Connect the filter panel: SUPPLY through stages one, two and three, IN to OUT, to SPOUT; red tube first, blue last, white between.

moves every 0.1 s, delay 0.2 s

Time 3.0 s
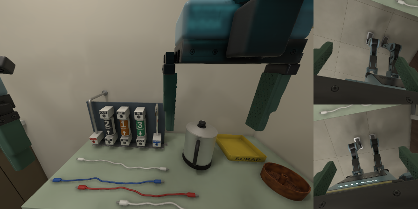C520 R518519283499600500600501500110e587498271 L434534281500600501600500500110e378493229 E500520

hold
B502503499
B505509495
B510517490
B515524486
B517528485
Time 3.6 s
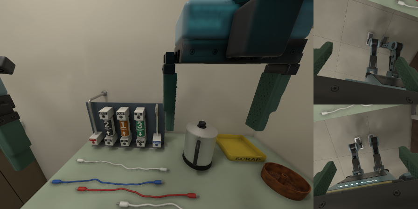C520 R518519283499600500600501500110e587498271 L434533281500600501600500500110e378493229 E500520

B517528485
B515525486
B511518489
B506510494
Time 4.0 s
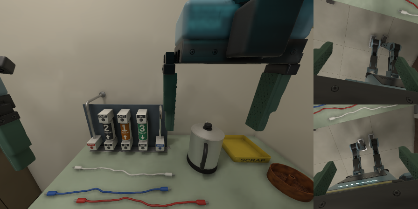C520 R518519283500600500600500500110e588498270 L434534281500600501600500500110e380493227 E500520

hold
hold
hold
hold
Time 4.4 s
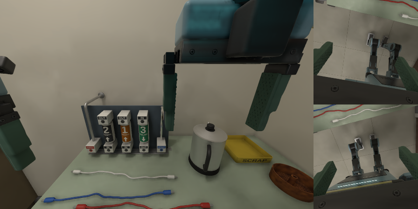C520 R518519283500600500600500500110e587498270 L434534281500600501600500500110e378493229 E500520

hold
hold
hold
R510505505500500500460 L500504500500500500460
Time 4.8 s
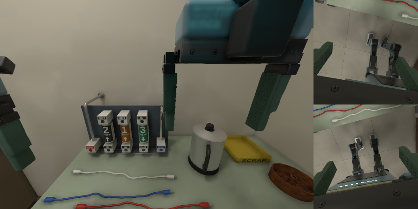C520 R518519283499600500600501500110e587498270 L434534281500600501600500500110e378493229 E500520

R520511511500501500460 L500510501500499500460
R529521516501504502460 L500518503501496500460
R531529518503508503460 L500523504502493500460
R523534515505512504460e533519494 L500525506503490500460
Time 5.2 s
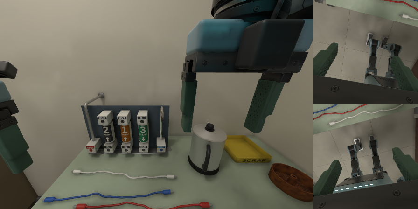C520 R524523286499600501600501498083e591500271 L434537281500600501600500501086e378493229 E500520

R512536511506514505472e527516493 L499525508504487501471
R505537508506516504500e521515495 L499525509505485501500
R502536508506517503500e515512497 L499525510505485501500
R502534508506517502500 L499525510504485501500
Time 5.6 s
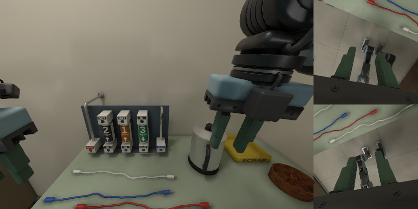C520 R533538292493599509598508480033e605509269 L434548285499600506598500518035e377495230 E500520

R503532507506517501500 L499525510504485502500
R503531507505517499500 L499525510505485502500
R503531507504518498500 L499524510505484502500e505499512
R503530507504518497500 L499524510504484502500e503503518
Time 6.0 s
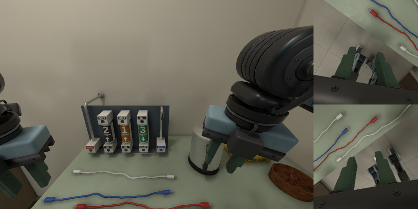C520 R534553295495598519589513456033e610514269 L434559289495599512591500541035e379493232 E500520

R503529508504517496500 L499525510504485503500e504504520
R503529507503517496500 L499526510504485503500e506505521
R503528507502517496500 L499525510504485503500e507506523
R504528508501518495500 L499525510504485503500e507507525
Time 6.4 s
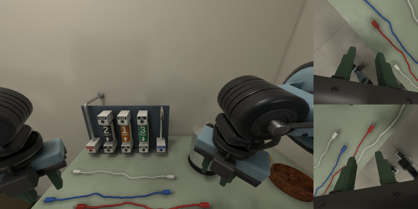C520 R535567299506597525574512434033e608516271 L434570294487598516579500561035e381494239 E500520

R504528508501518495500 L499525510503485504500e508508527
R503528507501517495500 L499525510503484504500e508512529
R504527507501517495500 L500525510503484504500e506517530
R504528507500517495500 L499526510503484504500e506521530
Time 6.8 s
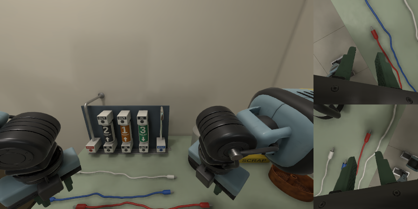C520 R537580302520595523554509417033e602518277 L433582298478596517562500578035e385497250 E500520

R503528507499517495500 L499526511503484504500e505524530
R503528507499517495500 L499525510502484504500e505526529
R504528508499517495500 L499525510502485505500e506528528
R504529507499517495500 L499527510502485505500e507531527
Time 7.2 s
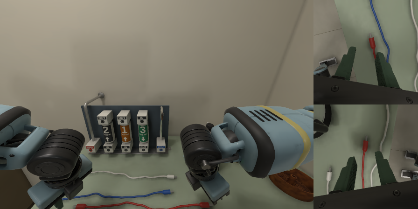C520 R538592305532593515531505405033e595522283 L433593303469594514541500591035e388506264 E500520

R504529506498516496500 L500528510502486504500e506533524
R503527505498512497500 L500525507501489503500e504531519
R501523503499508498500 L500522504500493502500e501526513
R500513501 L500513502500497501500e501515507
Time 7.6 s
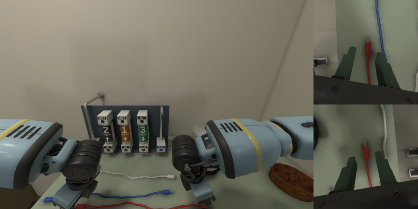C520 R540605308541591503506500400033e589529288 L433605307460591508520500598035e390519275 E500520

R500504500
L500499500501500500500
hold
hold
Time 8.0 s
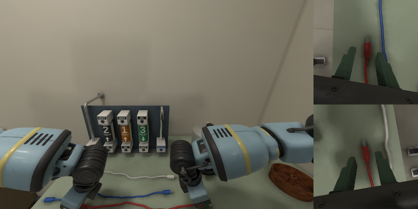C520 R540610309542591501502500400033e586533290 L433610308458591506515500599035e391526279 E500520

E500502
E500519
E500548
E500577
E500592
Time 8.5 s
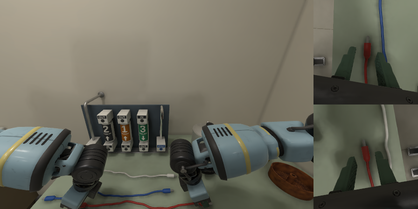C521 R540609309542591501502500400033e586532290 L433609308458591507515500599035e391526279 E500521

E500585
E500557
hold
hold
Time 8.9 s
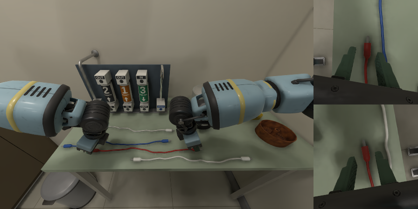C541 R540602311542591501502500400033e586525292 L433602310458591507515500599035e391518281 E500541

hold
hold
hold
hold
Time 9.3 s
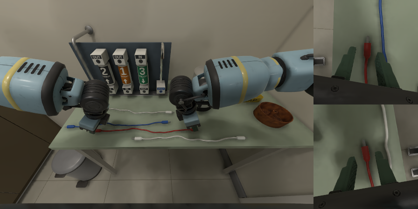C547 R540600313542591501502500400033e586523293 L433600311458591507515500599035e391516282 E500547

R502507500500501500500 L498507501e498511502
R505515501500502500500 L496515502500499500500e494521503
R506518501 L495519503500498500500e493525503
R505518501500501500500 L495518503e494523502
R504515500 L496516502500499500500e495517501
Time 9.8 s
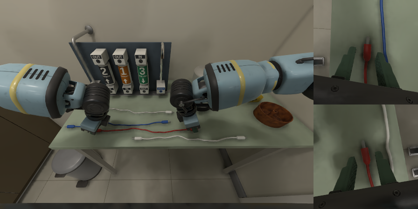C547 R541604313542591500500500400033e587524294 L431604312458591506514500599035e389521283 E500547

R503512500 L496512501
R502507500 L498507500
hold
hold
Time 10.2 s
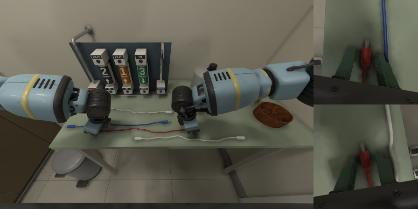C546 R543610313542591500500500400033e587528295 L430609313458591506512499599035e387528284 E500547

L500503500
L501502500
L502501500
L502500500499500500500
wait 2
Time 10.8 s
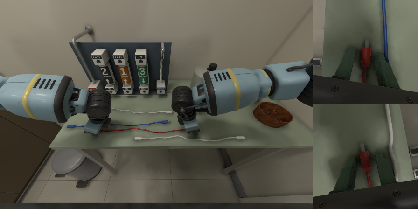C546 R543610313542591500500500400033e587528295 L430609313458590506512499599035e388528284 E500547

hold
R501503501500501500467 L501500500500500500465
hold
hold
hold
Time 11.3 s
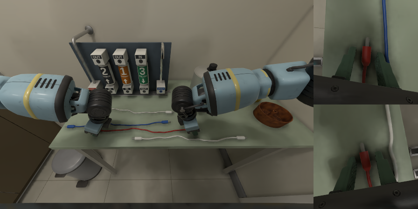C546 R543610313542591500499500400028e587528294 L431609313458590505512500599028e388528284 E500547

hold
hold
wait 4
R498497502500498500500 L499495502500501500500
R494487504501495500500 L497486504500504500500
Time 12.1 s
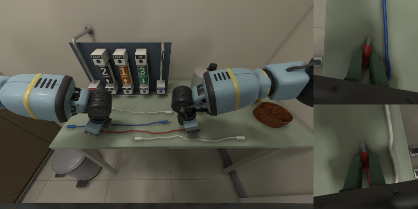C546 R543610313542591499499500400013e587528295 L431609313458590505512500599013e388528284 E500547

R486480507502491500500 L494480507500508500500
R476480511503487500500 L491481510500512500500
R470484514504484500500e478487503 L489486513499515500500
R469488515504483501500 L488489514499516500500
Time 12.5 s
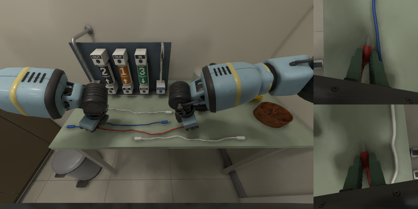C547 R538604315542591506509502400013e585526294 L429603315458590509521500598013e386525282 E500547

R468490515504482502500 L489490514500516500500
R467490515504482502500 L490491515500516500500
R467491514504482502500 L491492515500516500500e487502489
R466493514504482502500 L491493515500516499500e488502489
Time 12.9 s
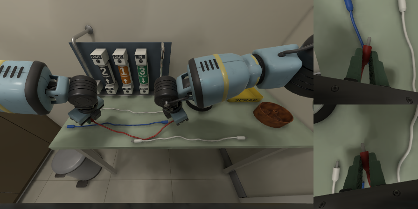C547 R525598322537590522535508407013e576522296 L424598321462591518544501590013e382522277 E500547

R465493514504483503500 L492494514500516500500e490500490
R465494514504483503500 L493494514500516500500
R467495514504482503500 L493495515500516500500
R466496514504482503500 L493495515500516500500
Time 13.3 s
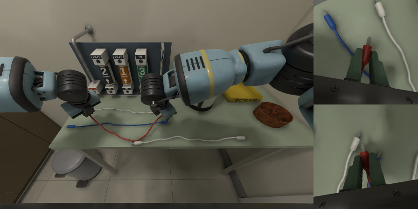C547 R509595328526590536558515420013e568520297 L420595328467591527565501576013e377522273 E500547

R466496513503482504500 L494496514500516499500
R466497513503482504500 L494497514500516499500
R466498514503482504500 L494497515500516500500
R466499514502483504500e487505501 L494498515500516500500
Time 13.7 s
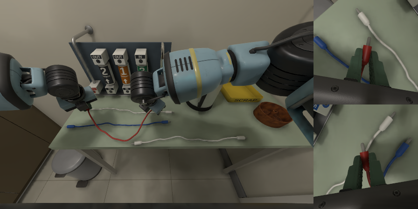C547 R494593334510588545577522440013e562521297 L417593334476591534582500558013e373522269 E500547

R466499513502483504500e487506501 L494499514500516500500
R466500513502482504500e489508501 L494501514500516500500
R466502513501482505500 L495503513500516500500
R466503514501482505500 L495504514500516500500
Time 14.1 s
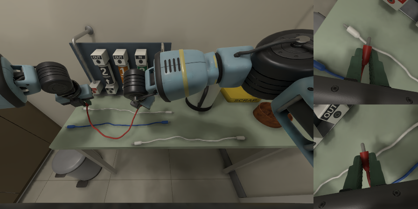C547 R479593340493587549588528463013e556524298 L414592341484591539593501536013e371523266 E500547

R466504515501482505500 L495505515500516500500
R466505517501483505500 L495507516500516500500
R472506519501486504500 L496507519500514500500e501508504
R482505521500490503500 L497506521500509499500
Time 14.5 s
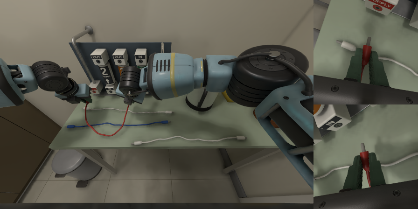C547 R464594347474585545593535488013e551530298 L412594347494591542599501512013e369525265 E500547

R492503517500495501500 L499504517500504500500
R497501508 L500501508
hold
hold
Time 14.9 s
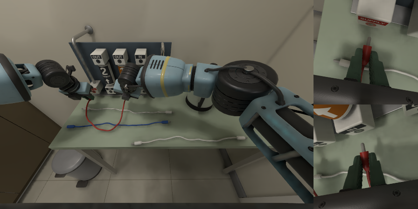C547 R457596354466584542592538500013e545537298 L411596355499591542600500501013e371527268 E500547

L500500500
hold
R500500501 L500500502
R500500504 L499499505501500500500
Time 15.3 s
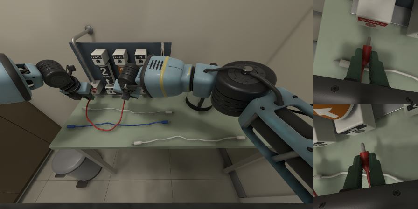C547 R457596355466584542593538500013e544537298 L411596355499591542600501501013e372527268 E500547

R500501506 L498499506
R500501507 L498499506
R500500506500499501500 L499499506
R500500506 L499500507
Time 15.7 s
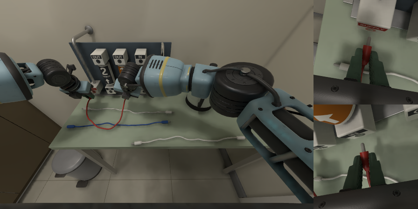C547 R457596357466584542593538500013e543538298 L410596357499590543600501501013e372527269 E500547

R500500508500500500500 L500500507501500500500
R499500508 L500500508
R500500509501501500500 L500500509501500500500
R500500510502501500500 L500500511502500500500
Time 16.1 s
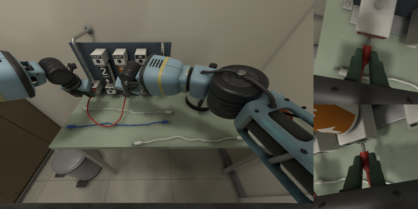C547 R457596360465584542592538501013e542539297 L410595360499590544600501501013e373527271 E500547

R501500513 L499500513
R501499517503501500500 L499499515503500500500
R501499518504501500500 L499499518504500500500
R501499522 L499499521505500500500
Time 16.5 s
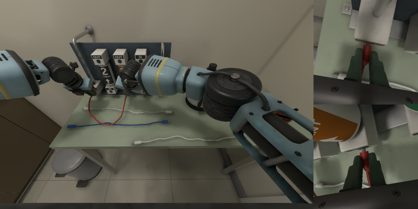C546 R457596363465584542592538500013e539541298 L410596364499590544600500501013e375528274 E500547

R501499523505502501500 L499499521
R501499519 L499499521
R501499519
hold
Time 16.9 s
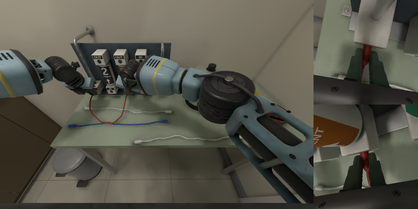C546 R457597366467584544593537500013e536542298 L410596366499590543600500501013e377528277 E500547

hold
R501499512502501502500 L499499513504500500500
R500500505500500502500 L499500506502500500500
R500500502500500501500 L500500502501500500500
R500500500500500500500 L500500500500500500500
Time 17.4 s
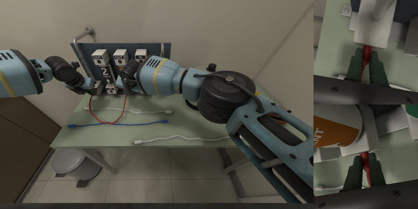C546 R457597365466584543593538500013e537542298 L410596365499590543600501501013e377528276 E500547

R501500500 L500500500
hold
hold
hold
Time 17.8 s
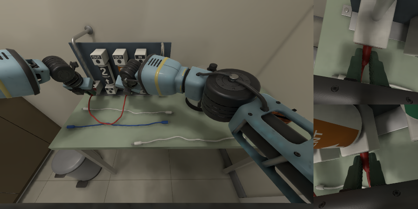C547 R457596363465584542592538500013e539541297 L410596363499590543600501501013e376527273 E500547

R500500499499500500500
R500500499499500500520 L500500499500500500521
hold
hold
hold
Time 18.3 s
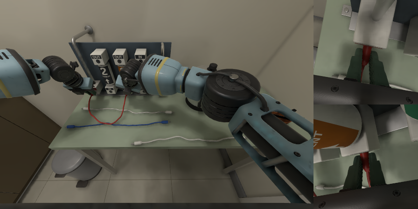C547 R457596363465584542592538500015e539541296 L410596363499590543600501501019e376527273 E500547

hold
hold
R502495497 L500494497
R506486493 L500485493
R512481488500502499500 L501480488500498500500e492494489
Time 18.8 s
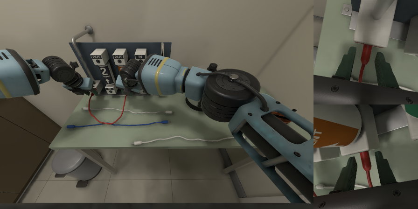C547 R457596363465584542592538500033e539541297 L410596363499590543600501501034e376527273 E500547

R517482484500506499500 L502481483500495500500
R522489481500510498500 L502488479500490500500
R525496480500514496500 L503496478500486500500
R526501479499516495500 L504502477500484500500
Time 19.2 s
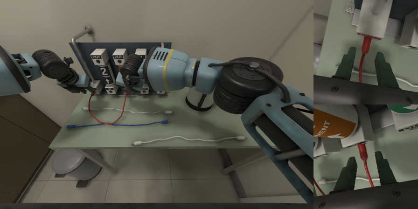C547 R461590358468584543593538496033e547534298 L411588358497590543600501505034e373524269 E500547

R526503480499517496500 L504503478500484500500
R527504479498518496500e507485498 L504504478499484500500
R527503479498518496500 L504504478499484500500
R526503479498517496500 L504504477500483500500
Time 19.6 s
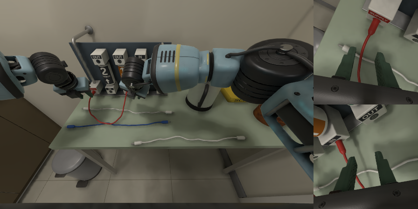C547 R473589349483586549591532475033e553527298 L412588348488590542596500527034e371522266 E500547

R526503479498517496500 L504504477500483500500
R526503479497517496500 L504503478500484500500e501500501
R526504480497517496500 L504503478500484499500e500503501
R526504480497517496500 L504504477500484499500
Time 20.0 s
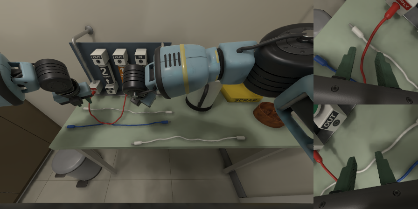C547 R484591340501588548583526451033e556522297 L414590338478590537586500551034e372521266 E500547

R526503479497517496500 L504504477499483500500
R526503478497518497500 L504504477499483500500
R526503479496518497500 L504503478500484500500
R526504479496517497500 L503503478500484500500
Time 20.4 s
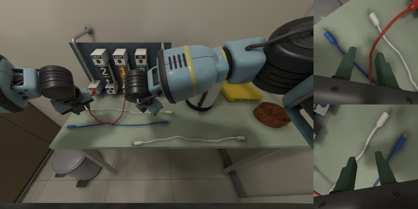C547 R496592330518589542568519430033e559520297 L415591328470590530571500570034e372521267 E500547

R526504479496517498500e510497499 L503504477500483500500
R527504479496517498500 L504504477500483500500
R527503479496517498500 L505504478500484500500
R526503479496517498500 L504504477499484500500
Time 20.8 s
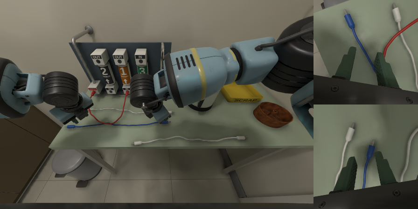C547 R508594321531590530548513413033e563519296 L417593318463590522551500586034e373520268 E500547

R525503479495517498500 L503504477499483500500
R525504479495517499500 L504504478500484500500
R525505480496517499500 L504505479500484500500e501503503
R522508482496514499500 L504508481500486500500e501507504
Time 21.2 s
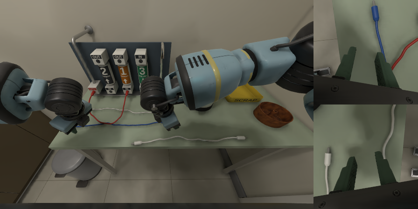C547 R519595311540591515524506403033e570519296 L419594308459591512528500596034e375520270 E500547

R516512487497510500500 L502512486500490500500
R509511493498506500500 L501511492500495500500
R503505497 L501505497500498500500
hold
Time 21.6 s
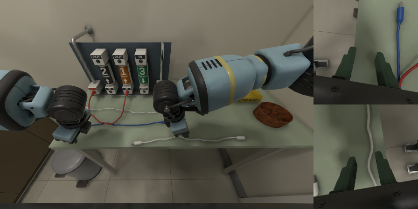C547 R528599304542591502503500400033e577521296 L420598300458591504508500600034e376522272 E500547

hold
hold
B500499500
B500495500
B500491500
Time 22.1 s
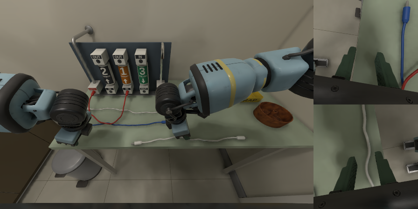C547 R529600303542591500501500400033e578522296 L420599299458591503506500600034e376523272 E500547

B499486501
B499481501
B499477501
B500474500
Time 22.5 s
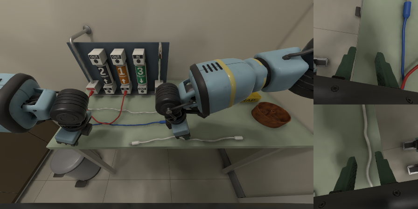C547 R529600303542591500501500400033e578522295 L420599299458591503506500600034e376523272 E500547

B500471500
B499468501
B499466501
B499464501
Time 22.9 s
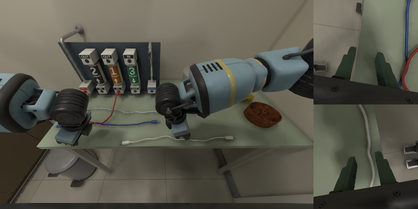C547 R529600303542591500501500400033e578522296 L420599299458591503506500600034e376523272 E500547

B499464501
B499464501
B499464501
B499465501
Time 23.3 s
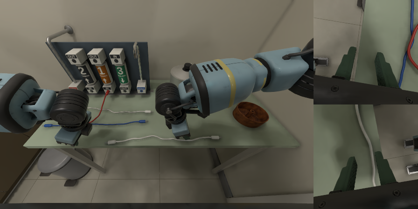C547 R529600303542591500501500400033e578522296 L420599299458591503506500600034e376523272 E500547

B499467501
B499469501
B499472501
B499476501
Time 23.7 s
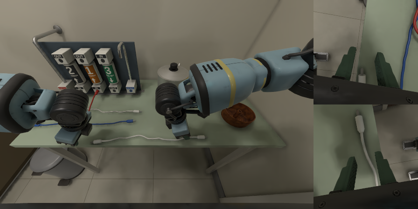C547 R529600303542591500501500400033e578522296 L420599299458590503506500600034e376523272 E500547

B500480501
B500485500
B500489500
B500493500
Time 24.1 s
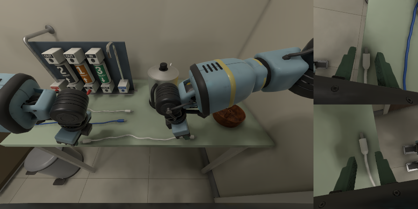C547 R529600303542591500501500400033e577522296 L420599299458590503506500600034e376523272 E500547

hold
hold
hold
R500500500
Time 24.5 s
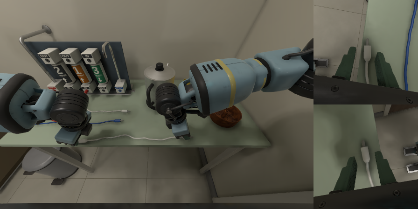C547 R529600303542591500501500400033e577522296 L420599299458590503506500600034e376523272 E500547

hold
hold
hold
R501507500 L500507501500498500500
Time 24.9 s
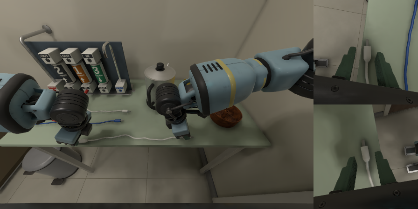C547 R529600303542591500501500400033e578522296 L420599299458591503506500600034e376523272 E500547

R503514501500501500500 L501514503500497500500
R504517502 L501517503500497500500
R505517501 L500517503500497500500
R504515500 L499514501
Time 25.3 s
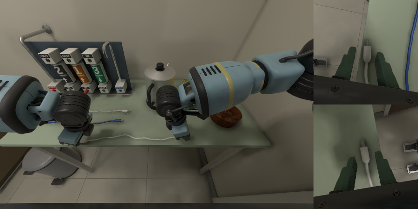C547 R530603303542591500500500400033e578524296 L421602300458591502504500600034e377524273 E500547

R502511500 L499511501500499500500
R501506500 L499507500
hold
L500500500
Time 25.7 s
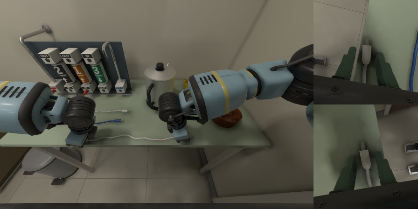C547 R532609304542591500500500400033e578528297 L420609300457590500501500600034e378527275 E500547

hold
R500500500500500500467 L500500500500500500466
hold
hold
hold
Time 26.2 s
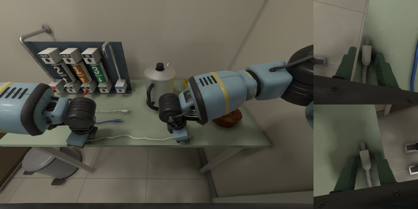C547 R532610304542591500500500400026e578528297 L420609300457590500500500600027e378527276 E500547

hold
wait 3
R500499500 L500499500
R497490501501499500500 L501492502500502500500
R494481503502496500500 L501484505500504500500
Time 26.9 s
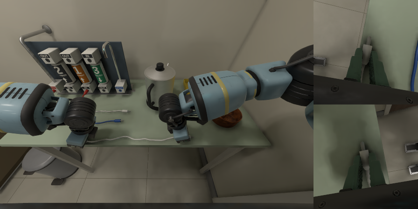C547 R532610304542591500500500400013e578528297 L420609300457590500500500600013e378527276 E500547

R487476506503491500500 L502484510500509500500
R481476509504487500500 L504488515500513499500e499495498
R478478512505485500500 L504493517500515499500e499498499
R476480512505484501500 L504495517501516499500e500497499
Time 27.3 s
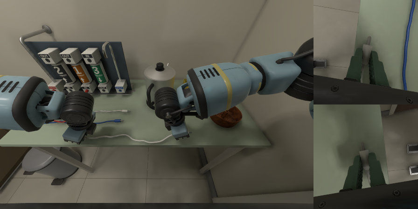C547 R527601306542591507510503401013e577524296 L421603304458591505511500599013e378524275 E500547

R476481511505484502500 L505495517501517500500e501496500
R477481511505484502500 L505496517501516500500e500499500
R477481512505484502500 L506496517501516499500
R476482512505485502500 L505497517501516499500
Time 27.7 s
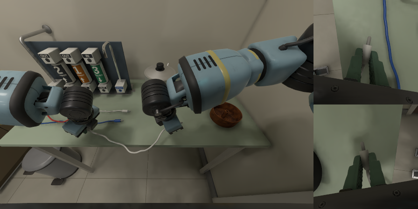C547 R517592311536590524533511406013e570518296 L423601311461591516535499594013e378523275 E500547

R476481512505485503500 L505496517502516499500
R476481512504484503500e495488496 L505496517502515499500
R477482513504484503500 L506496516501515499500
R478483512504486503500 L505497515501514499500
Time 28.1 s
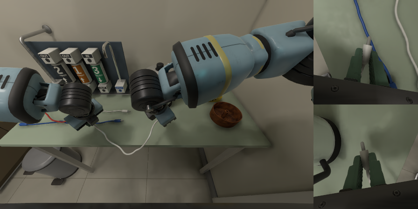C547 R507584316526589538554519418013e567513294 L425599319467591526556496583013e378522274 E500547

R483486509503489503500 L504498512501511499500
R487490507502492503500 L503498509501508499500
R494495504501496501500 L501498505500504500500
L501499501500502500500
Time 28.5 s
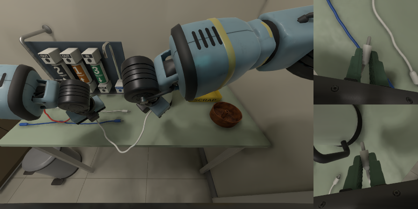C547 R498577321514588546568526431013e565510293 L428598325474591533571495570013e378522273 E500547

hold
hold
R500500500
B500503500
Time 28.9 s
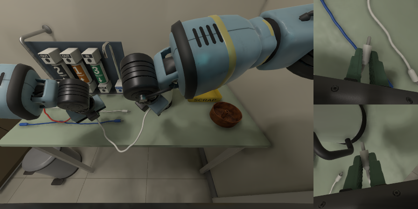C547 R497576321513587547570526433013e565510293 L428598325475591534573494568013e377521273 E500547

B500507500
B500511500
L498501500 B500516500
B501520500
B501524500
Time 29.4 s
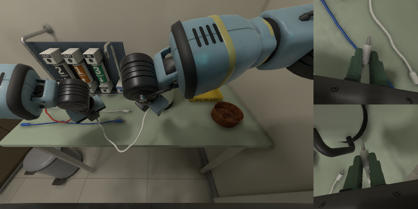C547 R497576321512587547569526433013e565510293 L428598325475591534573494568013e377521273 E500547

B500528500
B500531500
B501533501
B501535501
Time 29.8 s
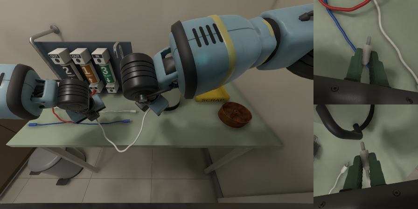C547 R497576321512587547569526433013e565510293 L427598325475591534573495568013e377521273 E500547

B501536500
B500536500
B500536500
B501536500
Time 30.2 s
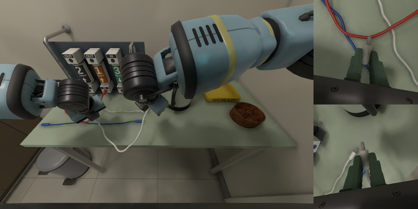C547 R497576321513587547569526433013e565510293 L428598325475591534573494568013e377521273 E500547

B501535500
B501533500
B500530500
B500527500
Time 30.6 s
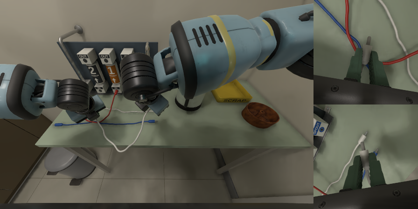C547 R497576321513587547569526433013e565510293 L428598325475591534573494568013e377521273 E500547

B500524501
B501521501
B501517500
B500512500
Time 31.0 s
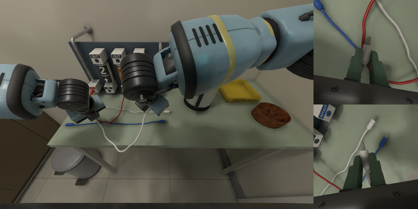C547 R497576321513587547569526433013e565510293 L428598325475591534573494568013e377521273 E500547

B500507500
hold
hold
hold
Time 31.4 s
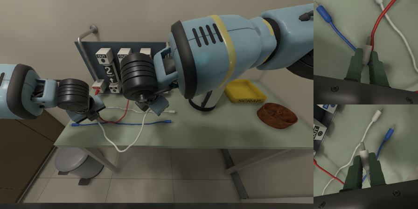C547 R497576321513587547569526433013e565510293 L428598325475591534573494568013e377521273 E500547

hold
hold
R493495505501496501500 L502499505500504500500
R486490511502492502500 L505499510500509499500
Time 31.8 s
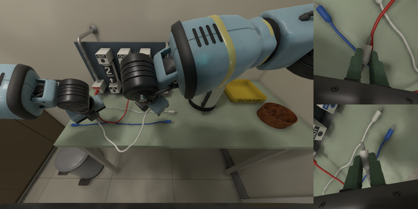C547 R497576321513587547569526433013e565510293 L428598325475591534573494568013e377521273 E500547

R478485517503487504500 L507498515501513499500
R473482521503484505500 L509498519501515498500
R471480523503483505500 L510498521501517498500
R470480524503483505500 L510497521501518498500
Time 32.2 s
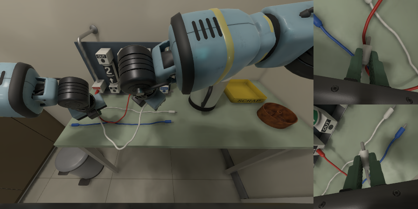C547 R491572326504586550576530442013e564510293 L429597329480591537581494559013e377521273 E500547

R470480523503482506500 L510497521501518498500
R471480523502482506500 L510497521501517498500
R471480523502483506500 L510498521501517498500
R470480523502483507500 L511498521501518498500
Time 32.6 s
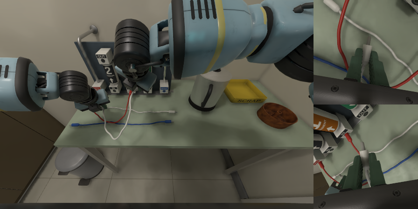C547 R478563336484584552586538465013e563512294 L434596339493590542593491535013e378522274 E500547

R471481524501483506500 L510498522500517498500e503506505
R474482525501484505500 L509498523500515499500
R482489525501489504500 L506500524500511499500
R491496523500494503500 L503502522500506499500
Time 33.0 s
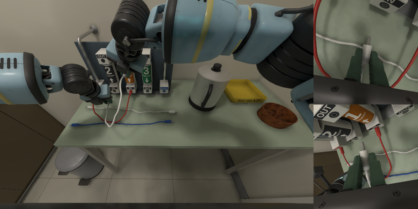C547 R466554346463580547588547489013e558516295 L439595348507590543599488510013e379523276 E500547

R497500514 L501501514
hold
R500499500 L500499500501500500500
L500500499
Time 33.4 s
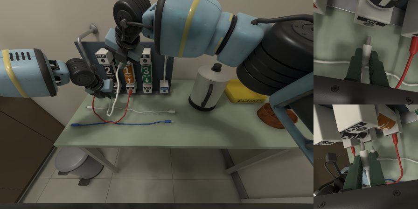C547 R460552355455579542586550499013e552520296 L440595357513590542599487499013e383525279 E500547

hold
hold
hold
hold
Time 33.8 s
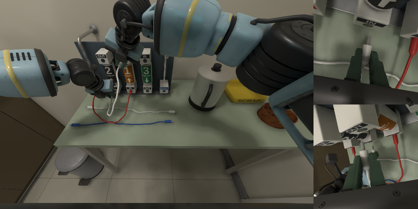C547 R460552356455578543586550499013e552520296 L440595357513590542599486499013e383525279 E500547

R499500500
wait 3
R501500503 L498500503
R503501506 L496501506
R503502506500499500500 L496501506500499500500
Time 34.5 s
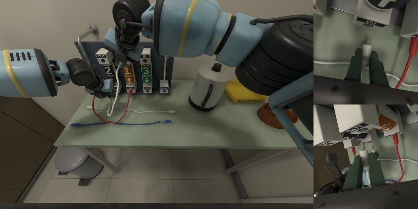C547 R460552356455578543586550499013e552520296 L440595357513590542599486499013e383525279 E500547

R502502506 L497500505
R501501506 L499500506
R500500506 L500500507
R500500508501500500500 L500500508
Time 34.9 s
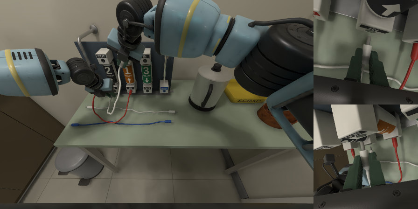C547 R461552358455578542586550500013e552521296 L439596359512590542599487500013e383525280 E500547

R500500509501501500500 L500500509501500500500
R501500510501501500500 L500500510
R501500512502501500500 L499500513502500500500
R500500516503501500500 L499500516504499500500
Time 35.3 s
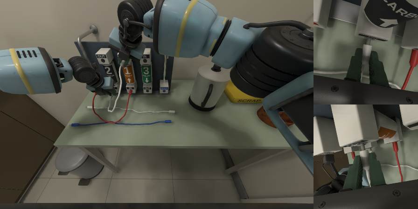C547 R461552361455578543587550500013e550522296 L439596362512590542599487500013e385526281 E500547

R501500519504502501500 L499500518504499500500
R501500520504502501500 L499500522504500500500
R501501524504502501500 L499500525505500500500
R501501524 L499500524506499500500
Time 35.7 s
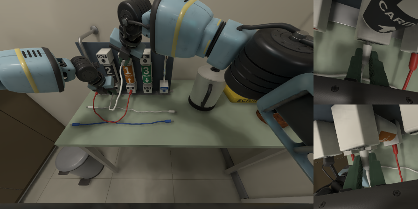C546 R461553365456578544587549499013e547523298 L439596366512590543599487500013e387526284 E500547

hold
hold
R500500512502501501500 L499500513503500499500
R500500505501500501500 L499500506501500499500
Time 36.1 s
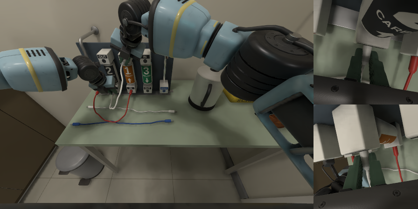C546 R461553367456578544587549499013e545524298 L439596367511590543599488500013e388527286 E500547

R500500501500499501500 L500500502
R500500499499499501500 L500500499500500500500
R500500499
hold
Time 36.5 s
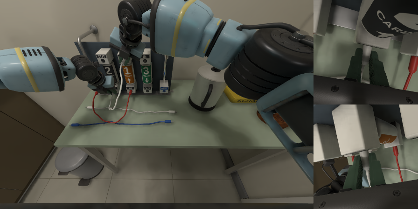C546 R461552364456579543587549499013e547523296 L439596365512590543599487500013e387526283 E500547

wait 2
L500500499
L500500498
L499500497
hold
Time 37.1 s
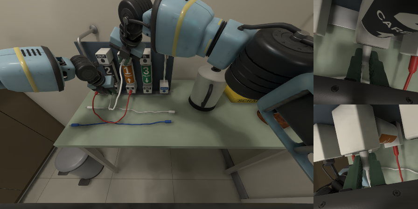C547 R461552364455578543587550499013e548523296 L439596365512590543599487500013e387525282 E500547

hold
R500500498500500500520 L499500497499500500521
hold
hold
hold
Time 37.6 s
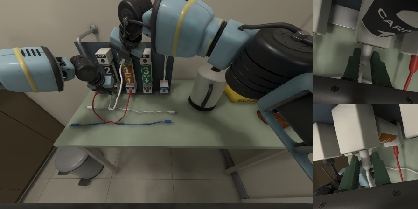C547 R461552364455578543587550500030e548523296 L439596364512590542599487500026e387525282 E500547

hold
hold
R503495497 L500494498e497501498
R507487493 L499485493
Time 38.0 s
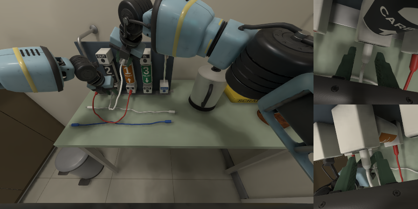C547 R461552364455578543587550499033e548523296 L439596364512590542599487500034e386525282 E500547

R512483490500501500500 L496480490500498500500
R515486489500504499500 L493481489500495500500
R517494489499508498500e516485497 L489487490499492500500
R519504490499512496500 L485493492499487500500
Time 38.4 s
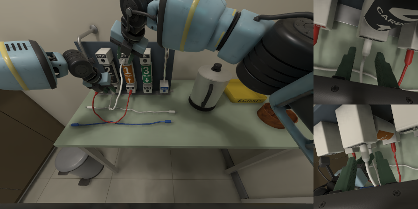C547 R465547361456578544587550498033e552520296 L438589361511590543599487502034e384523280 E500547

R521511492499515495500 L483498493499484500500
R521514492499516495500 L483500494499483500500
R521515492498516495500 L482502494498483500500
R520516492498516495500 L482501494498483500500
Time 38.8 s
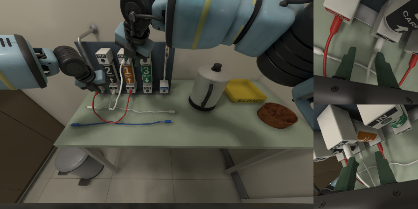C547 R474549356469581550587545481033e558514295 L431586358503590543597487522034e381520276 E500547

R520517493498516495500 L483501494499483500500
R520517493497517496500 L483502494499483500500
R521518493497517496500 L483502494498483499500
R520519493497516495500 L484501494499483499500e497502498
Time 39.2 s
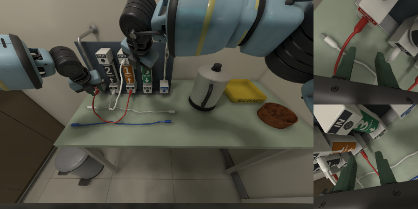C547 R483556353488584553583538458033e560512294 L423587355492591540587487547034e380519275 E500547

R520519493496516495500 L484501494499482499500
R519519492496517496500 L485502494499483499500
R520520493496517496500 L486502495499483499500
R519520493496516496500 L486502495499483500500
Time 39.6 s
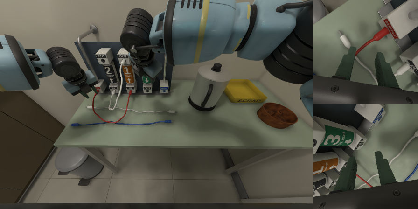C547 R492565350507587549571530437033e559512294 L416588352484592535572487569034e379519274 E500547

R519520493495516496500 L488503495499483500500
R518519493495517497500 L489503495499483499500
R519520493496517497500 L490504496499483499500
R518520493496516497500 L492505496499484499500
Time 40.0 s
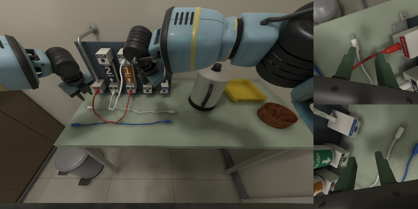C547 R500574347523589539554521419033e558515295 L410589350477593528551487585034e379519274 E500547

R517520494495516497500 L494505497499484499500
R516520494494517498500 L497505498500484499500
R516520494495516498500 L499506498500484499500
R516520494495516498500 L501506499500485499500
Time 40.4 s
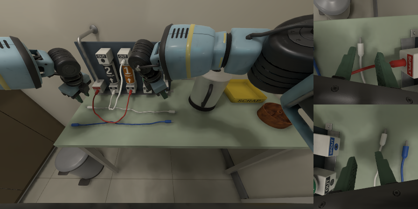C547 R508583344535590525532513406033e557520296 L407591349472594520528488595034e380519275 E500547

R515521494494516498500 L504507500500485499500e507505508
R514521494495516499500 L506508500499485499500e508507509
R512522495496513499500 L505511500499487499500
R509521497497509499500 L503513500500491500500
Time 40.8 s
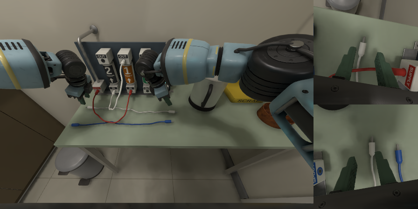C547 R515592341542591508508504400033e557526298 L408594348470594513504488599034e383520278 E500547

R505515498498505500500 L501511500501495500500
hold
R500501500
R500500500500500500500
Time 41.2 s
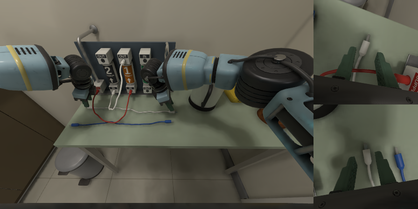C547 R518600340543590498496500400033e557532299 L409599348469595509492488599034e386523281 E500547

R500500500
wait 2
L501500501
hold
L500500501
hold
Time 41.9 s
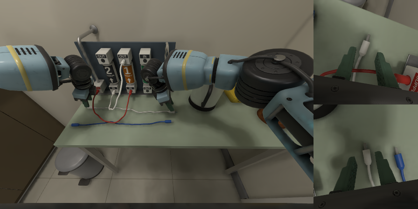C547 R518600340543591498496500400033e557532299 L409599348469595510492488599034e386523281 E500547

hold
R500507500500501500500 L499507500
R500514500500502500500 L498515501
R500518500e495507501 L498519501499500500500
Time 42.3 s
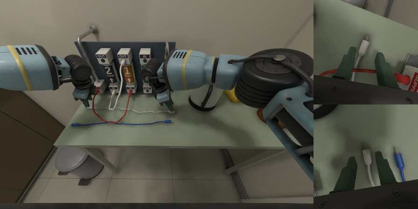C547 R518600340542591498496500400033e557532299 L409599349469595510493487599034e386523282 E500547

R501517500500501500500 L498518501
R501515500 L498515501
R502512500500501501500 L498512500
R501507500 L499506500
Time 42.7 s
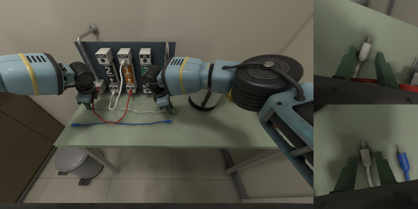C547 R518607340542591497494500400033e556535299 L408607349469595509492488599034e387526283 E500547

hold
hold
R500500500500500500467 L500502500500501499466
hold
L500501500500500500500
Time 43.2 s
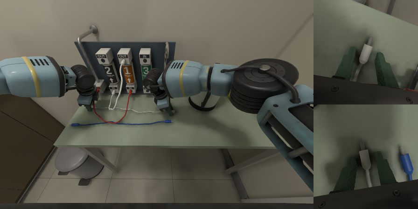C547 R519610340542591497493500400033e556537299 L408609349469595509492488599034e387528283 E500547

R500500501
hold
hold
hold
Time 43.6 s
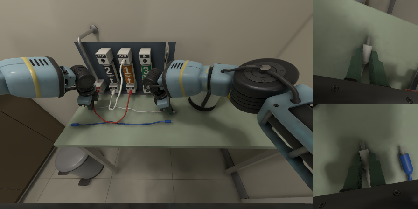C547 R519610340542591497493500400013e556537299 L408609349470595509493489599013e387528283 E500547

hold
R500498500 L500499501
R500489500 L499490501500501500500
R499478500500498500500 L499479500500502500500
R497472499500495500500 L498473498500505500500
R496473496500492499500 L498473495500508500500
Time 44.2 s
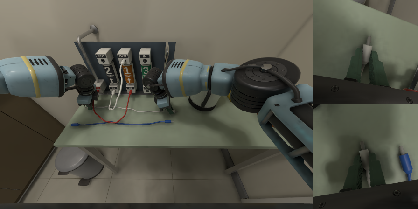C547 R519608340542591497493500400013e556536299 L408607349470595509494489599013e387527283 E500547

R495478489500488499500 L498479485500512500500
R495484482499485500500 L500485474500515500500
R496489476499483500500 L501490465500516500500e473497472
R497492472500483500500 L503492462499517499500
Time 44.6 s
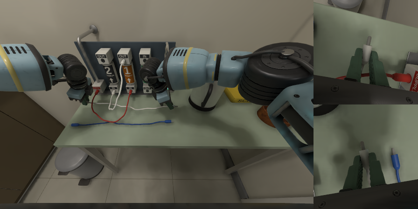C547 R517596337542591503505500400013e558528298 L407596346471595513506488599013e382521277 E500547

R496494474500483500500 L504493463499517499500
R495493478500483500500 L505493467500518499500
R493490485500483500500 L507491476501518499500
R491487493500483501500 L509487487502517499500
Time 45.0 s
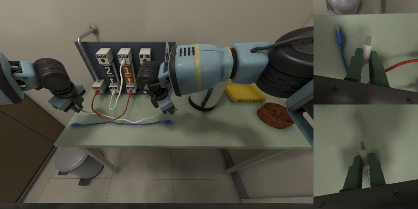C547 R515593326540591514531500405013e564523297 L408592330476595520531488594013e371520265 E500547

R489484503500483501500 L511483500503516498500
R487481511501484501500 L514481511504516497500
R485479516502484501500 L515479516504517496500
R485480516501484501500 L515479517504516495500
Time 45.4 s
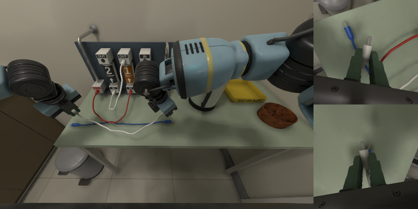C547 R511587323534591524555501417013e566518296 L412587324484594529554484582013e365520256 E500547

R484480515501484502500 L516479516504516495500
R484480516502484502500 L516479516504516495500
R484479516502484502500 L516479516504516495500e501500502
R484480515501484502500 L516479517504516495500e502501504
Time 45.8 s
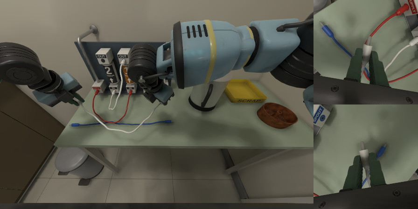C547 R505578330525591533574504433013e565515295 L419577331499593537572475565013e366518256 E500547

R484480516501484502500 L517480517503517495500
R484480516501484502500 L517480516503517494500
R484479516501484502500 L517479516503516494500
R484479516501484502500 L517479516502516494500
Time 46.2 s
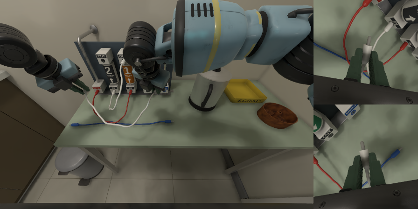C547 R498569337514591540588508453013e564512294 L426568338515590540584467543013e367518258 E500547

R484479516501484502500 L517479517501517494500
R484480516500484502500 L517480517501517494500
R484481517500484502500 L516480518501516494500
R485483519501485501500 L514482519501514495500
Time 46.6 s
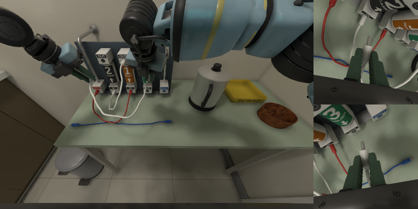C547 R490559344501590543597511476013e563511294 L434559345533587537588457520013e370517262 E500547

R490489521501490501500 L510489521501510497500
R495496521500495501500 L506496521500506498500
R498500513 L503499513
R499500504500499500500
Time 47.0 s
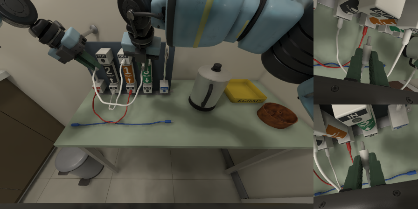C547 R484552352490590543599513497013e558512294 L440551354547583529587451501013e377516270 E500547

hold
hold
hold
L500501501
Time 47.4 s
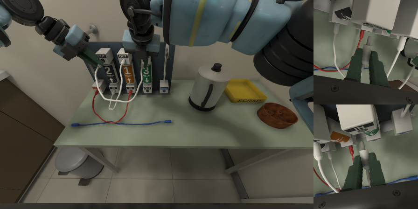C547 R484552355489590542599513499013e556513295 L440551357548583528587450499013e380516273 E500547

R500500501
R500500501
hold
hold
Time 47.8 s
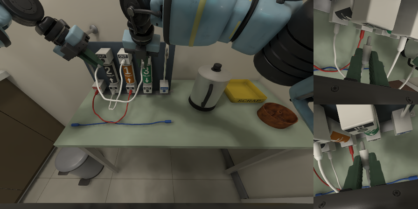C547 R484552356489590542599513499013e556513294 L440551357548583528587450499013e380516273 E500547

R502501503 L498500502
R503501505 L497501504501500500500
R504501505 L497502504
R503501505501499500500 L497501504
R501500505 L498500505
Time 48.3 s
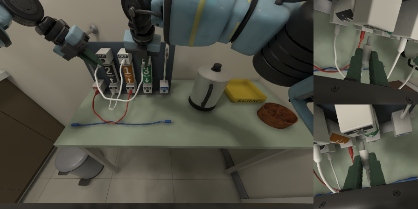C547 R485552357489590542599513499013e556514295 L440551358548583529587450499013e380517273 E500547

R500500506500500500500 L500500507
R500500508 L500500508
R500501509501500500500 L500500509501499500500
R500501510502500500500 L500501510502499500500
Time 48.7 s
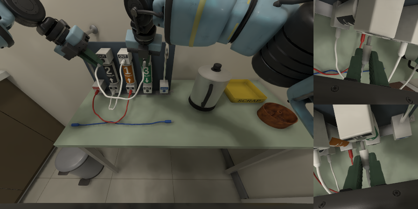C547 R485552359488590543599513500013e556515295 L439551360548583529587450499013e381517275 E500547

R501500512 L500501512502499500500
R501501516503501500500 L499501515502498500500
R500501518504501500500 L499501517503498500500
R500501521504500501500 L499502520504498500500
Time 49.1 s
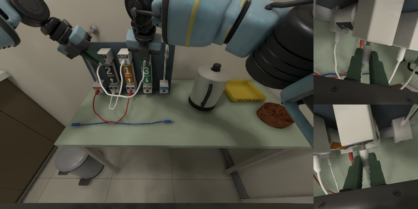C546 R485553363489590543599513500013e554516296 L439552364548583530587450499013e383517278 E500547

R501501524505500501500 L499502522504498499500
R501502523 L499502521
R500502520
L499502520505497500500
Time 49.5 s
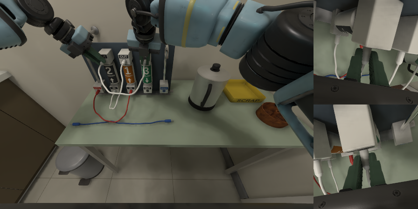C546 R485553366489589544599512499013e551517297 L439552367548583530587451499013e385518281 E500547

hold
hold
R500501512502500502500 L499501512503498499500e497503500
R500501506500500502500 L499500505501499499500
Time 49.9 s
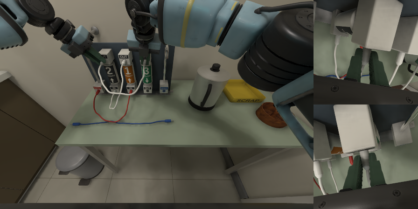C546 R485553366490589544599512499013e551517297 L439552367547583530587451499013e386518282 E500547

R500500502500500501500 L500500502500500499500
R500500500500500501500 L500500500
R500500500 L500500500500500499500
hold
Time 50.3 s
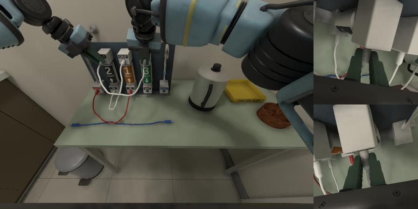C546 R485553364489590543599513499013e552516295 L439552365547583529587451499013e384518278 E500547

hold
hold
R500500499 L500500499
R500500498 L500500498
hold
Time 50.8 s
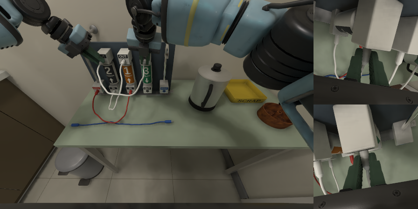C547 R485553364488590543599514499013e553516295 L439552365548583529587450499013e384518278 E500547

R500500497
hold
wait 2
R500500497499500499520 L500500497499500501521
hold
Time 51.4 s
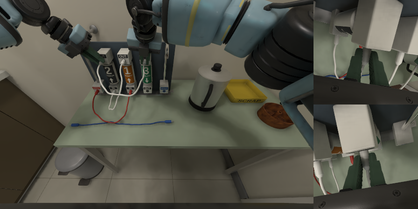C547 R485553364488589544599514499013e554516295 L439552364548582530586450499013e383518277 E500547

hold
hold
hold
hold
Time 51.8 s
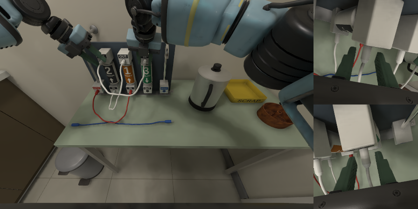C546 R485553363489590543599513499033e553516295 L439552364547583529587451499034e383518278 E500547

R500495498 L497495498
R502485493 L492486495
R505480488500501500500 L488482492501499500500
R510484485500504500500e514484495 L486486489501496501500
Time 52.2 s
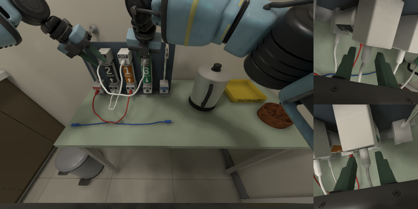C547 R485552363489590543599513499033e553515295 L439551364547583529587451500034e383518277 E500547

R515493483500508500500 L485496487501491503500
R521502481500512500500 L484505485502487504500
R524510480500515500500 L485512483502484505500
R524515481500516499500 L486515482502483505500
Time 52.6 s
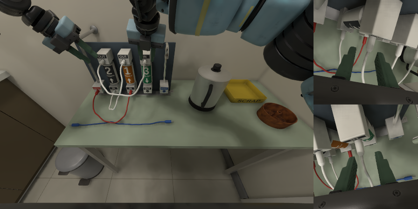C547 R489546357491590544599513493033e559510293 L433546359544584533588452505034e378515272 E500547

R523520482500517499500 L486517483502483506500
R521524483500517499500 L486518484501483506500
R519527484500516499500 L488518484500483506500e492502489
R517531486499516498500 L488519484500483506500
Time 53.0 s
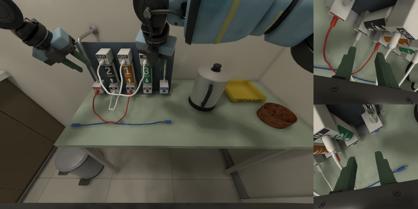C547 R500552348503589545594513469033e569508292 L426552352527585545587459526034e371514262 E500547

R516533487499517498500 L488520485500482507500
R515533488499517498500 L488520485500483507500
R514535488499517498500 L489520485499483506500
R513536489498517498500 L489521484499482506500
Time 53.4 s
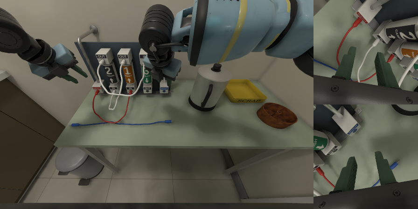C547 R508565342516589542584510447033e572511293 L421561345505586550581467548034e368514258 E500547

R511535489498517499500e495513505 L489520485498483507500
R510534489498517499500e494514505 L489521485498483507500
R508532489498516499500e495516505 L490521485498483506500
R507530489498517500500e495517505 L490521484497483506500
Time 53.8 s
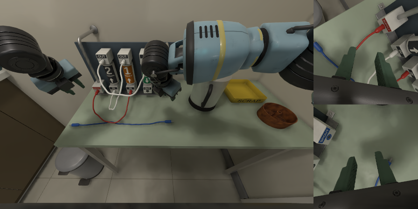C547 R513581337528590534567507426033e570517295 L415570338484586548569475568034e369513259 E500547

R505527490497517501500e494514504 L489521484496483506500
R503523490497517501500e496513503 L489522485496483507500
R499516489497517502500 L490523484496483506500
R494509489497517504500 L491522484496483506500
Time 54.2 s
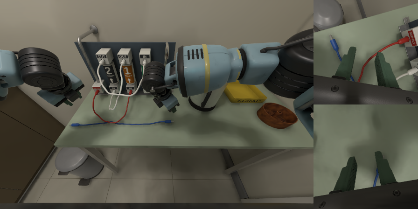C547 R517594332536591522546504411033e568524297 L411579331465586537550484585034e372513263 E500547

R491503489497516505500 L490523484495483506500
R489498489498516506500 L491523485495483505500
R489499491498514506500 L492523487496486504500
R491504493499510505500 L494523490497490503500e504514510
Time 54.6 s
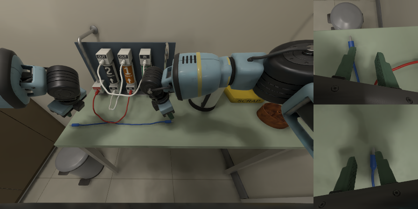C547 R514599327535593509522501402033e566528298 L406590325449584520527494596034e378514270 E500547

R494507496499506503500 L497518493498494501500e503511507
L499508497499498500500e502504503
Le501501501
L500500500500500500500
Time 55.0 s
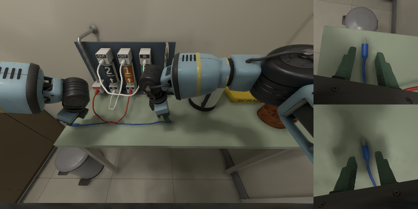C547 R511600324529596502505500400033e566530299 L404599320443582507511499599034e380518275 E500547

hold
R500500500
hold
L501500501
R500500501
hold
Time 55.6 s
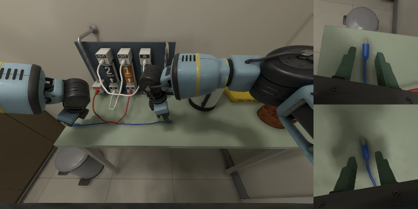C547 R510600324529596501505500400033e566530299 L404599320443582507511499599034e380519275 E500547

hold
hold
R502507500 L498507501
R503515500501501500500 L495514501499499500500
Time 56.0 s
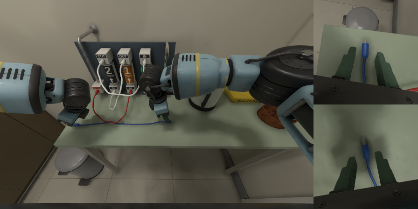C547 R511600324529596501505500400033e566530299 L404599320443582507511499599034e381519275 E500547

R504518500 L494517501
R504517500 L495516501500499501500
R503515500 L496514500
R502512501 L497511501500499500500
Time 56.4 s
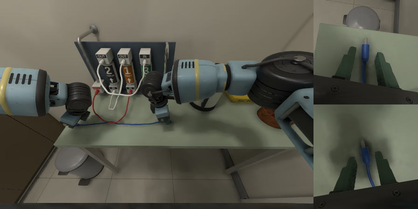C547 R512606324529596502504501400033e566533299 L402605321443582505510500600034e381521276 E500547

R501507501 L498506500
R500502500 L499502500
hold
hold
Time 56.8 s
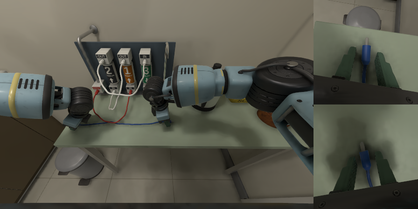C547 R513610324529596502504501400033e567536299 L401609321442582505509500600034e381523278 E500547

R500501500500500500467 L500500500500500500466
hold
hold
hold
hold
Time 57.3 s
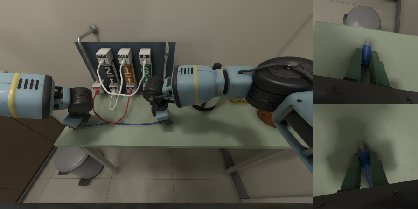C546 R512610324529596502504500400014e567536299 L401609321442582505509500600014e381523278 E500547

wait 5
R500495500 L500495500
R500484500500499500500 L500484501500501500500
R500474500500496500500 L501476501500504500500
R499470499500493499500 L501473500500507500500
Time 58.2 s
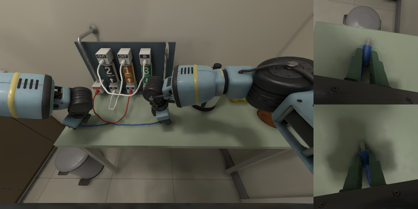C547 R512609324529596502504501400013e567535299 L401608321442582505509500600013e381523277 E500547

R498473498499490499500 L501476499500510500500
R498480496499486500500e503484497 L502482500500514500500
R498487495500484500500 L502489500499516500500e489497487
R497492494500483500500 L503493500499517500500
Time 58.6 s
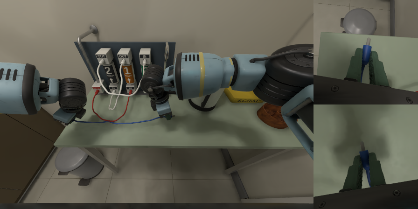C547 R512597324529596504514500401013e568529298 L401597321443582511519500598013e378517272 E500547

R496495493500483500500 L504495498500517500500
R496495494500483500500 L507495497500516499500
R495495494501483501500 L511496494498514499500
R493496495502483501500 L515496491497511500500
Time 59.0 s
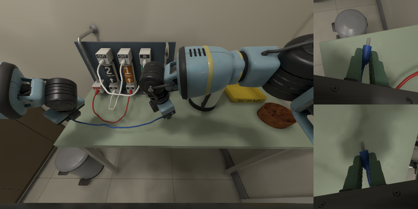C547 R511593321527596512539500408013e569525297 L403593320448582524543501590013e374516267 E500547

R491496496502483502500 L521496487496509500500
R488496497503483503500 L527496482494506499500
R487496499503483504500 L531497480493504499500
R487496500503484504500 L532497480494504499500
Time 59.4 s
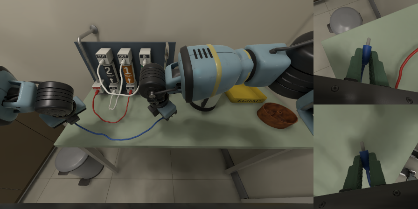C547 R508591319521596521562503421013e571523297 L409591317453583530559504581013e374514265 E500547

R486495502503484504500 L533497482494505499500e517494515
R485495504503483504500 L531497484495505499500
R485495505502484505500 L529498487496505498500e515498513
R485495506502485505500 L528499489497506498500e512504513
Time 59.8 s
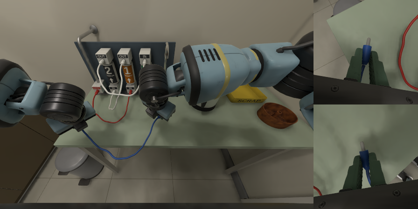C547 R502589319509595530579511440013e572523297 L424590308456586526565510575013e381510271 E500547

R487495506502486504500 L523500491498505498500e509506511
R490496506501489503500 L518500494499504498500e508503508
R494498503501494502500 L511499496499503499500
hold
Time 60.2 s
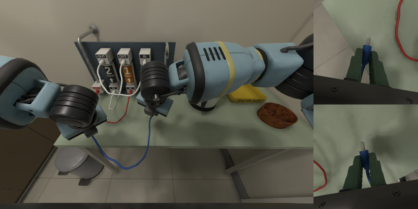C547 R495587321496594534590518461013e574523297 L435589302461588525571512569013e387511277 E500547

R500500500 L501500500
hold
hold
B500502496
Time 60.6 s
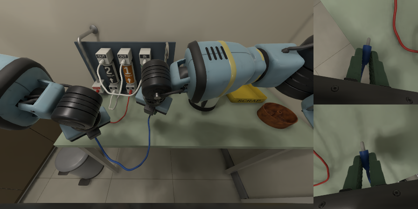C547 R494586322492594534592520466013e574524297 L439589301462589525573512567013e389511278 E500547

B500505483
B501508466
B502512451
B502515441
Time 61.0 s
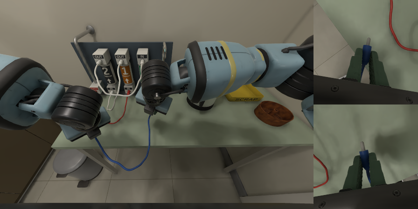C547 R494586322492594534592520466013e573524298 L439589302462589525573512567013e388511277 E500547

B502517436
B502516436
B501515442
B501512453
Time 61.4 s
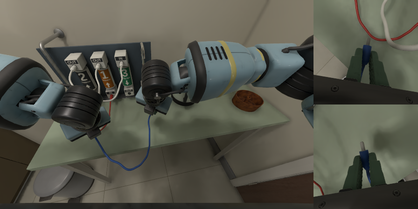C547 R494586322492594534592520466013e573524299 L439589302462589525573512567013e388511276 E500547

B501508467
B501503485
hold
hold
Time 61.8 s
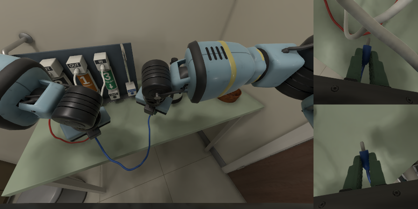C547 R494586322492594534592520466013e574524297 L439589301462589525573512567013e389511278 E500547

hold
hold
hold
hold
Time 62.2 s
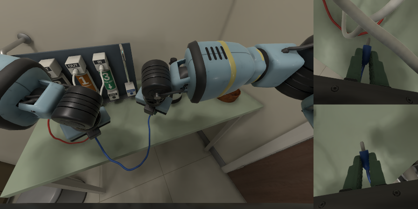C547 R494586322492594534592520466013e574524297 L438589301462589525573512567013e389511278 E500547

R496499505500496501500 L505500507502502499500e499507503
R491499510501492502500 L510501514505505498500e498515506
R486499515501489503500 L513503521508507497500
R483498518501486504500 L515504527510508496500
R481498520501484505500 L515503529510509496500
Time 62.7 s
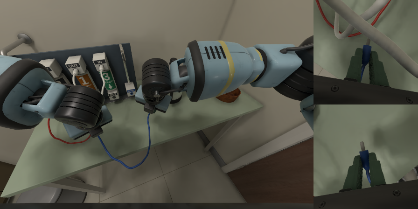C547 R492586324489593534593522471013e574525297 L441589305464589530575509565013e388514280 E500547

R480499520501483505500 L512503530509510497500e500514504
R480500520500483504500 L507502531506510499500e495519503
R479503520500484504500 L503501531504510500500e493512500
R478506519500484505500 L501500532503511501500e496505499
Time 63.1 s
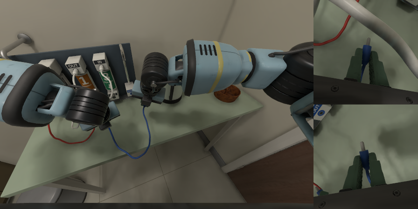C547 R484585333475592531596528494013e572529298 L447591317474585546584496555013e389517282 E500547

R478511517499484505500 L500502532501511502500e499503500
R477517517499484505500 L501507533500509503500e506504505
R477522517499486504500 L503511532499508504500e510507509
R482518518500491503500 L501510528499505503500
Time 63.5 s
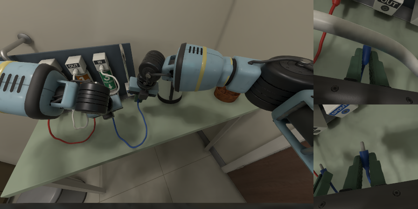C547 R475588341463590522592534517013e566536299 L448591331480582554591496540013e388521282 E500547

R488509517 L498506522499502501500
R494503510500499500500 L498502512500501500500
R498501503500499500500
hold
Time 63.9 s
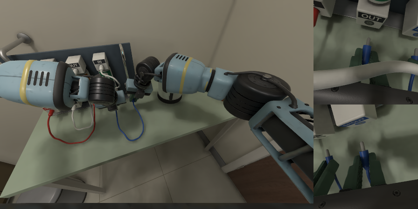C547 R467595349456588516587538530013e556544299 L448595343481582554594500533013e391523285 E500547

R501500500
hold
hold
R500500504 L497500503
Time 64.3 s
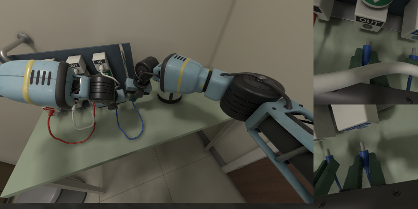C547 R466596350456588515587538531013e555545299 L447595344481582554594500533013e391524285 E500547

R500501508501501500500 L494501506
R500502508 L494501507
R500501506 L495501506
R499500506 L496501506499500500500
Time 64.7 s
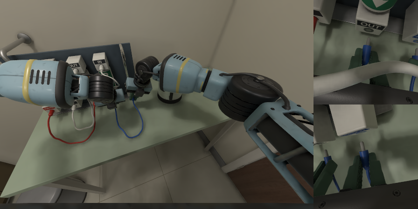C547 R466596352456588516587538530013e554545299 L446595346481582554594500533013e391524285 E500547

R498500507 L497500506
R497501508500501500500 L497500508500499501500
R497500508 L497500509
R497500509501501501500 L496500510501500501500
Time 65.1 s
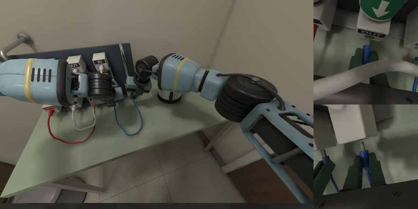C547 R466596355456588516587538530013e552545299 L444595349481582554594500533013e390524285 E500547

R497500512503501501500 L495500512502500501500
R496499515503501501500 L494500516503500501500
R496499517503501501500 L494499517503500501500
R495499520504502502500 L492499521504500501500
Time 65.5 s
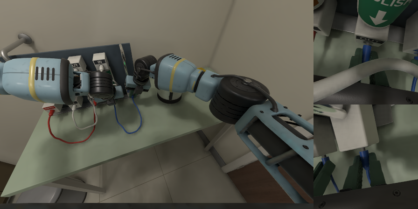C546 R464597358456588517588538530013e548546299 L443596351480582554594501533013e391524286 E500547

R494499523505502502500 L491499524505500501500
R495499521505502502500 L491499523
hold
hold
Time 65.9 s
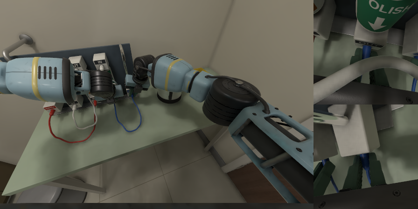C546 R464597361457588517588537530013e542547299 L442596354481582554595501533013e391525287 E500547

R497499512503502502500 L495500512503499500500
R499500505501501502500 L498500505501499500500
R500500502501500501500 L499500501500499500500
R500500500500500501500 L500500499500500500500
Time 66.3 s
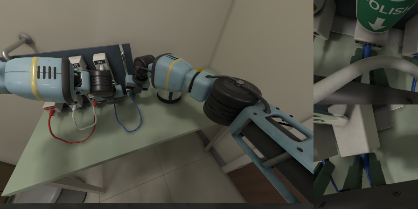C546 R464597360456588517588538530013e543547298 L443595353481582554594500533013e391524286 E500547

R500500500
L500500499
hold
hold
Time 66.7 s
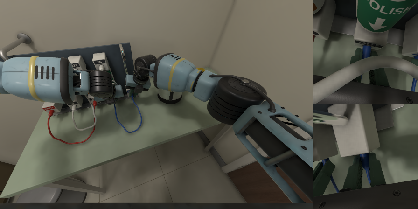C547 R464596359455588516587539530013e546546298 L443595352481582554594500533013e391524285 E500547

hold
R500500499500500499521 L500500499499500500521
hold
R500499500
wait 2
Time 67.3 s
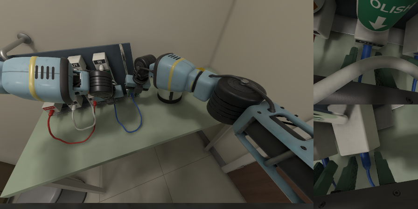C547 R464596359456588516588538530034e546546298 L443595352481582554594500533034e391524285 E500547

hold
R501499500 L501499499
R505491498 L502492494
R509482496 L504484489
R512478491 L506481482500500499500e492494493
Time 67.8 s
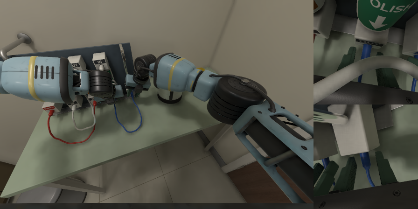C547 R465596359456588516588538530034e546546298 L443595351481582554594500533034e391524285 E500547

R513478485 L506484474499501497500e490496491
R513483477 L507494466498502495500
R513488468 L510503459497503495500
R513492464 L513507456497502496500
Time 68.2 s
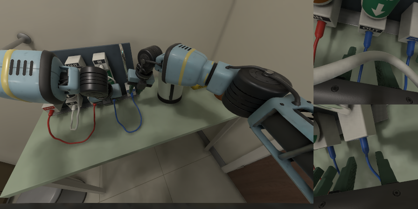C547 R470586353456588517588538530034e555541299 L446588342484583554595498532034e388521282 E500547

R512492466 L516505457
R511493470 L517502459500499502500e514498509
R509495475 L517499462502497505500e522496515
R506496482e513493498 L514498470502497505500e523501516
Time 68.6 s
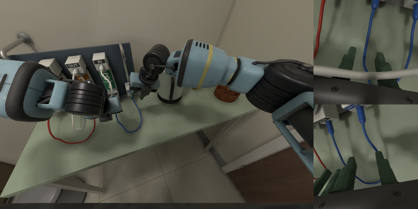C547 R476582338456588517588538530034e569537299 L452590323489585552595494530034e385519280 E500547

R504498488e508494498 L510498479502498504500e517506513
R502499494 L505499490e508506507
L502500498500500501500
L500501500
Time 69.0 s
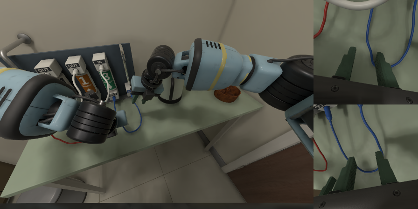C547 R478581331456588517588538530034e575534298 L457589311481582554594500533034e394520286 E500547

hold
hold
hold
hold
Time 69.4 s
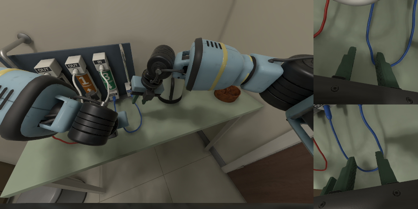C547 R478581331456588516588538530034e576534298 L458589310481582554594500533034e395521286 E500547

hold
hold
hold
hold
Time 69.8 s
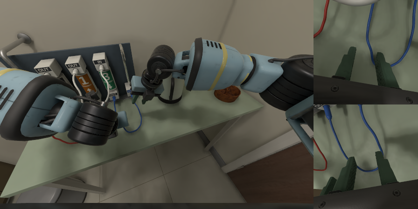C547 R478581331456588516588538530034e576534298 L458589311481582554594500533034e395521286 E500547

hold
hold
hold
hold
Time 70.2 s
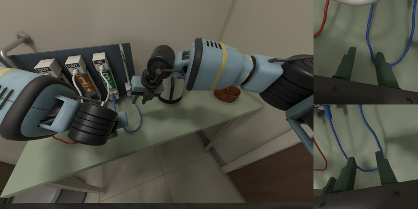C547 R478581331456588516588538530034e576534298 L458589311481582554594500533034e395521286 E500547

done
